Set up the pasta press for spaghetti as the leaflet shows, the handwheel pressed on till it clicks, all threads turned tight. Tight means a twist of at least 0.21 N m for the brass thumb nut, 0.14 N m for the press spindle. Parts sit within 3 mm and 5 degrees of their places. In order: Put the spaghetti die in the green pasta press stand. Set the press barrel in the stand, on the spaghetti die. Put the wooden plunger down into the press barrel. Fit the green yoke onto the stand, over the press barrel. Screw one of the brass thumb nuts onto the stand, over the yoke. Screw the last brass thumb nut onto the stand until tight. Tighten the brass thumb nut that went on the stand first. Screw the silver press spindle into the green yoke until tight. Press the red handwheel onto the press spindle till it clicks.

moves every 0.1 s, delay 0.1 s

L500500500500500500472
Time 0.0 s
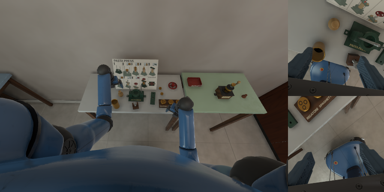C559 R554682320498599516587510452094e556650236 L443677373509599513598489518094e446641289

R500495506503499498500 L507501497501494498500
R500487516509498495500 L517504492501485495500
R500477528515498491500 L530507485501473490500
R501468540519497488500 L542510480500462485500
R500463546521497487500 L548512477497457482500
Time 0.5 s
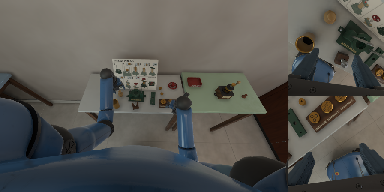C559 R554673332509593535590508457094e556650239 L456680367516597520581476553066e449645279

R500462546522497486500 L549512476494456480500
R500465542520497487500 L550512475491457479500
R500470536516498489500 L550512475487458479500
R500477527511499492500 L550512475483458478500
R500485516507499495500 L550512475481458478500
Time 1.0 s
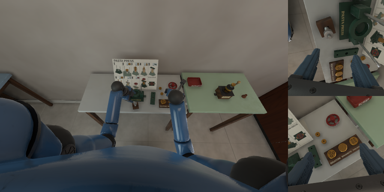C559 R553657352524575562593502462094e554649245 L481686355533592522513472595066e451648266

R500492508504499497500 L549512474478459480500
L549512474475460480500
L550511474472460481500
R500500500 L550512473469461483500
L549512474467462485500
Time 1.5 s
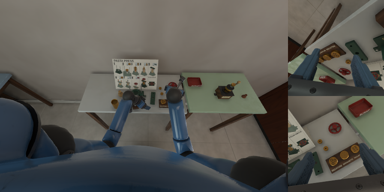C559 R553654356526571566593500463094e553649248 L511693340553584514435530570066e452649257

L549512474465463486500
L548511474463463488500
L548511474461463490500
L549511474459464492500
L549512473457464494500
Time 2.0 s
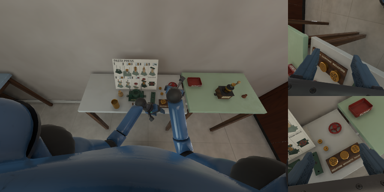C559 R553654356526571566593500463094e553649248 L538700325566575499426564480066e456649259

L548511474456465497500
L547511474456466500500
L543510477459469502500
L536509480464473503500
L526506486473480503500
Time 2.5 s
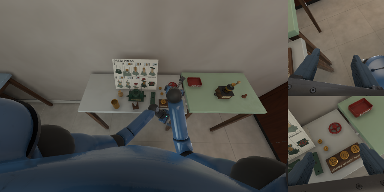C559 R553654356526571566593500463094e553649247 L562706312571568485464517408066e465647266

L517503491483488502500
L509501495491494501500
hold
L500500500
L499500500500500500500
L500500500
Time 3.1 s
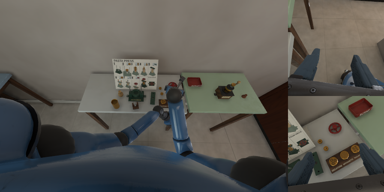C559 R553654356526571566593500463094e553649248 L567707310572567482475500403066e468646267

B501498504
B503492513
R500500500 B506483526
B510475538
B514469549
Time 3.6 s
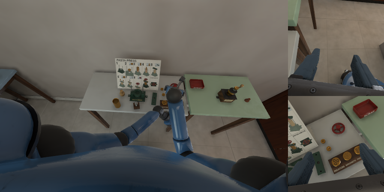C559 R554654356526571566593500463094e554649247 L567707310572567482475501403066e469646268

B516463559
B518459566
B520456571
B521455574
B520454575
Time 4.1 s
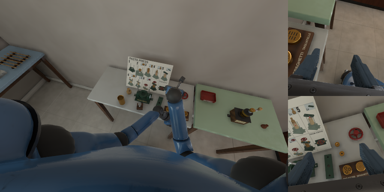C559 R553654356526571566593500463094e553649248 L567707310572567482475500403066e468646268

B520455573
B519458569
B517462562
B514467554
B511473544
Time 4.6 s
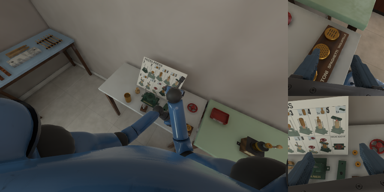C559 R553654355526571566593500463094e552649247 L566707309572567482475500403066e467646267

B508481532
B505489519
hold
hold
hold
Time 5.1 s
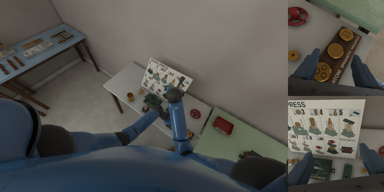C559 R553654355526571566593500463094e553649247 L566707309572567482475500403066e468646267

hold
hold
hold
L508508498500499500500
L514516496500498500500
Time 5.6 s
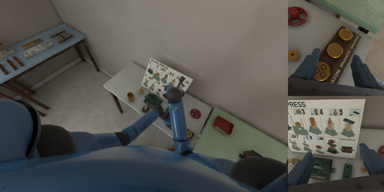C559 R553654356526571566593500463094e553649247 L567708309572567482475500403066e468646267

L520523494500498500500
L524527494500498500500
L521525495500498500500
L516519497
L510512498
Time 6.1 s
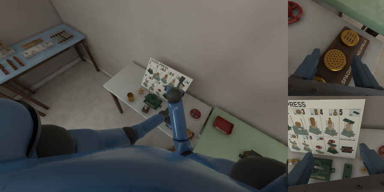C559 R553654356526571566593500463094e553649248 L579721307573567484479500402066e482640275

L505507498
L501503499
L500500500
hold
hold
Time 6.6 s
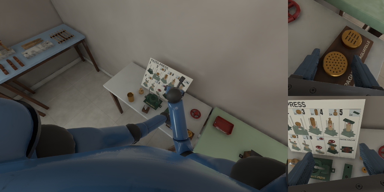C559 R553654356526571566593500463094e554649248 L580723306573567484479500402066e485638276

L500500500500500500460
L500500500500500500460
L500500500500500500460
hold
L500499500500500500460
L500499500500500500460
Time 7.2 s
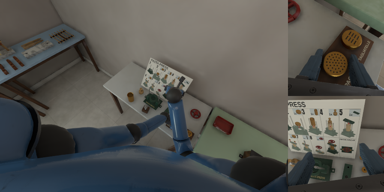C559 R553654356526571566593500463094e553649247 L580723306573567484479500402049e485638276

L500498500500500500490
L500489500500500500490
L498480502500499500490
L490475509500495500500
L480475517500490500500
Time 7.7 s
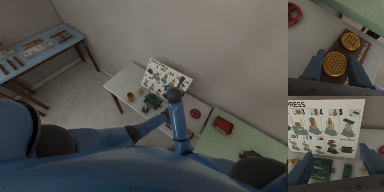C559 R553654355526571566593500463094e553649247 L579718307573567485480500402049e478642272

L471481525500486499500
L465488532500482499500
L462491535500481500500
L461491535500481500500
L461491535500480500500
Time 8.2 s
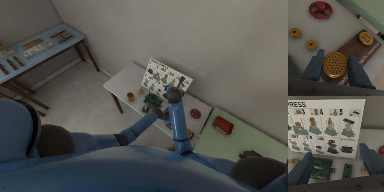C559 R553654356526571566593500463094e554649247 L561710323574567508510500401049e463648263

L461491535500480500500
L460491535501480500500
L460491536501480500500
L460490536500480500500
L460490536500481500500
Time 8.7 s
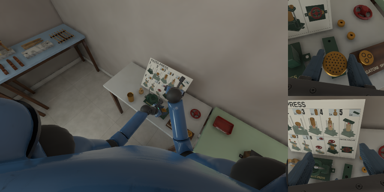C559 R553654356526571566593500463094e553649248 L539705342566567534546500411049e455649258

L459492535501481500500
L460492534501481500500
L465492530500483500500
L471493525500486500500
L479494518501490501500
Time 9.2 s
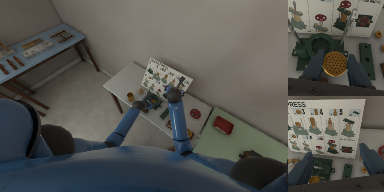C559 R553654355526571566593500463094e553649247 L518700359551567554573499432049e453649257

L488496511501493501500
L495498505500497500500
hold
hold
hold
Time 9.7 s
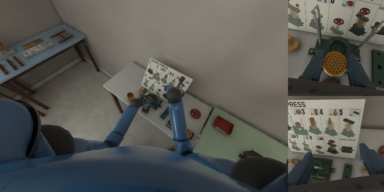C559 R553654355526571566593500463094e553649247 L513699363546567558578500438049e453649257

L507501506
L515503513
L522506520
L524509523
L517511516
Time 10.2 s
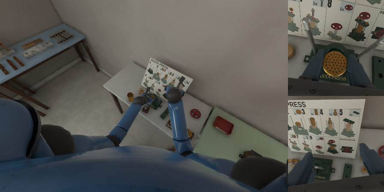C559 R553654355526571566593500463094e553649247 L521702371546567558578500438049e459647267

L508511506
L502508501
L500506499
L499505499
L499505500
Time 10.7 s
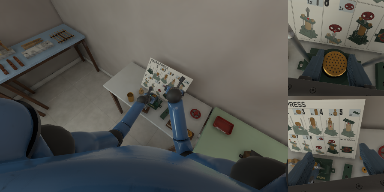C559 R553654356526571566593500463094e554649248 L524707373546567558578500438049e461646271

L500505500
L500505500
hold
hold
L500501499500500500511
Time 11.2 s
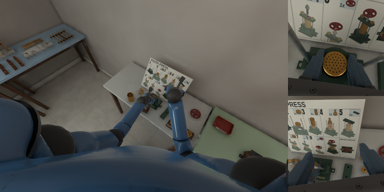C559 R553654356526571566593500463094e553649248 L524709374546567558578500438049e461646272

hold
hold
hold
hold
hold
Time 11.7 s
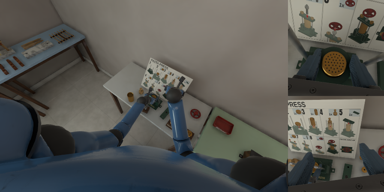C559 R553654356526571566593500463094e553649248 L524709373546567559578500438060e461646272

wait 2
L493494493
L486486485
L479478477
L472475473500499500522
L461483480499495500500
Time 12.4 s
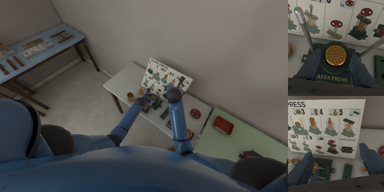C559 R553654355526571566593500463094e553649247 L517702365546567558578500438060e453649258

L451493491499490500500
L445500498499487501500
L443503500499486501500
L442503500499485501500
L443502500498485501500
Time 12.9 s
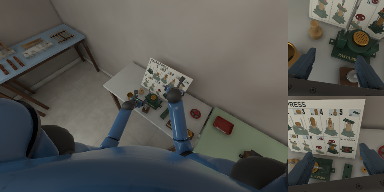C559 R553654355526571566593500463094e553649247 L489700361533568565589500455082e448650245

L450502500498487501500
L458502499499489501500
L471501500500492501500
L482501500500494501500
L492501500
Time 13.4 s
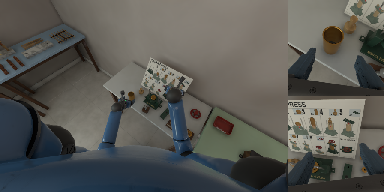C559 R553654356526571566593500463094e553649248 L467700361519570569596500473082e449649242

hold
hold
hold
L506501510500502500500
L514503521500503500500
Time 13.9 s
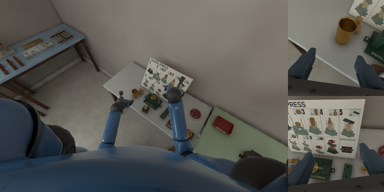C559 R553654356526571566593500463094e553649248 L466701361517570569597500475082e449649241

L521507531499504500500
L524512537499505500500
L520519536
L513525531
L508524525
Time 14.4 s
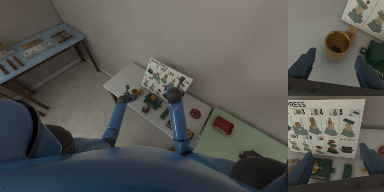C559 R553654355526571566593500463094e553649247 L476708379522571567595500469082e451649260

L506519519
L504513512
L503508507
L501503504
L500500501
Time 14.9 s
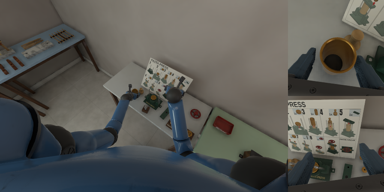C559 R553654355526571566593500463094e553649247 L479716387522571567595500469082e453646274

hold
hold
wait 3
L499500500
hold
hold
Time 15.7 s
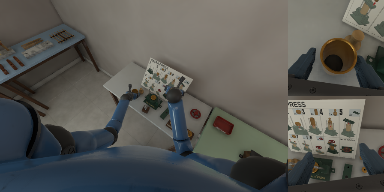C559 R553654356526571566593500463094e553649247 L478716387522571567595500469082e453646274

hold
L500500500500500500460
L500500500500500500460
L500499500500500500460
hold
L500500499
L500500499500500500460
L500500500500500500490
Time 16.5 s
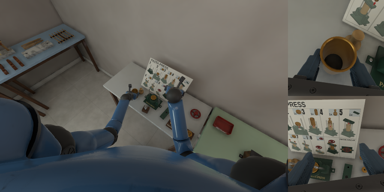C559 R553654356526571566593500463094e553649248 L478716387522571567595500469058e453646274

L500500500500500500490
L500494500500500500490
L500484500
L504473498501502499500
L510466492501505499500
L518464485501507500500
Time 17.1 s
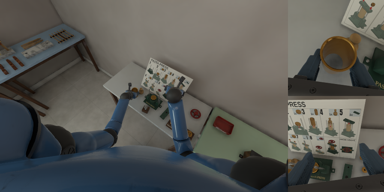C559 R553654355526571566593500463094e553649247 L479709386523571566594500467058e453647269

L526466479501510500500
L532472475501511500500
L535478473501511500500
L537483471500510499500
L538487470500510499500
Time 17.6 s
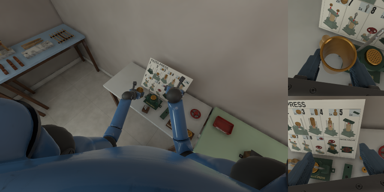C559 R553654355526571566593500463094e553649247 L493695375534571562588500452058e453649262

L536490471501509500500
L531493474501507500500
L524496480500505499500
L516498488500503499500
L508499494
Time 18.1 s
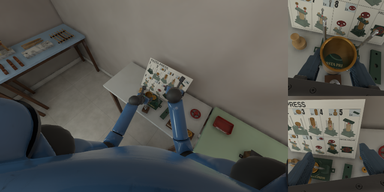C559 R553654356526571566593500463094e553649248 L512691361543571556580500440058e452649256

L502498497501501500500
hold
hold
hold
L506499507
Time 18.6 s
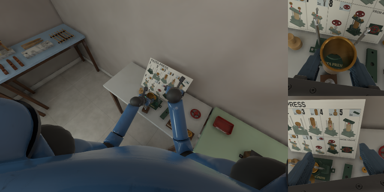C559 R553654355526571566593500463094e553649247 L513691360543571556579500439058e452649255

L513499516500500500500
L518499523
L520500525499500500500
L515503517
L507505508
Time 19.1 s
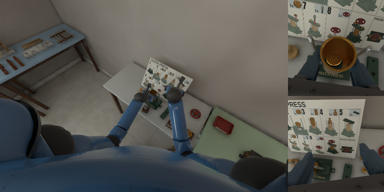C559 R553654355526571566593500463094e553649247 L521692370543571555579500439058e459647267

L501505501
L499504499
L499505498
L499506499
L500507500
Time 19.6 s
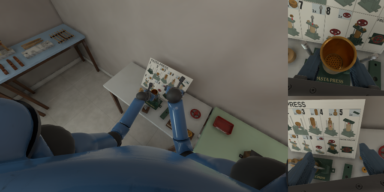C559 R553654356526571566593500463094e554649248 L522696371543571555579500439058e459647268

L500506499
L499503499
hold
hold
L500500499500500501510
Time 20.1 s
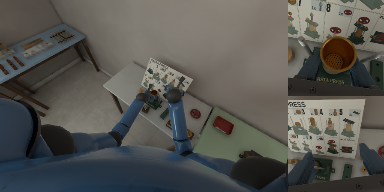C559 R553654356526571566593500463094e553649247 L522698371543571556579500439058e459647268

L500500500500500501509
hold
hold
hold
L500500499
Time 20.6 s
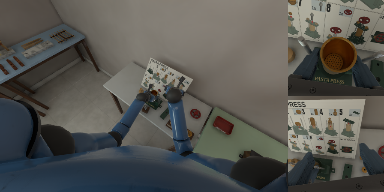C559 R553654356526571566593500463094e553649247 L522698371543571556579500439067e459647269

hold
hold
L500500500
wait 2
R500510498497501502474 L495494493
R499523495494502505500 L489488485
R499535492491504508500 L482483478
R499544490488505510500 L478479474500500500487
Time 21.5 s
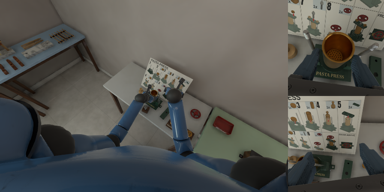C559 R553663354523578559592503460086e554649247 L517694365543571556579500439067e455649262

R499548489486506510500 L480480480501499499500
R498549489485507510500 L484483492502498498500
R498549489485508511500 L483487510504496497500
R499548489484508511500 L480492525506493497500
R499548489483509510500 L477501534505491497500
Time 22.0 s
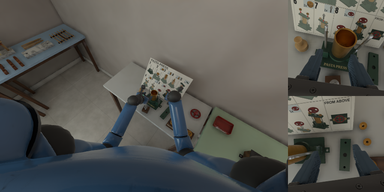C559 R552688348513593535585507448068e554649250 L508686364542567561582501443054e451650255

R498546489483510509500 L474510537503490498500
R498540490484509508500 L473517535501490500500
R499532491486507507500 L475520533500491500500
R499522493489505505500 L478521528498493500500
R499513496493504503500 L482518522497494501500
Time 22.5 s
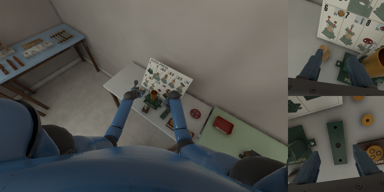C559 R552711342501600503574501433068e555646261 L493695384532565569591500458054e454648266

R499505498 L488513514498496501500
L493508508499498501500
hold
L499500500
hold
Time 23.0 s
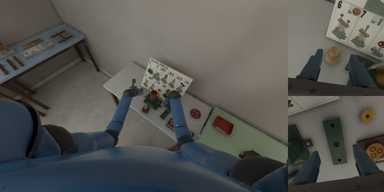C559 R551712342500600500573500431068e555646262 L489699388528567569593500462054e454647271

hold
L502507506
L504514513
L506520518
L507522519
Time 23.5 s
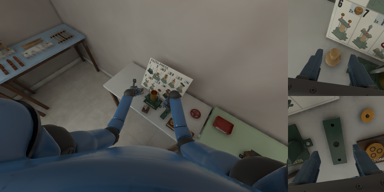C559 R551712342500600500573500432068e555646262 L490703392528567569592500462054e455646274

L507519516
L505513512
L503508507
L502505504
L501503502
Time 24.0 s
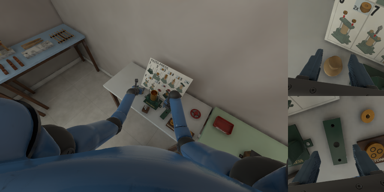C559 R551712342500600500573500432068e555646262 L493711399528567569593500462054e458641286

hold
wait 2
L500500499500500500460
L500500499500500500460
L500499499500500500460
L500499500
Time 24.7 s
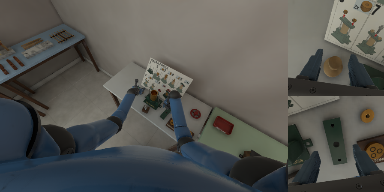C559 R551712342500600500573500432068e555646262 L493712399528567569593500462054e459641288

L500500500500500500460
L500500500500500500465
hold
hold
L500494499
L500485499
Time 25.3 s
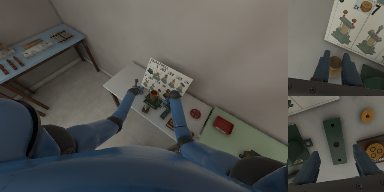C559 R551712342500600500573500432068e555646262 L493711399528567569593500462026e459641287

L501473495500501500500
L502464485500503499500
L503461477501505500500
L504462472501506500500
L506463470500506500500
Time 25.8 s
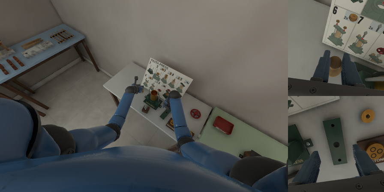C559 R551712342500600500573500432068e555646262 L494695392532567567590500457026e455646273

L508464470500506500500
L510465470500506500500
L513466469500507499500
L518468469500508499500
L524471470500509500500
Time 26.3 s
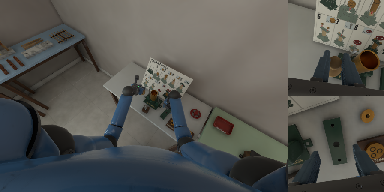C559 R551712342500600500573500432068e555646262 L499675375540567563585500447026e453649261

L527476474500509500500
L529484480500508500500
L525491487500507499500
L518496493500505499500
L510499497
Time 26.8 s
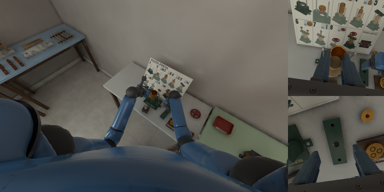C559 R551712342500600500573500432068e555646262 L513666364548566557576500436026e454649260

L504500499
hold
hold
L506499506
L512500514
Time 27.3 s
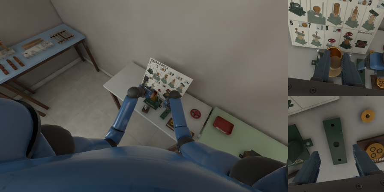C559 R552712342500600500573500432068e555646263 L516666365549566557576500435026e455649261

L517502519
L518504520
L513505515
L506507507
L501507501
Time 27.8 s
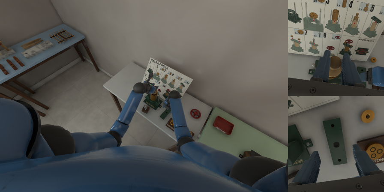C559 R551712342500600500573500432068e555646262 L523668372549567556576500435026e459647269

R500499499 L499506499
L499506499
L500505500
L501505500
L500505500
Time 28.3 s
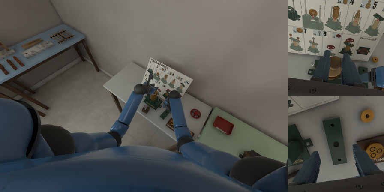C559 R552712342500600500573500432068e555646262 L523672373549566557576500435026e459647269

L500503499
hold
hold
hold
R500500500 L500505500
L500511500
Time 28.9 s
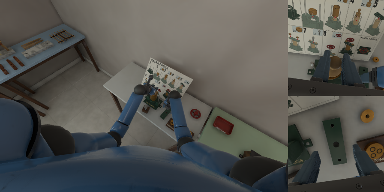C559 R552712342500600500573500432068e555646262 L523673373549566557576500435026e459647269

L500518500
L500522500
L499522500
L499520500
L500515499
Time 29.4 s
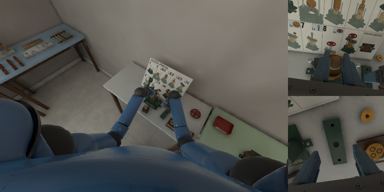C559 R552712342500600500573500432068e555646262 L523683373549566557576500435026e458647268

L500509499
hold
hold
hold
L500500500500500500514
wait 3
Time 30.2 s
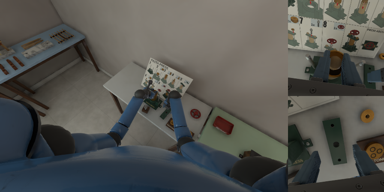C559 R552712342500600500573500432068e555646262 L523686373549566557576500435026e458647268

hold
hold
hold
hold
L500493500
L500487500
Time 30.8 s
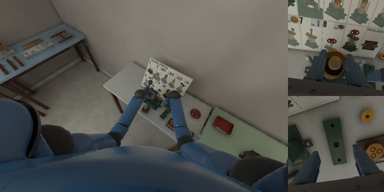C559 R552712342500600500573500432068e555646262 L523685373549566557576500435040e458647268

L500490501
hold
L501500500
L501500500499500501473
hold
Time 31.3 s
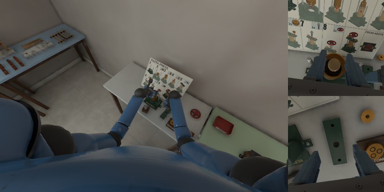C559 R552712342500600500573500432068e555646262 L523683373548567557576500435040e459647268

L500500500500500500500
hold
hold
hold
L500500499
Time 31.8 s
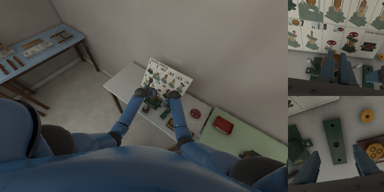C559 R552712342500600500573500432068e555646262 L523683373548567557576500435013e459647268

L500504499
L500509500
L500513500
L500515500
L500513499
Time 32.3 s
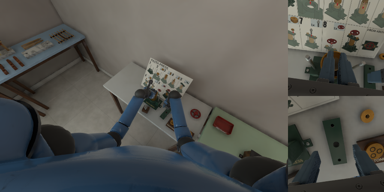C559 R552712342500600500573500432068e555646262 L523688373549567557576500435013e459647268

L500509500
hold
hold
hold
R499509500 L496492495
R499519499 L491482490
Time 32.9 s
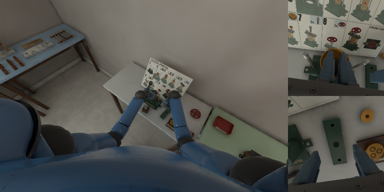C559 R552712342500600500573500432068e555646263 L523689373549567557576500435013e458648267

R499526499500499500500 L486474486
R499528498 L480475482499501500500
R499524498 L472490479499502501500
R499518499 L465506477500503502500
R499512500 L460515476
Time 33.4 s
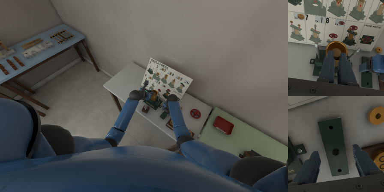C559 R551726341500600500573500432068e555645265 L512681363549568555575500433013e451650256

R500508500 L459518475499502501500
L459519474
L460518475499500501500
R500500500 L464516478498499501500
L470513482498498501500
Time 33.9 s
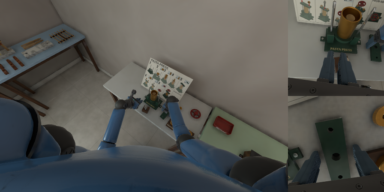C559 R551729341500600500573500432068e555644266 L490690349549570553573501432013e448649238

L480510488
L488506493500499500500
L494503497
hold
hold
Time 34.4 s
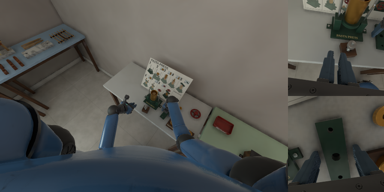C559 R551729341500600500573500432068e555644266 L481694344548570553574500433013e448648233

hold
R500499500500500500460
R500499500500500500460
R500500500500500500460
R500500500500500500460
R500500500500500500460
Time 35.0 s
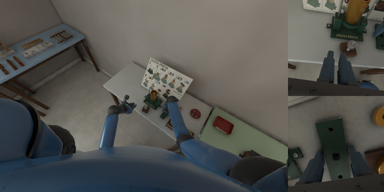C559 R551729341500600500573500432044e555644266 L481694344548570553574500433013e448648233

R500500500500500500490
R500494500500500500490
R499484499500500500490
R494474498500506500500
R486468494500516500500
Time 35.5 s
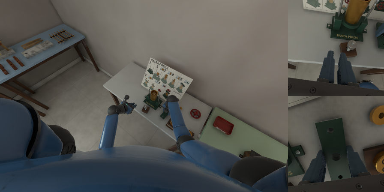C559 R550723341500600500571500429044e554645263 L481694344548570553574500433013e448648233

R477465492500527500500
R469464495500537500500
R465464500500542501500
R465463506500540501500
R466461511500537500500
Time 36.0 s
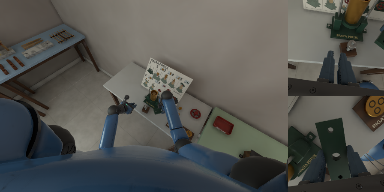C559 R536706339500600500520500402044e552646260 L481694344548570553574500433013e448648234

R468461515500534500500
R469461519500532501500
R470462521500529501500
R473465521500526500500
R477470518500523500500
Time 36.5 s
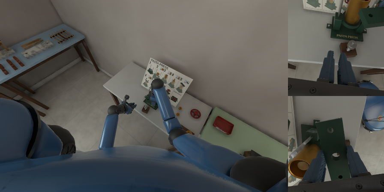C559 R518685349500600500456500410044e543639275 L481694344547570553574500433013e448648233

R483477514500518500500
R489484509500512500500
R495490505501506500500
R499495501501502501500
hold
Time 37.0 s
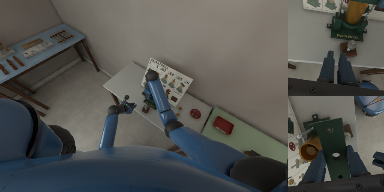C559 R512678354500600500439500421044e539636280 L481694344548570553574500433013e448648233

R500498499500500500500
R500498500
R502498504
R506498510
R511498518
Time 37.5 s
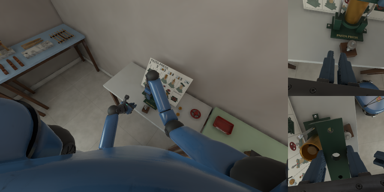C559 R513678356500600500439500421044e540635282 L481694344548570553574500433013e448648233

R516499526
R517498528
R515499525
R510500518
R505500510 L500499499
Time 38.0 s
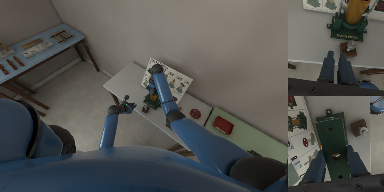C559 R521679369500600500439499421044e541628292 L481694344547570553574500433013e448648233

R502501503
R501503500
R501505499
R500506500
R500507500
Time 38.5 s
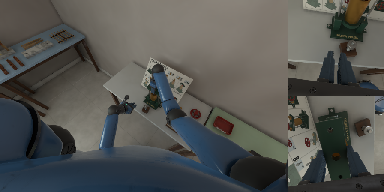C559 R522682370500600500439500421044e541627293 L481694344548570553574500433013e448648233

R499508499500500500500
R500505499
hold
hold
hold
hold
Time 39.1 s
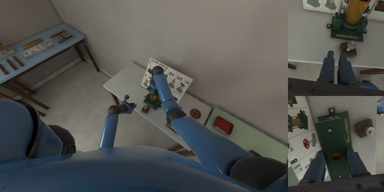C559 R522685370500600500439500421044e541628293 L481694344548570553574500433013e448648233

R499498499
R498497499
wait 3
R499498499
hold
R500499500500500500500
R500500500
R500500500
R500500500
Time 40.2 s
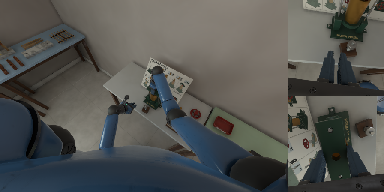C559 R522685370500600500439500421044e541627293 L481694344548570553574500433013e448648233

R500502500
R500505500
R500508499
R500510499
hold
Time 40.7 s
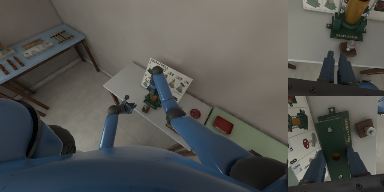C559 R522686372501600500439501421044e541627295 L481694345548570553574500433013e448648234

R500511499
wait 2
R500503499
R500497499
R500494499
hold
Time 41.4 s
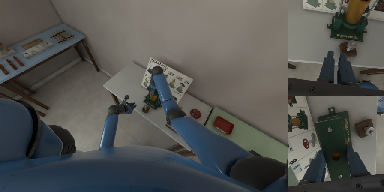C559 R522685370500600500439500421044e541627292 L481694344548570553574500433013e448648232

hold
hold
hold
hold
R500499500
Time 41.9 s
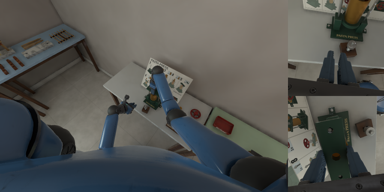C559 R522684370500600500439500421044e541627293 L481694344548570553574500433013e448648233

hold
R501499500
hold
R500500500
R500501500
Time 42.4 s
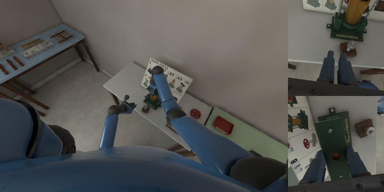C559 R522685371500600500439500421044e541627293 L481694344548570553574500433013e448648233

R500502500
R500504499
R500504499
R500504499
hold
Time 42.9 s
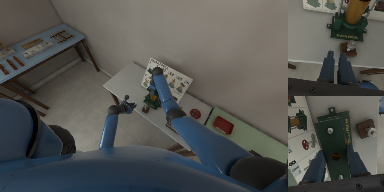C559 R522688371500600500439500421044e541627293 L481694344548570553574500433013e448648233

R499499499
hold
hold
R500500500500500500514
hold
hold
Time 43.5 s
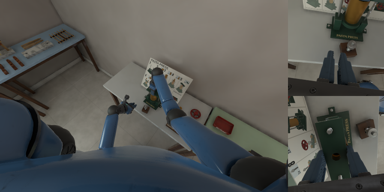C559 R522689371500600500439500421044e541627294 L481694344548570553574500433013e448648233

hold
hold
hold
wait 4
R501500500
hold
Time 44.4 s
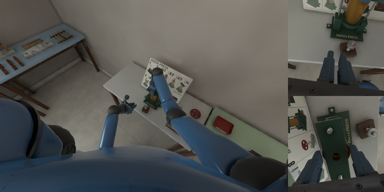C559 R522689371500600500439500421058e541627293 L481694344548570553574500433013e448648233

R500500500
hold
hold
R500490500
R501481499501499500496
R505478498503497501500
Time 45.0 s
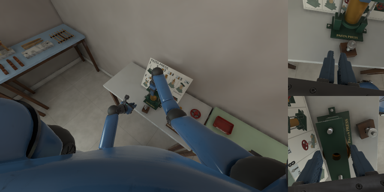C559 R522687371500600500439500421058e541627293 L481694344548570553574500433013e448648233

R511481494505494501500
R523488487509488501500
R533497480512482500500
R540503475511478498500
R542506474509476495500
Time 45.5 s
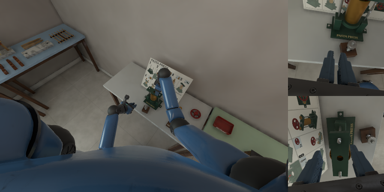C559 R531679366497599513454511412058e548637281 L482694344548570553574500433013e448648233

R542510474506476494500
R541515474503476493500
R539519475500475492500
R538523475498475492500
R536528475496475492500
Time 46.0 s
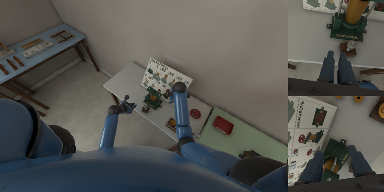C559 R554686352499597522500522403054e556646261 L481694344548570553574500433013e448648233

R534531477494475493500
R531534478492475495500
R527536479490476497500
R521534483490479498500
R517529487492482499500
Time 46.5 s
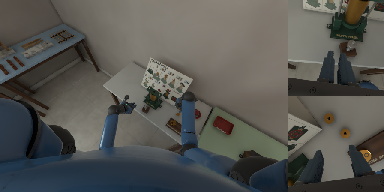C559 R573705338501600508550507414054e560647255 L481694344548570553574500433013e448648234

R511520491494487500500
R506511494496493500500
R502505498498497500500
hold
R500499500
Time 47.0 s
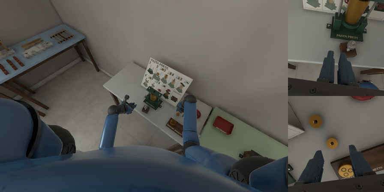C559 R577714335500600500564500423054e561647257 L481694344548570553574500433013e448648233

hold
R500501500
R499508503
R498515506
R498522506
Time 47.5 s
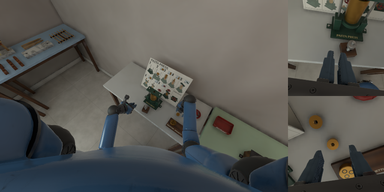C559 R577717336500600500564500423054e561646259 L481694344548570553574500433013e448648234

R498525505
R499521503
R500516500
R500511499
R500507500
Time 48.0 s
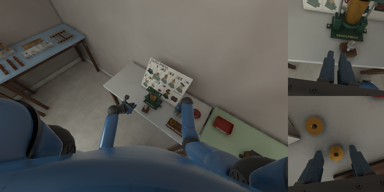C559 R577728337500600500564500423054e562645262 L481694344548570553574500433013e448648233

hold
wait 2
R500500499500500500460
R500500499500500500460
R500500500500500500460
R500499500500500500460
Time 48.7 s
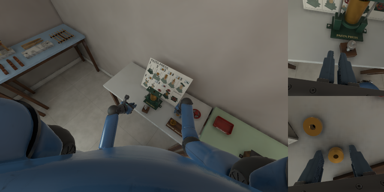C559 R577729337500600500564500423050e562645263 L481694344548570553574500433013e448648233

R500499500500500500465
hold
R499494500
R499482500
R492470501500496500500
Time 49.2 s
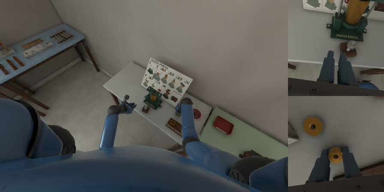C559 R576726337500600500564500423029e561646261 L481694344548570553574500433013e448648233

R480461502500490500500
R471458503500486500500
R466458504500484500500
R464459505499483500500
R463461507499483500500
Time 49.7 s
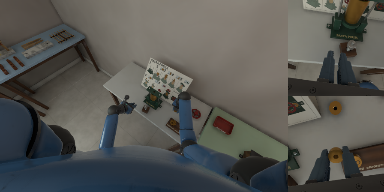C559 R563705339501600501580500439029e557647259 L481694344548570553574500433013e448648233

R463462511499483501500
R463462514500483501500
R464464518500481500500
R464468524500479500500
R468474528500479500500
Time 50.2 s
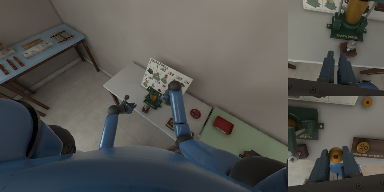C559 R543685346501600500595500470029e551642271 L481694344547570553574500433013e448648233

R475482528500480500500
R482489524500484501500
R490494517500490501500
R496498510500495500500
hold
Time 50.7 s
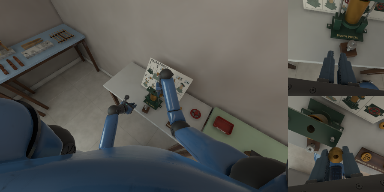C559 R532677358500600500600500499029e547636282 L482694344548570553574500433013e448648233

R500499500
hold
hold
R500500505
R499501510
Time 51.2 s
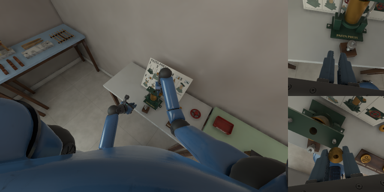C559 R532678359500600500600500499029e547636283 L481694344548570553574500433013e448648233

R499502510
R500504506
R500505503
R500506501
R500505500
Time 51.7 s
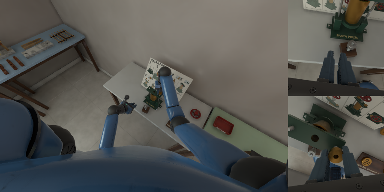C559 R532679363500600500600500499029e547634285 L481694344548570553574500433013e448648233

R500505499
R500505499
R500505500
R500503500
hold
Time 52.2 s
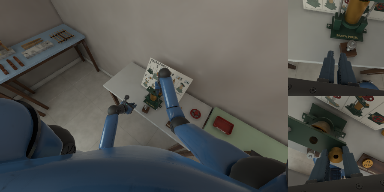C559 R532683363500600500600500499029e547634285 L481694344548570553574500433013e448648233

hold
R500501500
R500503500500503500500
R500503500500523500500
R499501500500545500500
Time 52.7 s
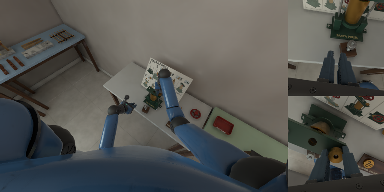C559 R532684363500600500599500485029e547634285 L481694344548570553574500433013e448648233

R499501500500554500500
R499501500501555500500
R499501500501556500500
R499501500501556501500
R499501500501556501500
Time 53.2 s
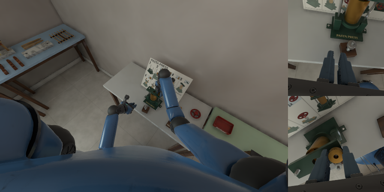C559 R532684363500600500537500407029e546634285 L481694344548570553574500433013e448648233

R499501501501556501500
R499501501501555501500
R499501501501555500500
R499501501501556500500
R499501501501556500500
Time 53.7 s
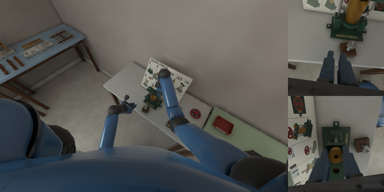C559 R532684363500600500437500422029e546634285 L481694344548570553574500433013e448648234

R499501501501556500500
R500501502501556500500
R500501502501556500500
R500501502501556500500
R500501501501556500500
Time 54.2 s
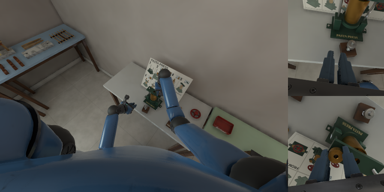C559 R532684363500600500401500517029e547634286 L481694344548570553574500433013e448648234

R500501501501556500500
R500501501501555500500
R500501501501556500500
R500501501501556500500
R501501501501556500500
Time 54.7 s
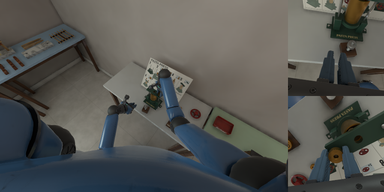C559 R532684363500600500466500594029e547634285 L481694344548570553574500433013e448648234

R501501501501556500500
R500501500501556500500
R500501500501556500500
R500501500501556500500
R500501500501556500500
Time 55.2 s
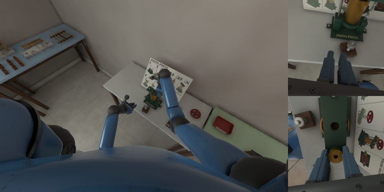C559 R532684363500600500557500582029e547634285 L481694344548570553574500433013e448648233

R500501500500551500500
R500501500500532500500
hold
R500501500500502499500
hold
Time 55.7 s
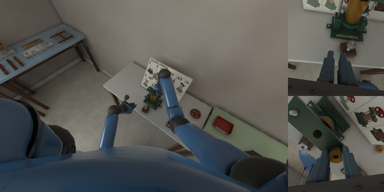C559 R532684363500600500594500535029e547634285 L481694344548570553574500433013e448648233

hold
R500501500500499500510
hold
hold
hold
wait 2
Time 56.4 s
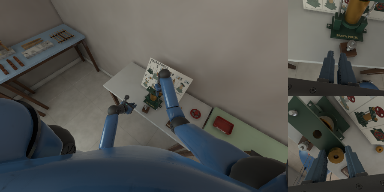C559 R532684363500600500594500535039e547634285 L481694344548570553574500433013e448648233

R500500500500496500500
R500500500500477500500
R500499500500456499500
R500499500500446499500
R500500500500444500500
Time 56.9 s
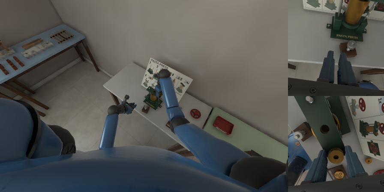C559 R532684363501600500561500579039e546634285 L481694344548570553574500433013e448648233

R500500500500444500500
R500500500500444500500
R500500500499444500500
R500500500499444500500
R500499500500444500500
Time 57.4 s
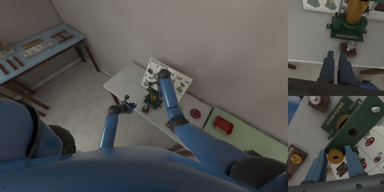C559 R532684363500600500460500592039e547634285 L481694344548570553574500433013e448648233

R500499500500444500500
R500500500500444500500
R500500500500444500500
R500500499500445499500
R500499500500444499500
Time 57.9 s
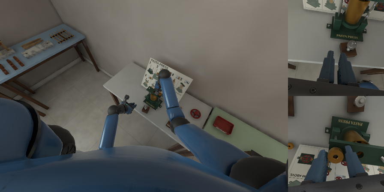C559 R532684363500600501402500521039e547634285 L481694344548570553574500433013e448648233

R500500500499444500500
R500500500499444500500
R500500500500444500500
R500499500500445500500
R500499499500445500500
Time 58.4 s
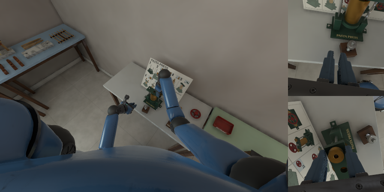C559 R532684363500600500442500418039e547634285 L481694344548570553574500433013e448648233

R500500499500444500500
R500500500500444499500
R500500500500444499500
R500500500500444500500
R500500500500444500500
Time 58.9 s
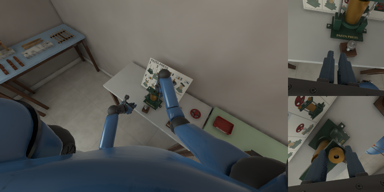C559 R532684363500600500543500410039e547634285 L481694344548570553574500433013e448648233

R500499500500444500500
R500499500500444500500
R500500500500444500500
R500500500500448499500
R500500500500468499500
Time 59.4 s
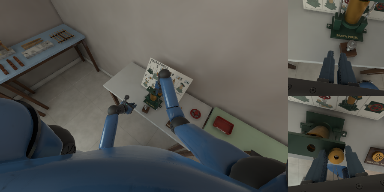C559 R532684363500600500600500492039e547634285 L481694344548570553574500433013e448648233

R500499500500489500500
hold
R500500499
R500500499500500500480
hold
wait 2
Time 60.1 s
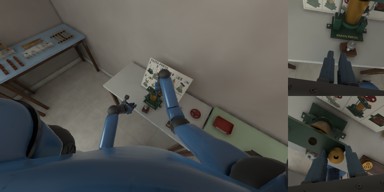C559 R532684363500600500600500502039e547634285 L481694344548570553574500433013e448648233

hold
hold
R500500500500504500500
R500500500500524500500
R500500500500545500500
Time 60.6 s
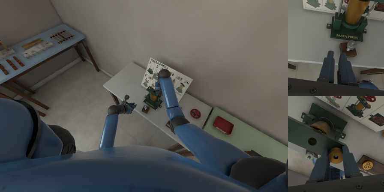C559 R532684363500600500600500495028e547634285 L481694344548570553574500433013e448648233

R500500500500554500500
R500500500500555500500
R500500500501556500500
R500500500501556500500
R499500500501556501500
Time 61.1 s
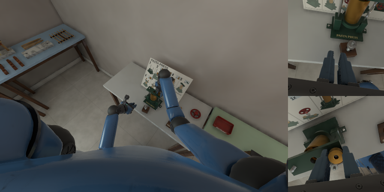C559 R532684363500600500548500412028e547634285 L481694344548570553574500433013e448648233

R499500500501556501500
R500500500501556501500
R500500500501556500500
R500500500501556500500
R499500500501556500500
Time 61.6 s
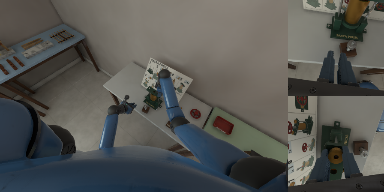C559 R532684363500600500447500415028e547634285 L481694344548570553574500433013e448648233

R500500500501556500500
R500500500501556500500
R500500500501556500500
R500500500501556500500
R500500500501556500500
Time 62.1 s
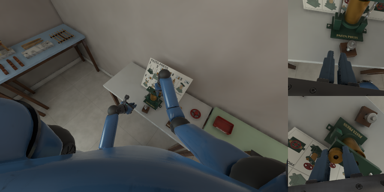C559 R532684363500600500400500505028e547634285 L481694344548570553574500433013e448648233

R500500500501556500500
R500500500500556500500
R500500500500556500500
R500500500501556500500
R500500500501556500500
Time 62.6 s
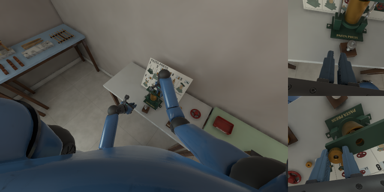C559 R532684363500600500456500590028e547634285 L481694344548570553574500433013e448648233

R500500500501556500500
R500500500501556500500
R500500500501556500500
R500500500501556500500
R500500500501556500500
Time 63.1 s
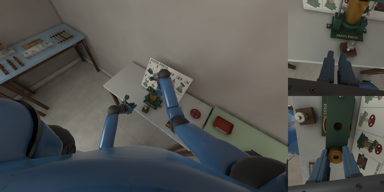C559 R532685363500600499557500582028e547634285 L481694344548570553574500433013e448648233

R500500500501552500500
R500500500501533500500
hold
hold
hold
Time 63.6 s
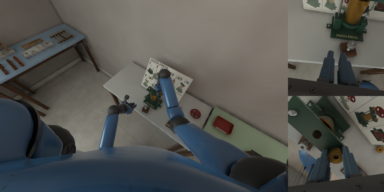C559 R532685363500600499594500535028e547634285 L481694344548570553574500433013e448648233

R500500500501500500510
hold
hold
hold
hold
hold
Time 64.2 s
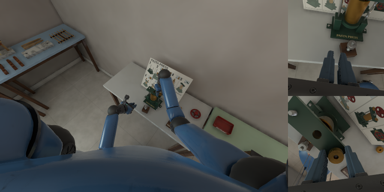C559 R532685363500600500594500535038e547634285 L481694344548570553574500433013e448648233

R500500500500487499500
R500500500500465499500
R500499500500450500500
R500499500500445500500
R500500500500444500500
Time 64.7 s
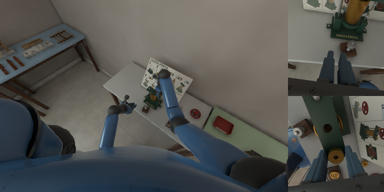C559 R532685363500600500552500585038e547634285 L481694344548570553574500433013e448648233

R500500500499444500500
R500500500499444500500
R500499500500444500500
R500500500500444500500
R500500500500444500500
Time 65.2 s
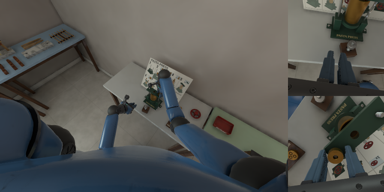C559 R532685363500600500451500587038e547634285 L481694344548570553574500433013e448648233

R500499500500444500500
R500499499500445499500
R500500499500444499500
R500500500499444500500
R500500500499444500500
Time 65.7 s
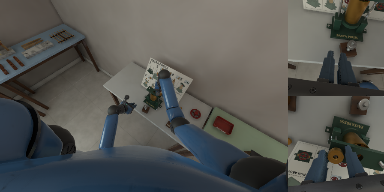C559 R532685363500600500400500500038e547634285 L481694344548570553574500433013e448648233

R500500500500444500500
R500500500500444500500
R500499500500445500500
R500499500500445500500
R500500500500444499500
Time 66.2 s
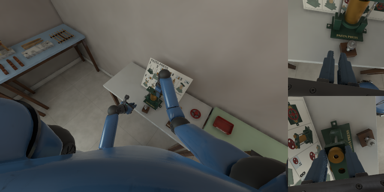C559 R532685363499600500451500413038e547634285 L481694344548570553574500433013e448648233

R500500500500444499500
R500500500500444500500
R500500499500444500500
R500500499500444500500
R500499500500444500500
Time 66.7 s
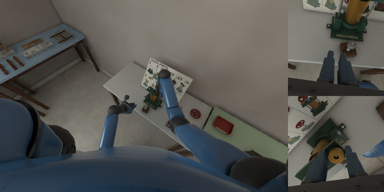C559 R532685363500600500553500415038e547635285 L481694344548570553574500433013e448648233

R500499500500444499500
R500500500500444499500
R500500500499444500500
R500500500499457500500
R500500500500480500500
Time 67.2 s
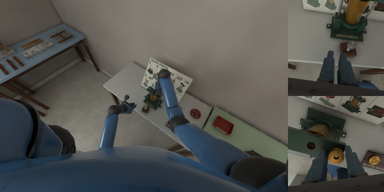C559 R532685363500600499600500497038e547634285 L481694344548570553574500433013e448648233

hold
hold
R500499500500500500480
hold
hold
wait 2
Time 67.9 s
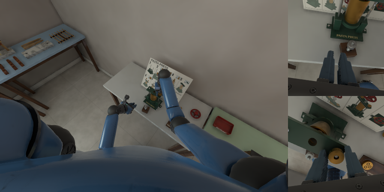C559 R532685363500600500600500502029e547634285 L481694344548570553574500433013e448648233

hold
R500500499500504500500
R500500499500524500500
R500500499501545500500
R499500499501554500500
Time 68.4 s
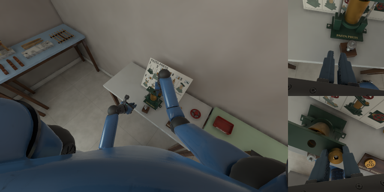C559 R532685363500600500599500486029e547634285 L481694344548570553574500433013e448648233

R499500499501555500500
R499500500500556501500
R499500500500556501500
R499500500501556501500
R499500500501556500500
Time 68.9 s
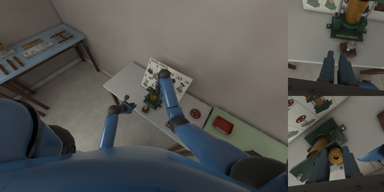C559 R532685363500600500528500404029e547634285 L481694344548570553574500433013e448648233

R499500500501556500500
R499500500501556500500
R499500501501556500500
R499500501501556500500
R499500501502556500500
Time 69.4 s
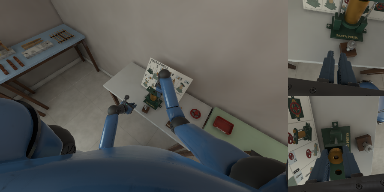C559 R532685363500600499430499429029e547634285 L481694344548570553574500433013e448648234

R499500501502555500500
R499500501501555500500
R499500501501556500500
R500500501501556500500
R500500501501556500500
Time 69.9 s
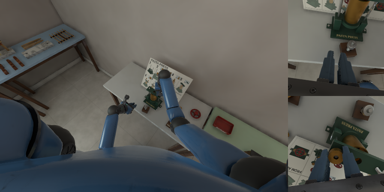C559 R532685363500600500401500516029e547635285 L481694344548570553574500433013e448648234

R500500501501556500500
R500500501501556500500
R500500501501556500500
R500500501501556500500
R500500501501556500500
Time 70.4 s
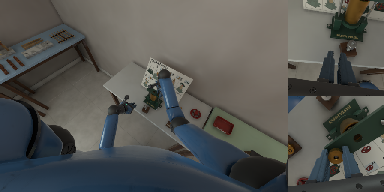C559 R532685363500600500476500597029e547634285 L481694344548570553574500433013e448648233

R500500501501556500500
R501500500501556500500
R501500500501556500500
R500500500501556500500
R500500500501552500500
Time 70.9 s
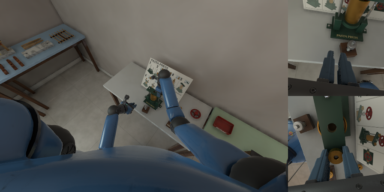C559 R532685363500600499565500576029e547634285 L482694344548570553574500433013e448648233

R500500500501532500500
R500500500501511499500
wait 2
R500500499500500499510
R500500499500500499509
hold
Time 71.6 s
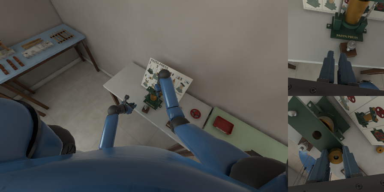C559 R532685363500600500594500535029e547634285 L481694344548570553574500433013e448648233

hold
hold
hold
hold
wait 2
R500491500
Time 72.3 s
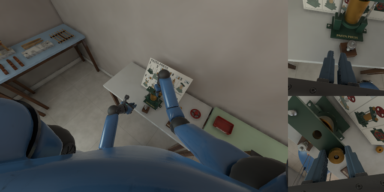C559 R532685363501600500594500535038e546634285 L481694344548570553574500433013e448648233

R502482500501500501516
R510478500507497501500
R519479498514493501500
R532486494516490500500
R543496492515488498500
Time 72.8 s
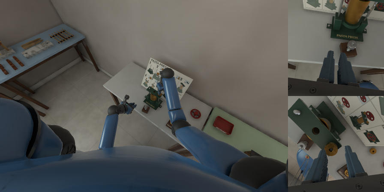C559 R538676362499599514591496541038e551640276 L482694344548570553574500433013e448648233

R547509490510488496500
R545521490504490495500
R540529491499492496500
R537534490495494496500
R534537490493495497500
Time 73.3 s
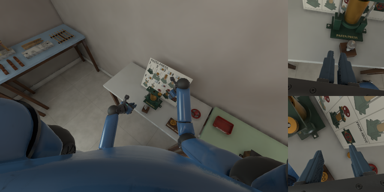C559 R561685358501597524581486557054e558644266 L481694344548570553574500433013e448648234

R532538490492495498500
R531538490491494499500
R530538489491493499500
R526533491492493500500
R521527492492494501500
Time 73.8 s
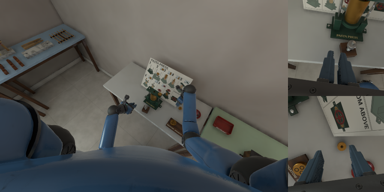C559 R579706352501600508573494568054e563643270 L481694344548570553574500433013e448648233

R514518495494496501500
R508511496497498500500
R503504498499499500500
R501501499
hold
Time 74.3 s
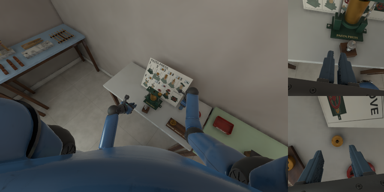C559 R584714350500600500570500572054e566641274 L481694344548570553574500433013e448648233

hold
R499508503500502500500
R499516505500503500500
R499522505
R499525504500501500500
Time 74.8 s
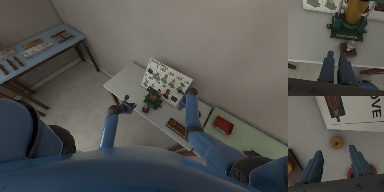C559 R584717351500600500571500570054e566640276 L481694344548570553574500433013e448648233

R499522502500501500500
R499515501
R500510500
R500507500
hold
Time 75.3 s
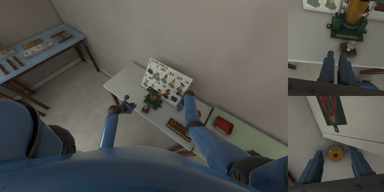C559 R584728352500600500572500569054e567636282 L481694344548570553574500433013e448648233

hold
R500500500
hold
R500500500500500500460
R500499500500500500460
R500499500500500500460
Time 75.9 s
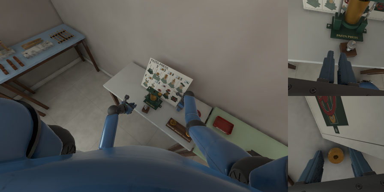C559 R584729352500600500572500569054e567636282 L481694344548570553574500433013e448648233

hold
R500500499500500500460
R500500500500500500463
hold
hold
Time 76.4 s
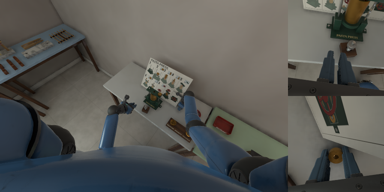C559 R584729352500600500572500569028e567636282 L481694344548570553574500433013e448648233

R500498500
R499489500
R498478499500497500500
R493469498500481500500
R489463497500464499500
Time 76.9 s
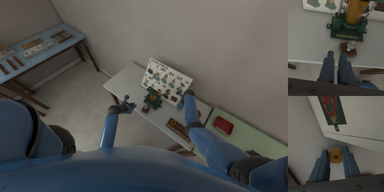C559 R583722352500600500568500573028e565639277 L481694344548570553574500433013e448648233

R485463496500453499500
R483466495499448500500
R483467496499446500500
R483467496499446500500
R483467495499446500500
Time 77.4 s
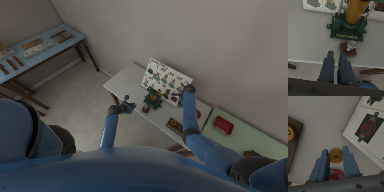C559 R575702350500600501482499598028e562642270 L481694344548570553574500433013e448648233

R483467496499446500500
R482466497499445500500
R481467497499446500500
R480469499499446500500
R480472502500446499500
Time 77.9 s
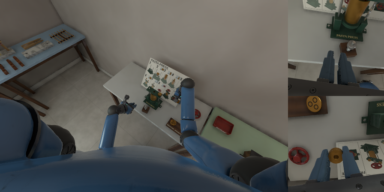C559 R566686348500600501410500544028e559643270 L481694344548570553574500433013e448648233

R479475505502446499500
R479478507504446499500
R478482510504446498500
R476486513503446497500
R476490515501446497500
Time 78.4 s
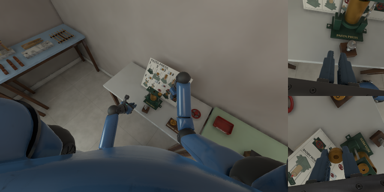C559 R553672352500600506422504438028e554641274 L481694344548570553574500433013e448648233

R475494517499446498500
R474497519496446498500
R473499520494447498500
R472501519496447498500
R471503519499446499500
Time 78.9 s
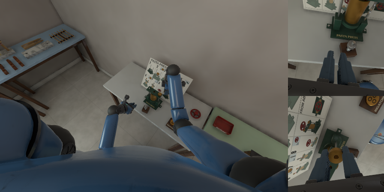C559 R538670362500600500512500401028e548633287 L481694344547570553574500433013e448648233

R470505518500446500500
R469506517500446500500
R469507516501446500500
R469508515501447501500
R471508512500453501500
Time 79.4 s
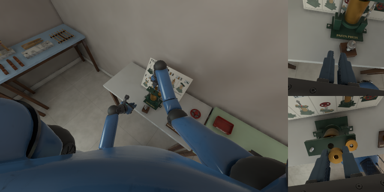C559 R522674371501600500591499459028e540625295 L481694344547570553574500433013e448648233

R476508509500462500500
R483506506500473500500
R490503503500484500500
R496500501501493500500
R500500499500498500500
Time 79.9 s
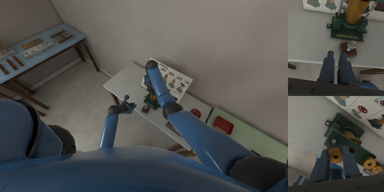C559 R512677375500600500599500512028e536621299 L482694344548570553574500433013e448648233

hold
R500500500500500500500
R500500501
R500500505
R500500509
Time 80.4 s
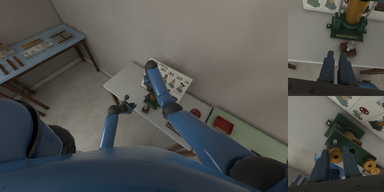C559 R511678375500600500599500513028e536621299 L481694344548570553574500433013e448648233

R500502509
R500504507
R499505504
R499505501
R500506499
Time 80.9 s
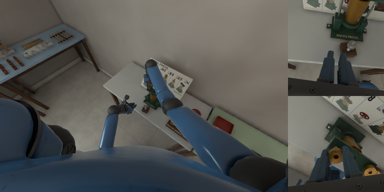C559 R511680379500600500599500513028e535616303 L481694344548570553574500433013e448648233

R500505499
R500505500
R500505500
hold
R500500500
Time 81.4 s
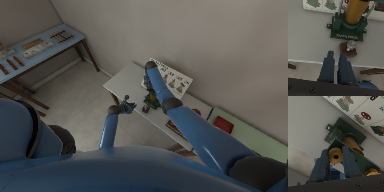C559 R511683379500600500599500513028e535616303 L481694344548570553574500433013e448648233

hold
hold
R500502499
R500504499500504501500
R500503500500523501500
R500502499500544500500
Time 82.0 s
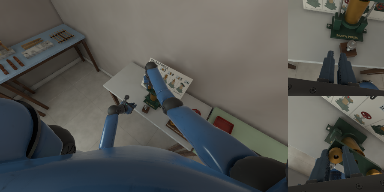C559 R511684379500600500600500499028e535616303 L481694344548570553574500433013e448648233

R500502499500554501500
R500502499500557501500
R500502499500557501500
R499502499501557501500
R499502500501557500500
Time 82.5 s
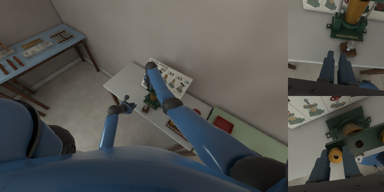C559 R512684379500600500549500413028e535616303 L481694344548570553574500433013e448648233

R499502500501556501500
R499502500501556501500
R499502500501557500500
R499502500501557500500
R499502500501557500500
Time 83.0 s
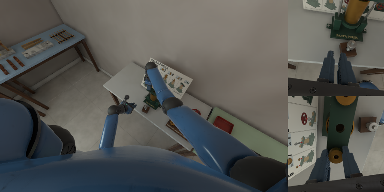C559 R511684379500600500448500415028e535616303 L481694344548570553574500433013e448648234

R499502501501556500500
R499502501501556500500
R500502501501557500500
R500502501501557500500
R500502501501557500500
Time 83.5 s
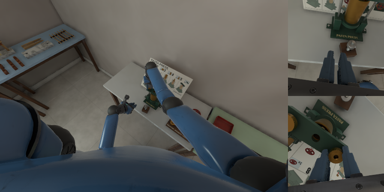C559 R511684379500600499400500504028e535615304 L481694344548570553574500433013e448648234

R500502501501557500500
R500502501501557500500
R500502501501557499500
R500502501501556499500
R500502501501556500500
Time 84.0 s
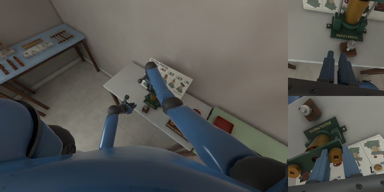C559 R511684379500600500455500589028e535615304 L481694344548570553574500433013e448648234

R501502500501557500500
R501502500501557500500
R501502500501556500500
R501502500501556500500
R501502500501557500500
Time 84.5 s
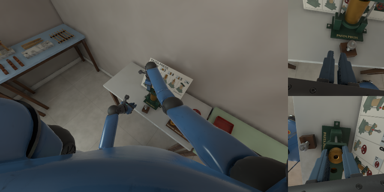C559 R511684379500600500556501583028e535615304 L482694344548570553574500433013e448648233

R501502500501553500500
R500502499501533500500
R500502499500512500500
hold
hold
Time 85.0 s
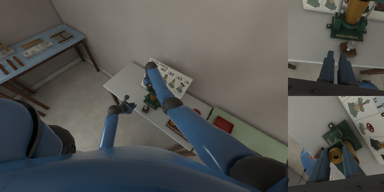C559 R511684379499600500589500546028e535615303 L481694344548570553574500433013e448648234

R500502499500501499510
hold
R500502499500500500500
hold
R500500500500496500500
R500500500500475500500
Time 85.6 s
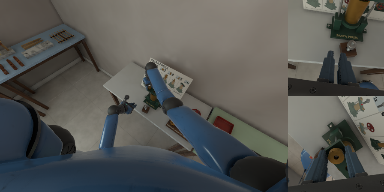C559 R511685379500600500589500546038e535616303 L481694344548570553574500433013e448648233

R500499500500453500500
R500499500500443499500
R500499500500441499500
R500500500499441500500
R501500500499441500500
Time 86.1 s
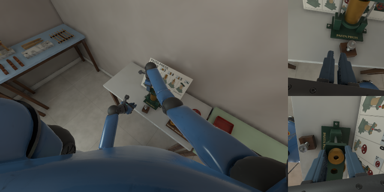C559 R511685379500600500517500598038e535615303 L481694344548570553574500433013e448648233

R501499500500441500500
R500500499500441500500
R500500499500441500500
R500500500500441499500
R500500500500441499500
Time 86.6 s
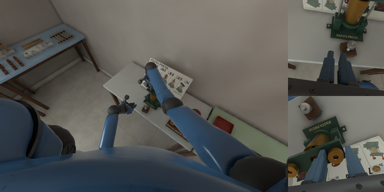C559 R511685379500600500419500559038e535616303 L481694344548570553574500433013e448648233

R500500500499441500500
R500500500499441500500
R500499500500441500500
R500499499500441499500
R500500499500441499500
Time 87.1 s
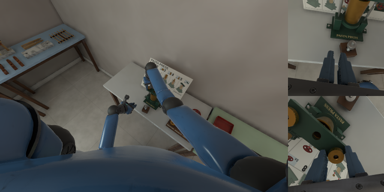C559 R511685379500600500407500463038e535616303 L481694344548570553574500433013e448648233

R500500500500441500500
R500500500500442500500
R500500500500441499500
R500500500499441499500
R500499500499441500500
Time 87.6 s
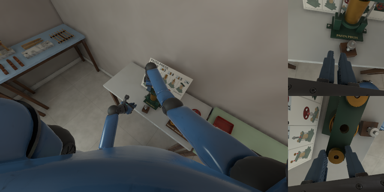C559 R511685379500600501504501400038e535616303 L481694344548570553574500433013e448648233

R500499500500445500480
R500500500500466500500
R500500499500488500500
hold
hold
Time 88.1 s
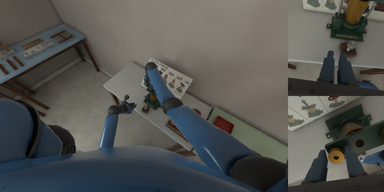C559 R511685379500600500563500423030e535616303 L481694344548570553574500433013e448648233

hold
R500500500500505500500
R500500500500525500500
R500500500500547500500
R500500500501557500500
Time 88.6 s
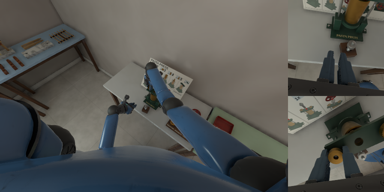C559 R511685379500600500541500409029e535616303 L481694344548570553574500433013e448648233

R500500500501559500500
R500500500501559500500
R500500500501559500500
R500500500501559500500
R500500500501559500500
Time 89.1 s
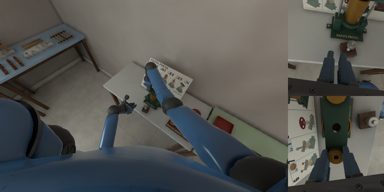C559 R511685379500600500445500416029e535616303 L481694344548570553574500433013e448648233

R500500500501559500500
R500500500501559500500
R500500500501559500500
R500500500501560500500
R500500500501560500500
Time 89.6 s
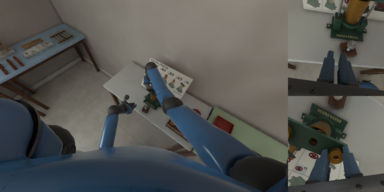C559 R511685379500600499403500524029e535615303 L481694344548570553574500433013e448648233

R500500500501559500500
R500500500501559500500
R500500500501559500500
R500500500501559500500
R500500500501559500500
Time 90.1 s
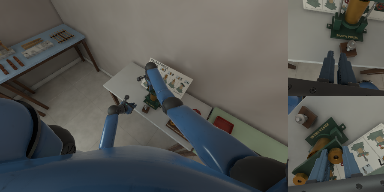C559 R511685379500600499469501595029e535615303 L481694344548570553574500433013e448648233

R500500500501559500500
R500500500501559500500
R500500500501559500500
R500500500501555500500
R500500500501534500500
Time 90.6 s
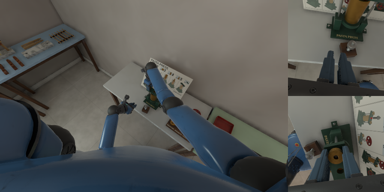C559 R511685379500600499578501562029e535615303 L481694344548570553574500433013e448648233

R500500500501512499500
hold
hold
R500500500501500500510
R500500500501500500509
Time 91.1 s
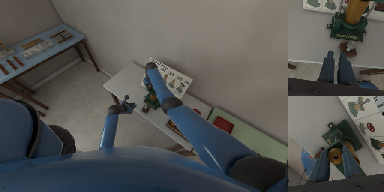C559 R511685379499600500589501545029e535615303 L481694344548570553574500433013e448648233

hold
R500500500500500499500
hold
hold
R500499500500496500500
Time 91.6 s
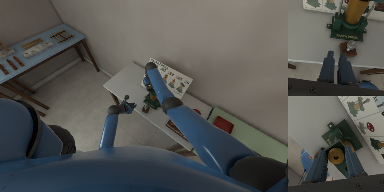C559 R511685379500600500589500545038e535615303 L481694344548570553574500433013e448648233

R500499500500475500500
R500500500500453500500
R500500500500443500500
R500500500500441500500
R500499500500441500500
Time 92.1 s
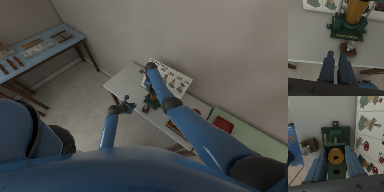C559 R511685379500600500539500592038e535615303 L481694344548570553574500433013e448648233

R500499499500441500500
R500500499500441499500
R500500500499441499500
R500500500499441499500
R500499500500441500500
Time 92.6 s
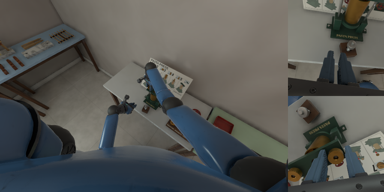C559 R511685379501600500434500575038e535615303 L481694344548570553574500433013e448648233

R500500500500441500500
R501500500500441500500
R501500499499441499500
R500500499499441499500
R499499500500441500500
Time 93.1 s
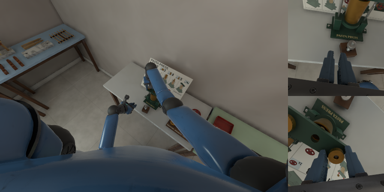C559 R511685379501600500407501463038e535616303 L481694344548570553574500433013e448648233

R500499500500441500500
R500500500500441499500
R500500500500441499500
R500500500499441500500
R500500500499441500500
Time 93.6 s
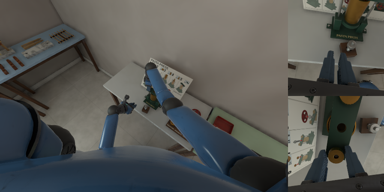C559 R511685379500600500493500400038e535616303 L481694344548570553574500433013e448648233

R500500500500441500500
R500499500500445500481
R500499499500466500500
R500499500500488500500
R500500500
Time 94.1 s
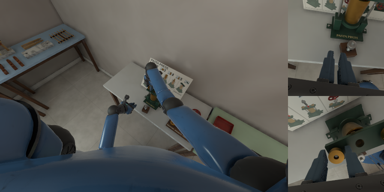C559 R511685379500600500563500423038e535616303 L481694344548570553574500433013e448648233

hold
hold
R500500500501504500500
R500500500501525500500
R500500500500547500500
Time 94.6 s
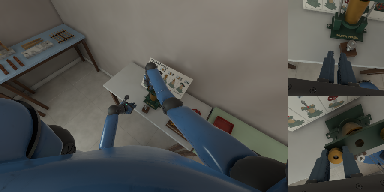C559 R511685379500600500550500413028e535616303 L481694344548570553574500433013e448648233

R500500500501557500500
R500500500501559500500
R500500500501559501500
R500500500501559501500
R500500500501559500500
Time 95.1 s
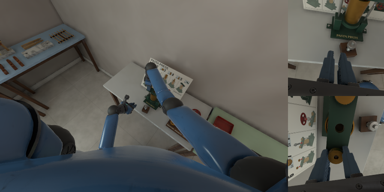C559 R511685379500600500455500411028e535616303 L481694344548570553574500433013e448648233

R500500500500559500500
R500500500500559500500
R500500500501559500500
R500500500501559500500
R500500500500560500500
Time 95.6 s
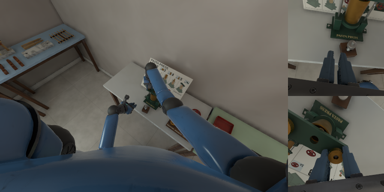C559 R511685379500600500401500512028e535616303 L481694344548570553574500433013e448648233

R500500500500560500500
R500500500501559500500
R500500500501559500500
R500500500501559501500
R500500500501559501500
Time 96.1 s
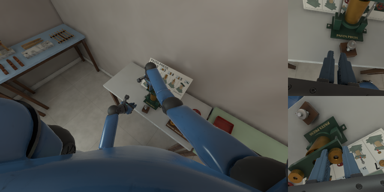C559 R511685379501600500468500595028e535615303 L481694344548570553574500433013e448648233

R500500500501559501500
R500500500501559500500
R500500500501559500500
R500500500501559500500
R500500500501555500500
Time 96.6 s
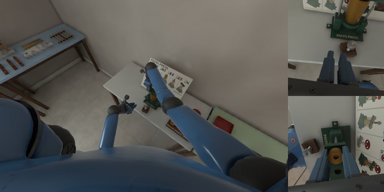C559 R511685379500600500571500570028e535615303 L481694344548570553574500433013e448648233

R500500500501535500500
hold
hold
R500500500500500500500
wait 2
R500500500500500500510
hold
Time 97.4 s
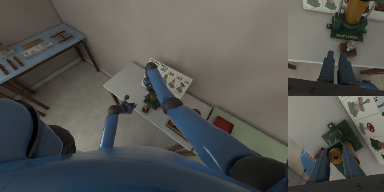C559 R511685379500600500589500545028e535616303 L481694344548570553574500433013e448648233

hold
hold
R500499500500496500500
R500499500500475500500
R500500500500453500500
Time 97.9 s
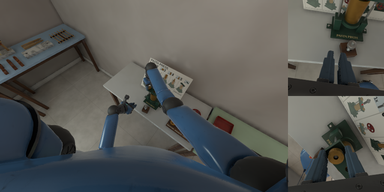C559 R511685379500600500586500552038e535615303 L481694344548570553574500433013e448648233

R500500500500443499500
R500500500500441499500
R500499499500441500500
R500499499499441500500
R500500500499441499500
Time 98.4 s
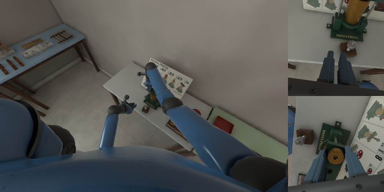C559 R511685379500600500506500600038e535616303 L481694344548570553574500433013e448648233

R500500500500441500500
R500500500500441500500
R500500500500441500500
R500499500500441499500
R501500500500441499500
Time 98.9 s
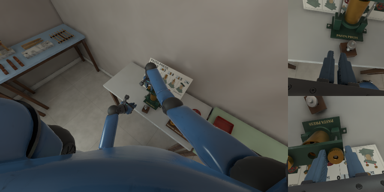C559 R511685379500600501408500539038e535616303 L481694344548570553574500433013e448648233

R500500499499441499500
R500500499499441500500
R500499500500441500500
R500500500500441500500
R500500500499441499500
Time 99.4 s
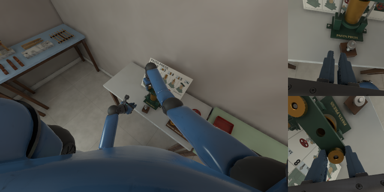C559 R511685379500600501425501434038e535616303 L481694344548570553574500433013e448648233

R500500500500441499500
R500499500500441500500
R500500499500441500500
R500500500500441500500
R500500500500445499480
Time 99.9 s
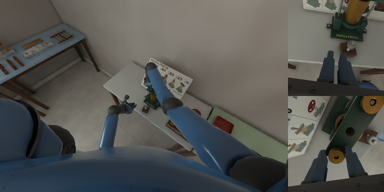C559 R511685379500600501526501404038e535616303 L481694344548570553574500433013e448648233

R500499500500465499500
hold
hold
hold
hold
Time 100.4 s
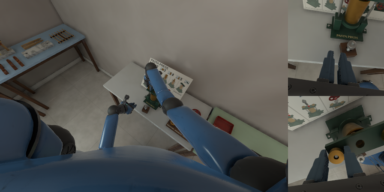C559 R511685379500600501563500423029e535616303 L481694344548570553574500433013e448648233

R500500500500504500500
R500500500500523501500
R500500500500545501500
R500500500501555501500
R500500500501556500500
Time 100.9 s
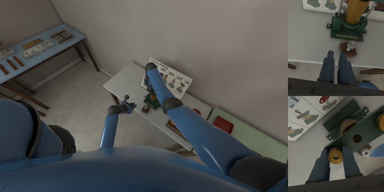C559 R511685379500600500533500406029e535616303 L481694344548570553574500433013e448648233

R500500500501556500500
R500500500501556501500
R500500500501556500500
R500500500501556500500
R500500500501556500500
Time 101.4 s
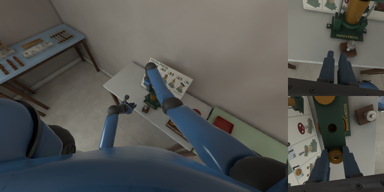C559 R511685379500600500426500433029e535615303 L481694344548570553574500433013e448648233

R500500500501556500500
R500500500501557500500
R500500500501557500500
R500500500501556500500
R500500500501556500500
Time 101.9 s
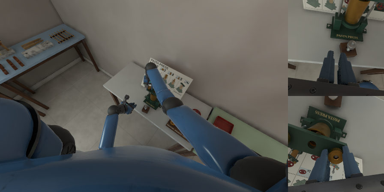C559 R511685379500600500405500533029e535615303 L481694344548570553574500433013e448648233

R500500500500556500500
R500500500500557500500
R500500500501557500500
R500500500501557500500
R500500500501557501500
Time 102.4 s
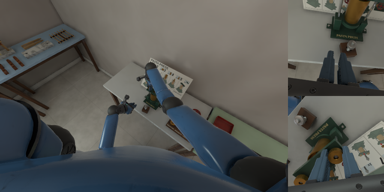C559 R511685379501600500482500598028e535615303 L481694344548570553574500433013e448648233

R500500500501558501500
R500500500500559500500
R500500500500554500500
R500500500500534500500
R500500500500514500500
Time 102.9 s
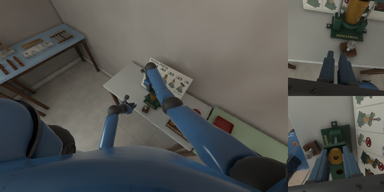C559 R511685379500600500568500573030e535615303 L481694344548570553574500433013e448648233

hold
hold
R500500500501513500500
R500500500501524500500
R500500499500517500500
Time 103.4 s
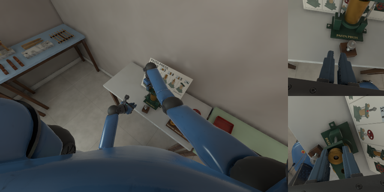C559 R511685379500600500584500555029e535615303 L481694344548570553574500433013e448648233

R500500499500508500500
hold
hold
R500500500500502500510
hold
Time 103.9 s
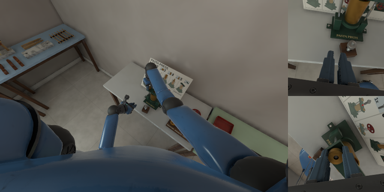C559 R511685379500600500588500547028e535615303 L481694344548570553574500433013e448648233

hold
hold
R500499500500501500500
hold
hold
R500491499
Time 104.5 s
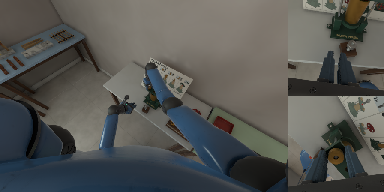C559 R511685379500600500589500546038e535615303 L481694344548570553574500433013e448648233

R500482499501498500504
R502480499504484501500
R505483497507468501500
R508486495508456499500
R509489493506448497500
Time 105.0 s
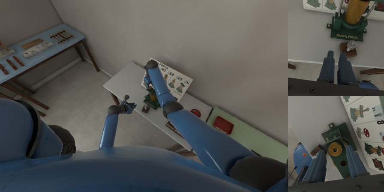C559 R512678378498600506575497566042e537621298 L482694344548570553574500433013e448648233

R511492493504445495500
R512494492503445494500
R513497490502445493500
R513499489501445493500
R514501488499445493500
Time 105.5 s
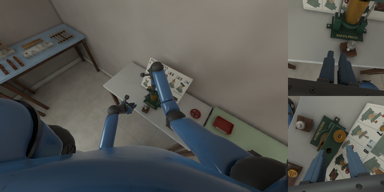C559 R519673373497599512473488595042e542630290 L481694344548570553574500433013e448648233

R516502487498445493500
R517505486497446494500
R517508485496447494500
R516509486496452495500
R514508488495461497500
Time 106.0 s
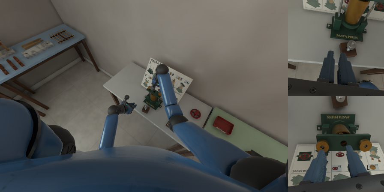C559 R528676366499600505404498527042e545633286 L481694344548570553574500433013e448648233

R509506492496473498500
R505504495497483499500
R503502497499492500500
hold
hold
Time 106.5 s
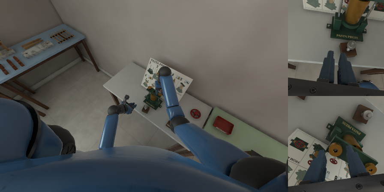C559 R532679363500600500401500490042e547634285 L481694344548570553574500433013e448648233

hold
hold
R500503500500498500500
R499507500500497500500
R499510500500498500500
R500511499
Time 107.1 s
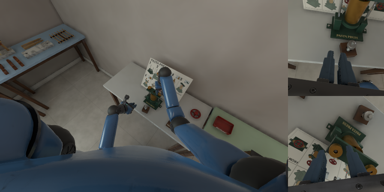C559 R532681363500600501401500487042e547634285 L481694344548570553574500433013e448648233

R500510499
R500507500500500500476
R500504500
hold
hold
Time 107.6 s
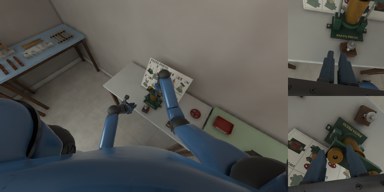C559 R532685363500600500401500487042e547635284 L481694344548570553574500433013e448648233

R500499500
hold
hold
hold
R499499500500503500500
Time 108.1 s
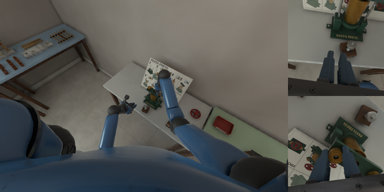C559 R532685363500600500401500487028e546635284 L481694344547570553574500433013e448648233

R499499500500520500500
R499499500500539500500
R499499500500547500500
R499499500500549500500
R499499500500550500500
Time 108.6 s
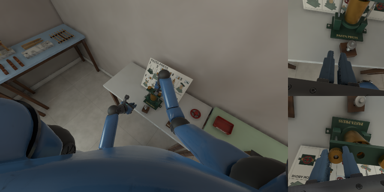C559 R532685363500600500413500550028e546635285 L481694344548570553574500433013e448648233

R499499500500549501500
R499499500501549501500
R499499500501550500500
R499499500501550500500
R499499500500547500500
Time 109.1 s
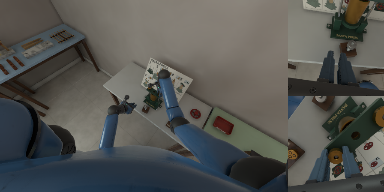C559 R531685363500600500486500599029e546635285 L481694344548570553574500433013e448648233

R500500500500530500500
R501500499500511500500
R501500499
hold
R501500499500502500510
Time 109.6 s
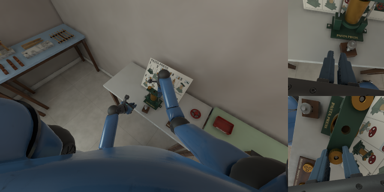C559 R532685363500600500512500599028e547634285 L481694344548570553574500433013e448648233

hold
R501500499500501500500
hold
hold
hold
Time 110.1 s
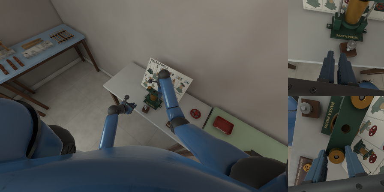C559 R532685363500600500513500599038e546634285 L481694344548570553574500433013e448648233

hold
R500490500 L506502501500508506540
R502481499502497500518 L514504501499517513540
R511478498511483498500 L521505502498525521540
R522481495519468495500 L525506503498532526540
R530484491521457490500 L526506503497534527531
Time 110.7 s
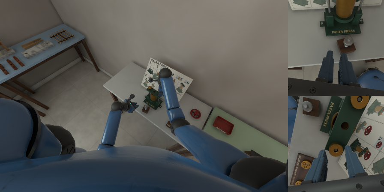C559 R535677362501599511495489599038e549639276 L489696345543582538550514415030e449650246

R534487489519451484500 L525505502495532526500
R537492488515450477500 L523504502493529525500
R538497487511451472500 L519504503491526523500
R538502486506452469500 L515503503491521519500
R539507485502453466500 L511502502492515515500
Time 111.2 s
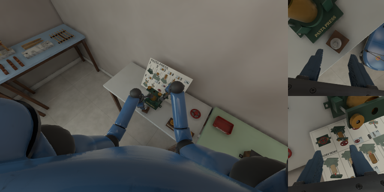C559 R554673356510589545414485549056e555648253 L500699347513599509489511401054e460647271

R540512483498455464500 L507501500494509510500
R540516482494457462500 L504500499496505505500
R540521481489458462500 L501499499498503502500
R541525481485459462500 L500499500
R540528482482460463500
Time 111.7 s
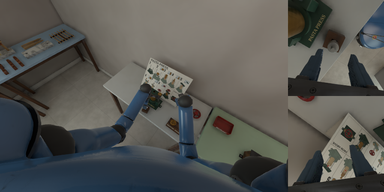C559 R576682347527581552418548468056e556650237 L503700347500600500475500403054e464644277

R538529483480460464500
R536529483478460465500
R535529483476460466500
R535529483474460467500
R534527484474462468500
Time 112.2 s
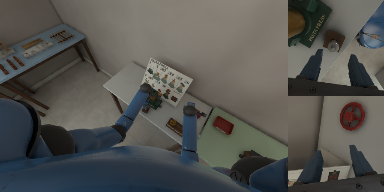C559 R597698338542577547505550413056e555650232 L503700347500600500475500403054e464644277

R530524486476467472500
R524520489479473478500
R517513492485481485500
R510507495491488491500
R504503497495494496500
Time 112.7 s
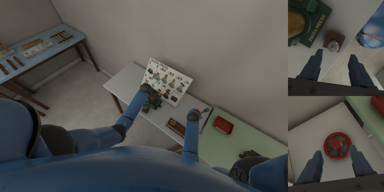C559 R610708331551574543561503421056e555650232 L503700347500600500475500403054e464644277

hold
hold
L501510502
L501520505
L501528504
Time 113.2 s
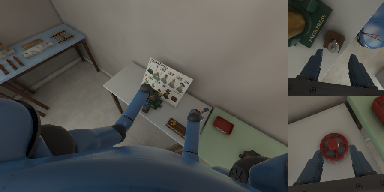C559 R611709331551575543564500423056e555650232 L504703348500600500475500403054e465644278

L501532503
L500529501
R500500500 L500521500
L500514499
L500509500
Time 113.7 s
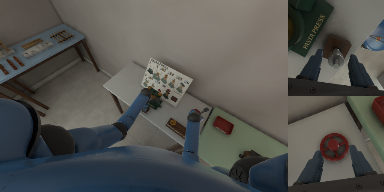C559 R611709331551575543564500423056e555650232 L504716349500600500475500403054e466643280

L500504500
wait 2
L500500500500500500460
L500500500500500500460
L500499500500500500460
hold
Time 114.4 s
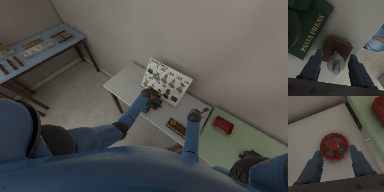C559 R611709331551575543564500423056e555650232 L504719349500600500475500403054e466643280

L500500499500500500460
L500500499500500500463
hold
hold
L500495500
L500485500
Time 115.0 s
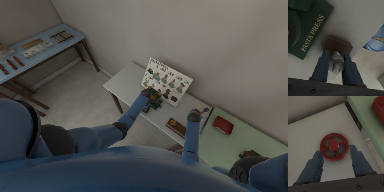C559 R611709331551575543564500423056e555650232 L504719349500600500475500403028e466643280

L500471501500499500500
L500459501500498500500
L503454504500493500500
L507454508500485501500
L510454512499480501500
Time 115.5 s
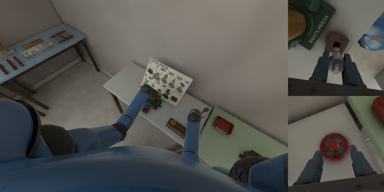C559 R611709331551574543564500423056e555650232 L505700350500600501483501401028e467643281

L511455514499479500500
L512455515500478500500
L513456516500476500500
L514461517500472500500
L516469519500467500500
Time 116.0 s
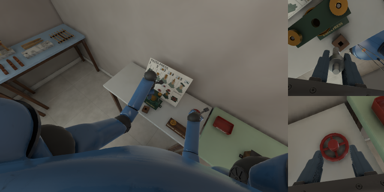C559 R611709331551575543564500423056e555650232 L511675358500600500527500404028e474635292

L516482519500466500500
L513498517500468500500
L509507512501475500500
L505508507501484500500
L503506503500492500500
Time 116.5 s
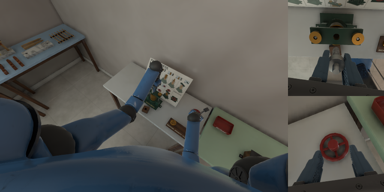C559 R611709331551575543564500423056e555650232 L518672366500600500573500432028e478629299

L501502500500497500500
hold
hold
L500499500
L502499503
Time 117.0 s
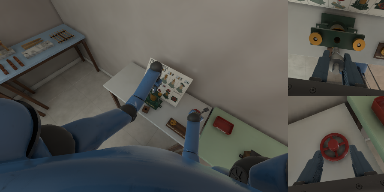C559 R611709331551575543564500423056e555650232 L518673367500600500576500436028e479629299

L506499507
L507500508
L506501507
L504502505
L502504501
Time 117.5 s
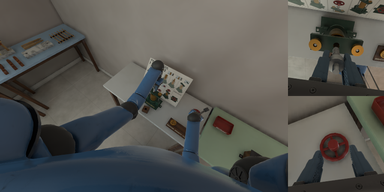C559 R611709331551575543564500423056e555650232 L521673371500600500576500435028e481625303

L500506500
L499507500
L499505499
L500502499
hold
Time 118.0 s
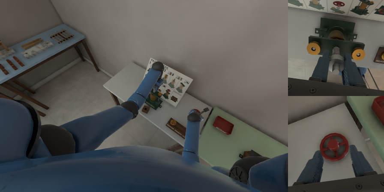C559 R611709331551575543564500423056e555650232 L521677371500600500576500435028e481626302

hold
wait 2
L500500499
L500500499500504500500
L500501499500523500500
L500501500500545500500
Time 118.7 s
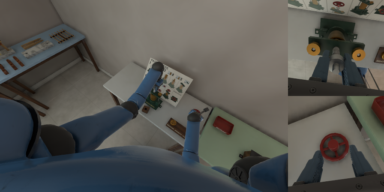C559 R611709331551575543564500423056e555650232 L521677371500600500572500430028e481626302

L500501500500554499500
L500501499500556499500
L500501499500556500500
L500501499500556500500
L500501499500556500500
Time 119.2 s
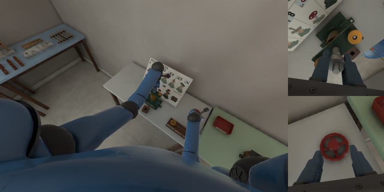C559 R611709331551575543564500423056e555650232 L521677371500600500489500401028e481626302

L500501499500556500500
L500501499500556500500
L500501499500556500500
L500501499500556500500
L500501498500557500500
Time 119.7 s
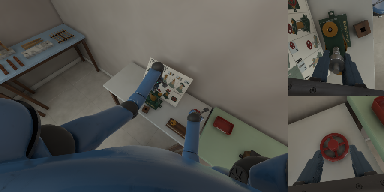C559 R611709331551575543564500423056e555650232 L521677371500600500404500471028e481626303

L500501498500557500500
L500501498500556500500
L500501498500556500500
L500501498500556500500
L500501498500556500500
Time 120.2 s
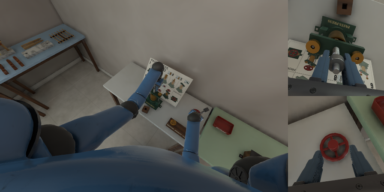C559 R611709331551575543564500423056e555650232 L522677371500600500429500570028e481626303

L499501498500556500500
L499501498500556500500
L499501498500556500500
L499501499500556500500
L499501499500556500500
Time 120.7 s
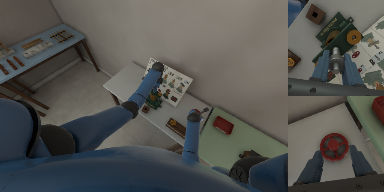C559 R611709331551575543564500423056e555650232 L522677371500600500516500599028e481626302

L499501499500556500500
L499501499500556500500
L499501499500556500500
L499501499500556500500
L499501499500556500500
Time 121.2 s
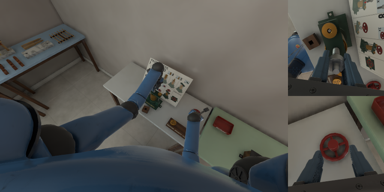C559 R611709331551575543564500423056e555650232 L522678371500600500597500524028e481626302

L499501499500553500500
L499501499500533500500
hold
L500501499
L500501499500500500500
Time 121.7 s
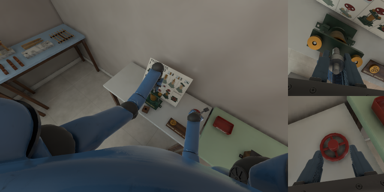C559 R611709331551575543564500423056e555650232 L521678371500600500593500464028e481626302

hold
L500501499500500500510
hold
hold
hold
L500500500500495500500
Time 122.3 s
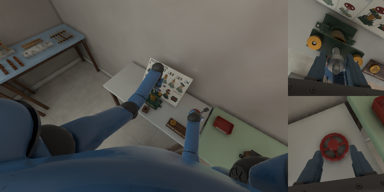C559 R611709331551575543564500423056e555650232 L521678371500600500593500463038e481626302

L500500501500475500500
L500499501500453500500
L500499501500443500500
L500499500500441500500
L500500500500441500500
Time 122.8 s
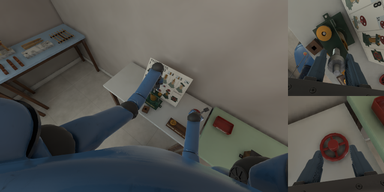C559 R611709331551575543564500423056e555650232 L521678371500600500595500533038e481626302

L500500500500441500500
L500500500500441500500
L500500500500441500500
L500500500500440500500
L500499500500441500500
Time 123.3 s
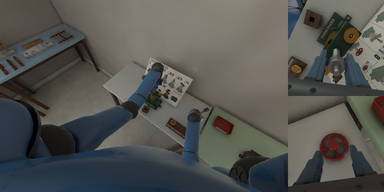C559 R611709331551575543564500423056e555650232 L521678371500600500512500599038e481626302

L500499499500441500500
L500500499499441500500
L500500500499441500500
L500499500500441500500
L500500500500441500500
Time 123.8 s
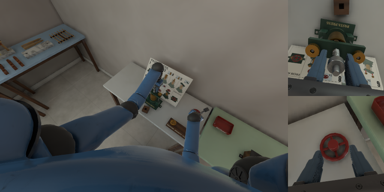C559 R611709331551575543564500423056e555650232 L521678371500600500410500544038e481626302

L500500500500441500500
L500499500500441500500
L500499500500441500500
L500500499500441500500
L500500500500441500500
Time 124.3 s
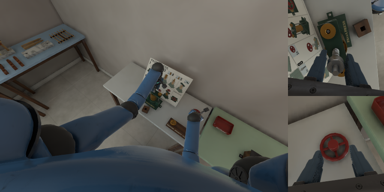C559 R611709331551575543564500423056e555650232 L522678371500600500415500447038e481626302

L500500500500441500500
L500500500500445500481
L500500500500466500500
L500499500500488500500
L500499500500498500500
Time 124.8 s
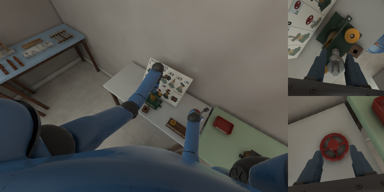C559 R611709331551575543564500423056e555650232 L522678371500600500485500401036e481626302

hold
hold
L500500499500504500500
L500500499500525500500
L500500499500547500500
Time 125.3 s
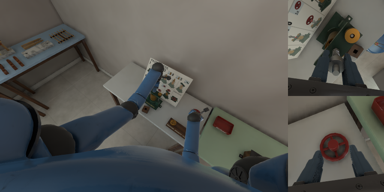C559 R611709331551575543564500423056e555650232 L522678371500600500478500402029e481626302

L500500499500557500500
L500500499500559500500
L500500499500559500500
L500500499500559500500
L500500499500559500500
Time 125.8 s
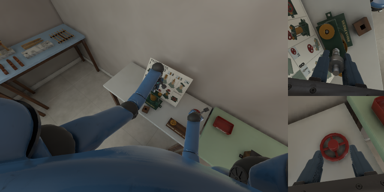C559 R611709331551575543564500423056e555650232 L522678371500600500401500484029e481626302

L500500499500559500500
L500500499500559500500
L500500499500560500500
L500500499500559500500
L500500499500559500500
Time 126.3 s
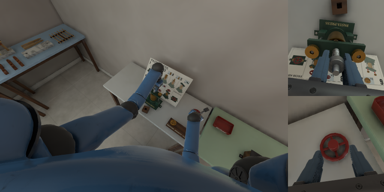C559 R611709331551575543564500423056e555650232 L522678371500600500442500582029e481626302

L500500499500559500500
L500500499500559500500
L500500499500559500500
L500500499500559500500
L500500499500559500500
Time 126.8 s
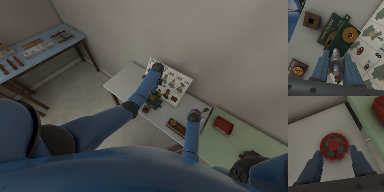C559 R611709331551575543564500423056e555650232 L521678371500600500549500587029e481626302

L500500499500559500500
L500501499500559500500
L500501499500560500500
L500501499500560500500
L500500499500555500500
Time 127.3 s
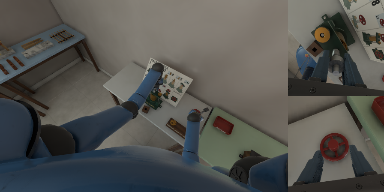C559 R611709331551575543564500423056e555650232 L522679371500600500600500494029e481626302

L500500499500534500500
L500500499500512500500
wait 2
L500500499500500500510
L500500499500500500509
hold
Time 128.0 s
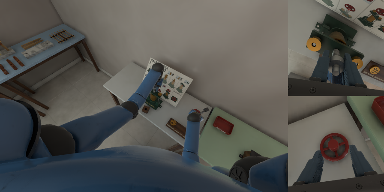C559 R611709331551575543564500423056e555650232 L522679371500600500593500464029e481626302

hold
L500499500500486500500
L500500500500463500500
L500500500500447500500
L499500500500441500500
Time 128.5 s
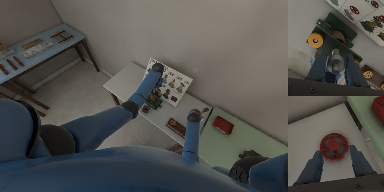C559 R611709331551575543564500423056e555650232 L522679371500600500600500500038e481626302

L499499500500441500500
L500499500500441500500
L500500500500441500500
L500500500500441500500
L500500499500441500500
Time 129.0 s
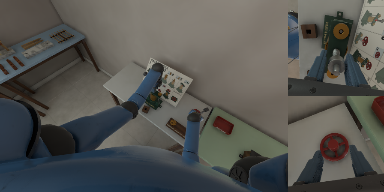C559 R611709331551575543564500423056e555650232 L521679371500600500544500590038e481626302

L500500499500441500500
L500500500500441500500
L500499500500441500500
L500499500500441500500
L500500500499441500500
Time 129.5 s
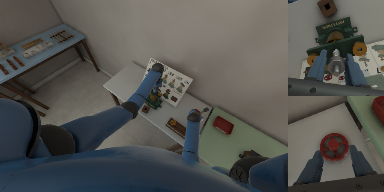C559 R611709331551575543564500423056e555650232 L521679371500600500447500585038e481626302

L500500500499441500500
L500499500500441500500
L500499500500441500500
L500500499500441500500
L500500500500441500500
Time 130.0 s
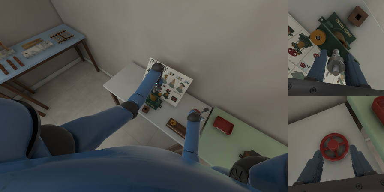C559 R611709331551575543564500423056e555650232 L521679371500600500402500478038e481626302

L500500500500441500500
L500500500500441500500
L500500500500441500500
L500499500500454500481
L500499499500478500500
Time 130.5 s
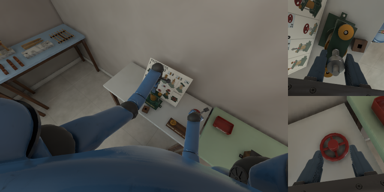C559 R611709331551575543564500423056e555650232 L522679371500600500475500403038e481626302

hold
hold
L500500500
hold
L499500499500514500500
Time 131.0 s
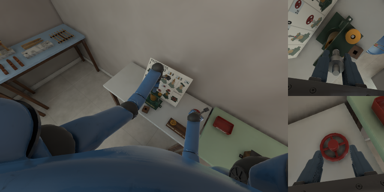C559 R611709331551575543564500423056e555650232 L522679371501600500485500401029e481626302

L499500499500537500500
L500500499500553500500
L500500499500559500500
L500501499500560500500
L500501499500559500500
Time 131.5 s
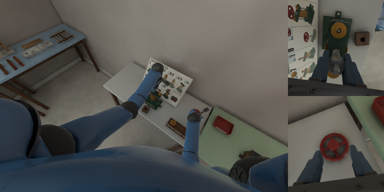C559 R611709331551575543564500423056e555650232 L522679371501600500418500443029e481626302

L500501499500559500500
L500501499500559500500
L500501499500559500500
L500501499500559500500
L500501499500559500500
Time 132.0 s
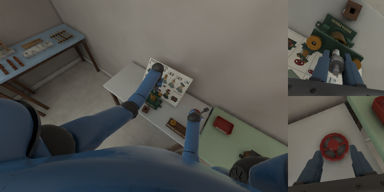C559 R611709331551575543564500423056e555650232 L522679371500600500408500539029e481626303

L500501499500559500500
L500501499500559500500
L500501499500560500500
L500501499500559499500
L500501499500559499500
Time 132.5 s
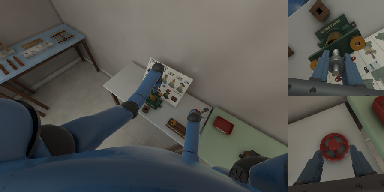C559 R611709331551575543564500423056e555650232 L522679371500600500506500600029e481626302

L500501499500559500500
L500501499500559500500
L500501499500559500500
L500501499500560500500
L500501499500560500500
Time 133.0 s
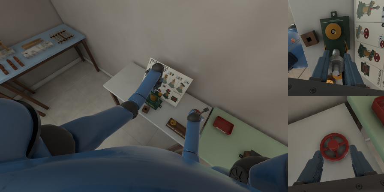C559 R611709331551575543564500423056e555650232 L522679371500600500593500538029e481626302

L500501499500559500500
L500501499500545500500
L500500499500522500500
hold
hold
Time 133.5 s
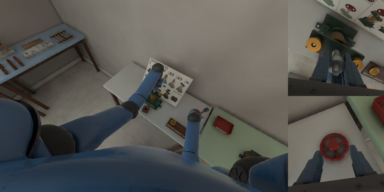C559 R611709331551575543564500423056e555650232 L522680371500600500593500464029e481626302

L500500499500500500510
hold
hold
hold
L500500500500496500500
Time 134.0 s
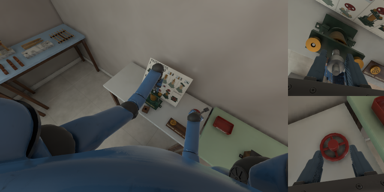C559 R611709331551575543564500423056e555650232 L522680371500600500593500464039e481626302

L500500500500476500500
L500499500500456500500
L500499500500447500500
L500499500500445500500
L499500500500445500500
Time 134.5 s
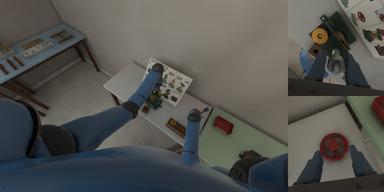C559 R611709331551575543564500423056e555650232 L522680371500600500596500528039e481626302

L499500500500445500500
L500500500500445500500
L500500500500445500500
L500500499500445500500
L500499499500445500500
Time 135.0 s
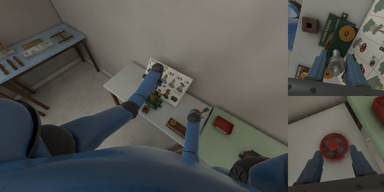C559 R611709331551575543564500423056e555650232 L521680371500600500534500594039e481626302

L500499500500445500500
L500500500500445500500
L500500500500445500500
L500500500500445500500
L500500500499445500500
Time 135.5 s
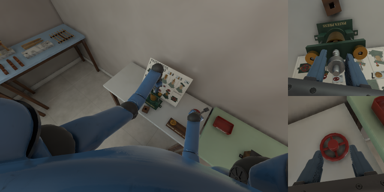C559 R611709331551575543564500423056e555650232 L521680371500600500428500569039e481626302

L500500499499445500500
L500499500500445500500
L500499500500445500500
L500500500500446500500
L500500500500449500480
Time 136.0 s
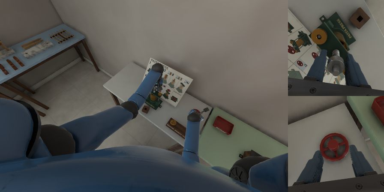C559 R611709331551575543564500423056e555650232 L522680371500600500404500473039e481626302

L500500500500468500500
L500499499500489500500
hold
L500500500
hold
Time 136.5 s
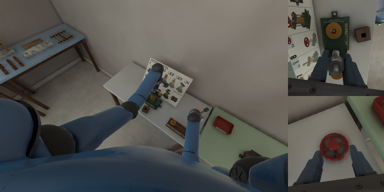C559 R611709331551575543564500423056e555650232 L522680371500600500421500438029e481626302

L499500500500504500500
L499500500500522500500
L499501500500542500500
L499501500500552500500
L500501500500553500500
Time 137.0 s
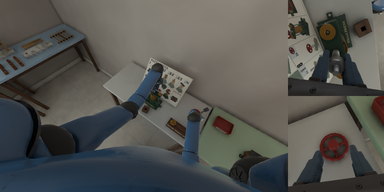C559 R611709331551575543564500423056e555650232 L521680371500600500403500477029e480626303

L500501500500553500500
L500501500500554500500
L500501500500554500500
L500501500500553500500
L500501500500553500500
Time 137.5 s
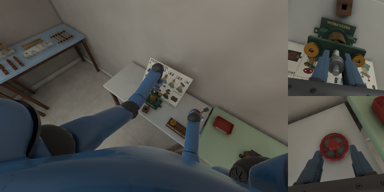C559 R611709331551575543564500423056e555650232 L521680371500600500429500571029e481626303

L500501499500554500500
L500501499500554500500
L500501499500553500500
L501501499500553500500
L501501499500554500500
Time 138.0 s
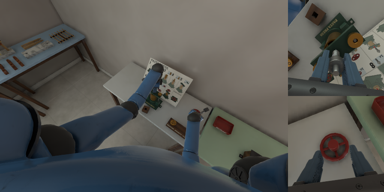C559 R611709331551575543564500423056e555650232 L521680371500600500522500598029e481626302

L501501499500554499500
L500501499500554500500
L500501498500554500500
L500501498500551500500
L500501500499533500500
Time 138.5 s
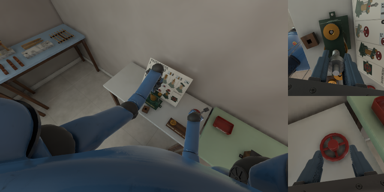C559 R611709331551575543564500423056e555650232 L521680371500600501590500543029e481626302

hold
L500501500500504500500
hold
hold
L500501500500501500510
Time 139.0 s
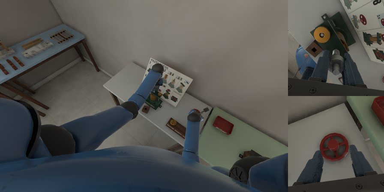C559 R611709331551575543564500423056e555650232 L522680371500600500599500517029e481626302

L499501500500501500509
hold
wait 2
L500499500500501500500
hold
hold
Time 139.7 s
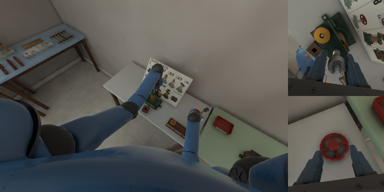C559 R611709331551575543564500423056e555650232 L521680371500600500599500516038e481626302

hold
L500500500
R500501501 L500498500
R503507506 L500489500
R507515511 L500478500
R511523515 L499470500
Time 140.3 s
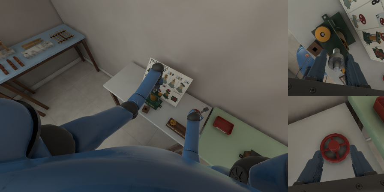C559 R613712334551574543564500423056e556650236 L522675371500600500599500516038e481626303

R513527518 L498467499502500499540
R512523515 L494475498511500496540
R510517510 L489487497520499494540
R506510505 L481492492525498494540
R504505502501500499500 L474493487527498495540
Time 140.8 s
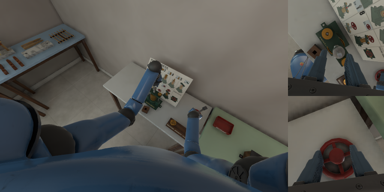C559 R618724340551575543564500423056e561649247 L516664369507596526598489515039e474636290

L466497481526499498540
R500500500500500500500 L460502478524499502540
L458507476520498504500
L458512476515499506500
L458516475511499507500
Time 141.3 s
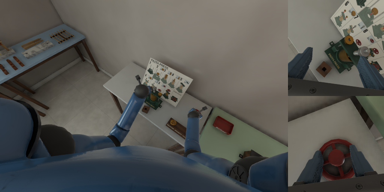C559 R619724341552574543564500423056e561649248 L496666357503579562598486512094e455649258

R500500500 L459517475509499508500
L465516478506500508500
L472515482504500507500
L481511488503500505500
L488506493502500504500
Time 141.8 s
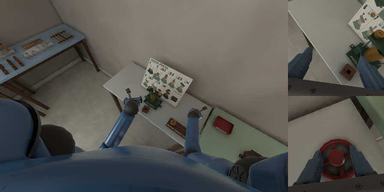C559 R619724341552574543564500423056e561649248 L479674347494571570599498511094e443649239

hold
L499501499
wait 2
R500500500500500500460
R500500500500500500460
R500500500500500500460
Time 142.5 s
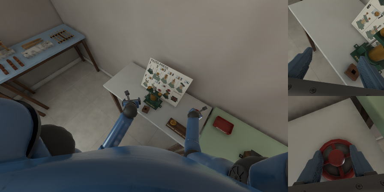C559 R619724341552574543564500423056e561649248 L477674346492570571599500511094e442648237

hold
R500500500500500500460
R500499499500500500467
R500497499 L499500499
R499488500 L497500491
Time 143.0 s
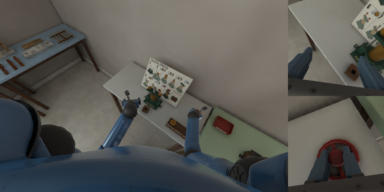C559 R619724341552574543564500423031e561649248 L477674345492571570599500511094e441648237

R496477501 L494499481
R484469500 L489499469
R470465499 L486499462
R461465500 L488500465
R456468501500499500500 L491500475
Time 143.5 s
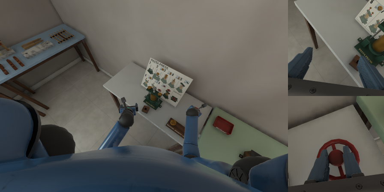C559 R610710341552574543564500423031e558649242 L473674331492571570599500511094e433645227

R455471502 L496500488
R456472503500499500500
R456472503
R455471502501499500500 L500500501
R454471502
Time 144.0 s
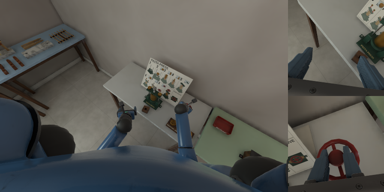C559 R583693341551574544565500424031e556650235 L471674327492571570599500511094e428643221

R454471501500499500500
R454471503
R454472505
R454473507500499500500
R453474509
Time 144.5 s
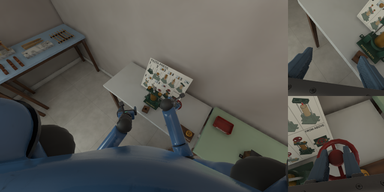C559 R560679343550574544566500425031e555650241 L471674327492571570599500511094e428643222

R453476511
R452478513
R452480516500499500500
R452481517
R453483519500499501500
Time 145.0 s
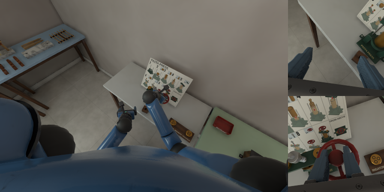C559 R532666350550574545567499426031e542646259 L471674327492571570599500511094e428643222

R455485521
R460488520501499500500
R467491517
R478494512500499500500
R488496507
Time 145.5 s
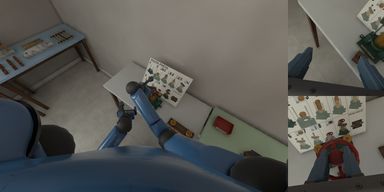C559 R512660360550574546568500427031e529638271 L472674327492571570599500511094e429643222

R495498503
R498499501
hold
hold
R508499507
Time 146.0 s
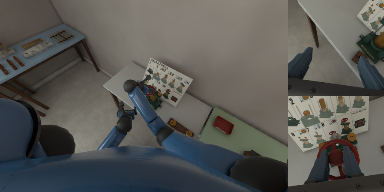C559 R511660361549574546568500427031e528637272 L471674327492571570599500511094e428643222

R517499515
R524499521
R527500523
R520501518
R510502509
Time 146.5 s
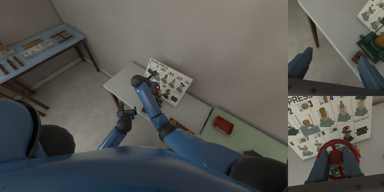C559 R522661371549574546568500427031e532636277 L471674327492571570599500511094e428643221

R503503503
R500505500
R499505499
R499505499
R500505500
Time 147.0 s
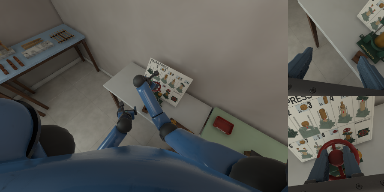C559 R523663372549574546568500427031e532636277 L471674327492571570599500511094e429643222

R500505500
hold
hold
hold
R501502500
R501500500499499501500
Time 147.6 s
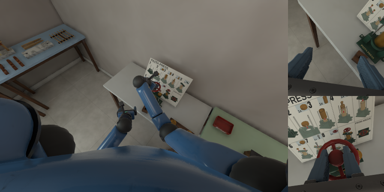C559 R522664372550573547568500427031e532636277 L471674327492570571599500511094e428643222

R500501500
R500502501
R499502501
R498503500
R499503499
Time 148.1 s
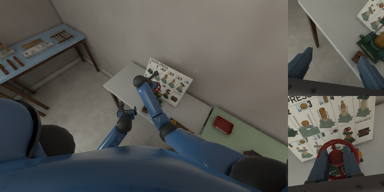C559 R522664373549574546569500428031e532636278 L471674327492570571599500511094e428643222

R499503498
R500503498
R501503498
R502503499
R503504500
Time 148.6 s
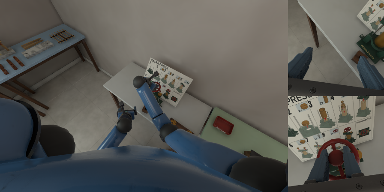C559 R522664372549574547569501428031e533636276 L471674327492571570599500511094e429643222

R502504501
R502504502
R501504502
R500504502
R499505501
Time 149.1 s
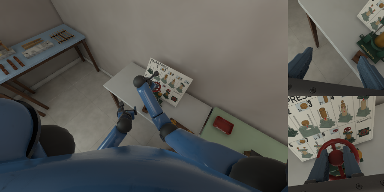C559 R523664373549574547569500428031e533636278 L471674327492570571599500511094e429643222

hold
R500505500
R501504500
hold
hold
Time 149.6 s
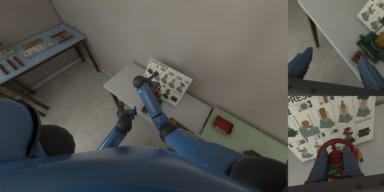C559 R522664372549574547569500428031e532636277 L471674327492570571599500511094e428643222

hold
R501502500
R501500501
hold
R500502502 L500500500
R498501500
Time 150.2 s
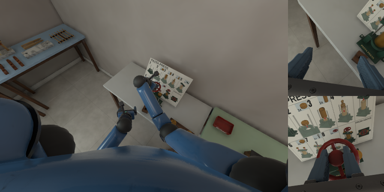C559 R523664372549574546569500427031e532636277 L471674327492571570599500511094e428643222

R496500499
R497500498
R498501497
R499501497
R500501497
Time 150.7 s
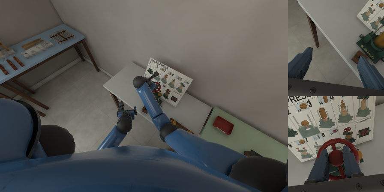C559 R522664372549574547569500428031e533636276 L471674327492571570599500511094e428643221

R502501498
R502501499
R501501501
R500500502
R498499502
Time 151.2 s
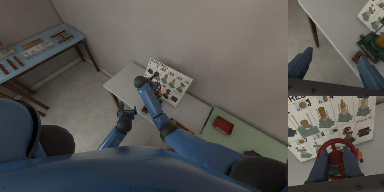C559 R523665372549574546569500428031e533636277 L471674327492571570599500511094e428643222

R497499501
R497499500
R496499499
R498499499
R499499499
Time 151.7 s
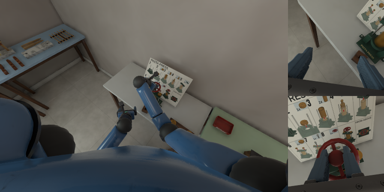C559 R522665372549574546569500427031e532636277 L471674327492571570599500511094e428643222

hold
hold
R499498499
hold
R499499499
R499502499
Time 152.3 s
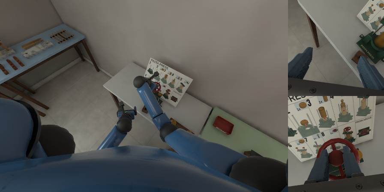C559 R523665372549574546569500428031e533636276 L471674327492571570599500511094e428643222

R499505499
R499507499
R499508499
R499510499
R498512499
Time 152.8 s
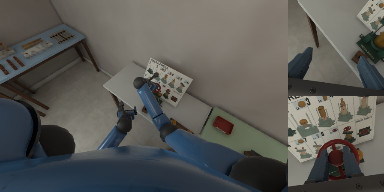C559 R523667373549573547569500427031e533636277 L471674327492570571599500511094e428643222

R499515499
R499517499
R499519499
R499521499
R499522499
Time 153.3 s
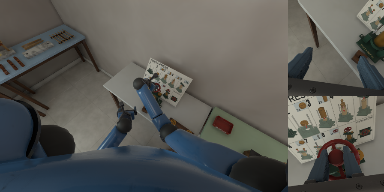C559 R522667374550572548568502427031e532637278 L471674327492570571599500511094e428643223

hold
R499521499
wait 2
R499523500
R499524500
R499525500
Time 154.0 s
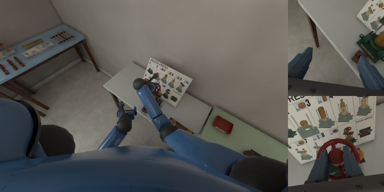C559 R522668374550571549568502427031e532637278 L471674328492570571599500511094e428643223

R499526500
hold
hold
R499522500
R499517499
R499512499
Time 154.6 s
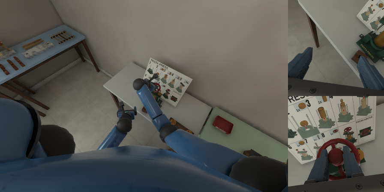C559 R522668374550571549568502427031e532637277 L471674327492570571599500511094e428643223

R499508499
R499503499
R499499499
R498498499
hold
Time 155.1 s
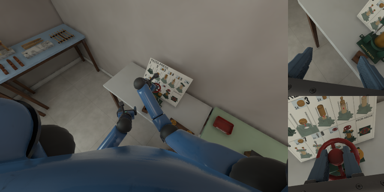C559 R523668372548574547568501427031e533637276 L471674327492571570599500511094e428643221

hold
R499498499499499499519
hold
hold
hold
hold
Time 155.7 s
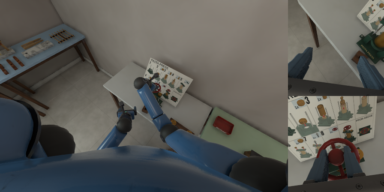C559 R523667372548574547569501427048e533637276 L471674327492571570599500511094e428643222

hold
R500501500
hold
hold
hold
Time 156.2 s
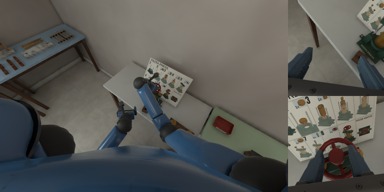C559 R522667372549574546569500428050e533637276 L471674327492571570599500511094e428643222

hold
R496493496
R491484492
R488476488
R489471487500499500540
R498468494500490502540
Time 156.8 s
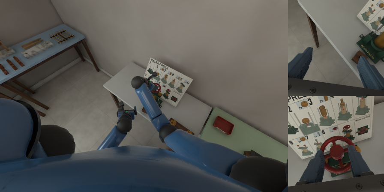C559 R519661369549574546569500428050e531636275 L471674327492571570599500511094e428643222

R508468503500480504540
R517467508501474502540
R520466510502473500537
R518469509503476498500
R515474508504480496500
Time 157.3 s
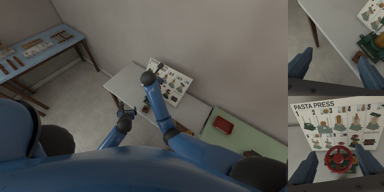C559 R523643370526575561590503457086e538640273 L471674327492571571599500511094e428643222

R510482506503486496500
R505490503502492497500
R502495501
hold
R500500500500500500500
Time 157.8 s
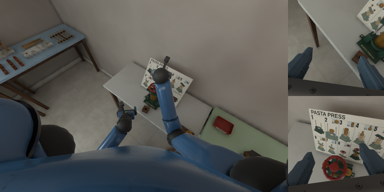C559 R529634373515571569598500479094e542641272 L471674327492571570599500511094e429643222

hold
hold
hold
hold
hold
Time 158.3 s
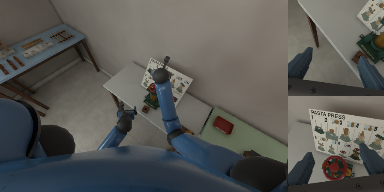C559 R528634373515571569598500480094e542641272 L471674327492571570599500511094e428643222

hold
hold
hold
hold
hold
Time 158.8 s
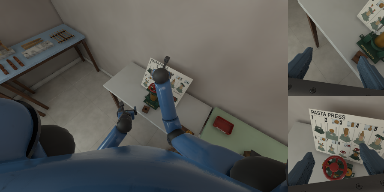C559 R528634373515571569598500480094e542641272 L471674327492571570599500511094e428643222

done
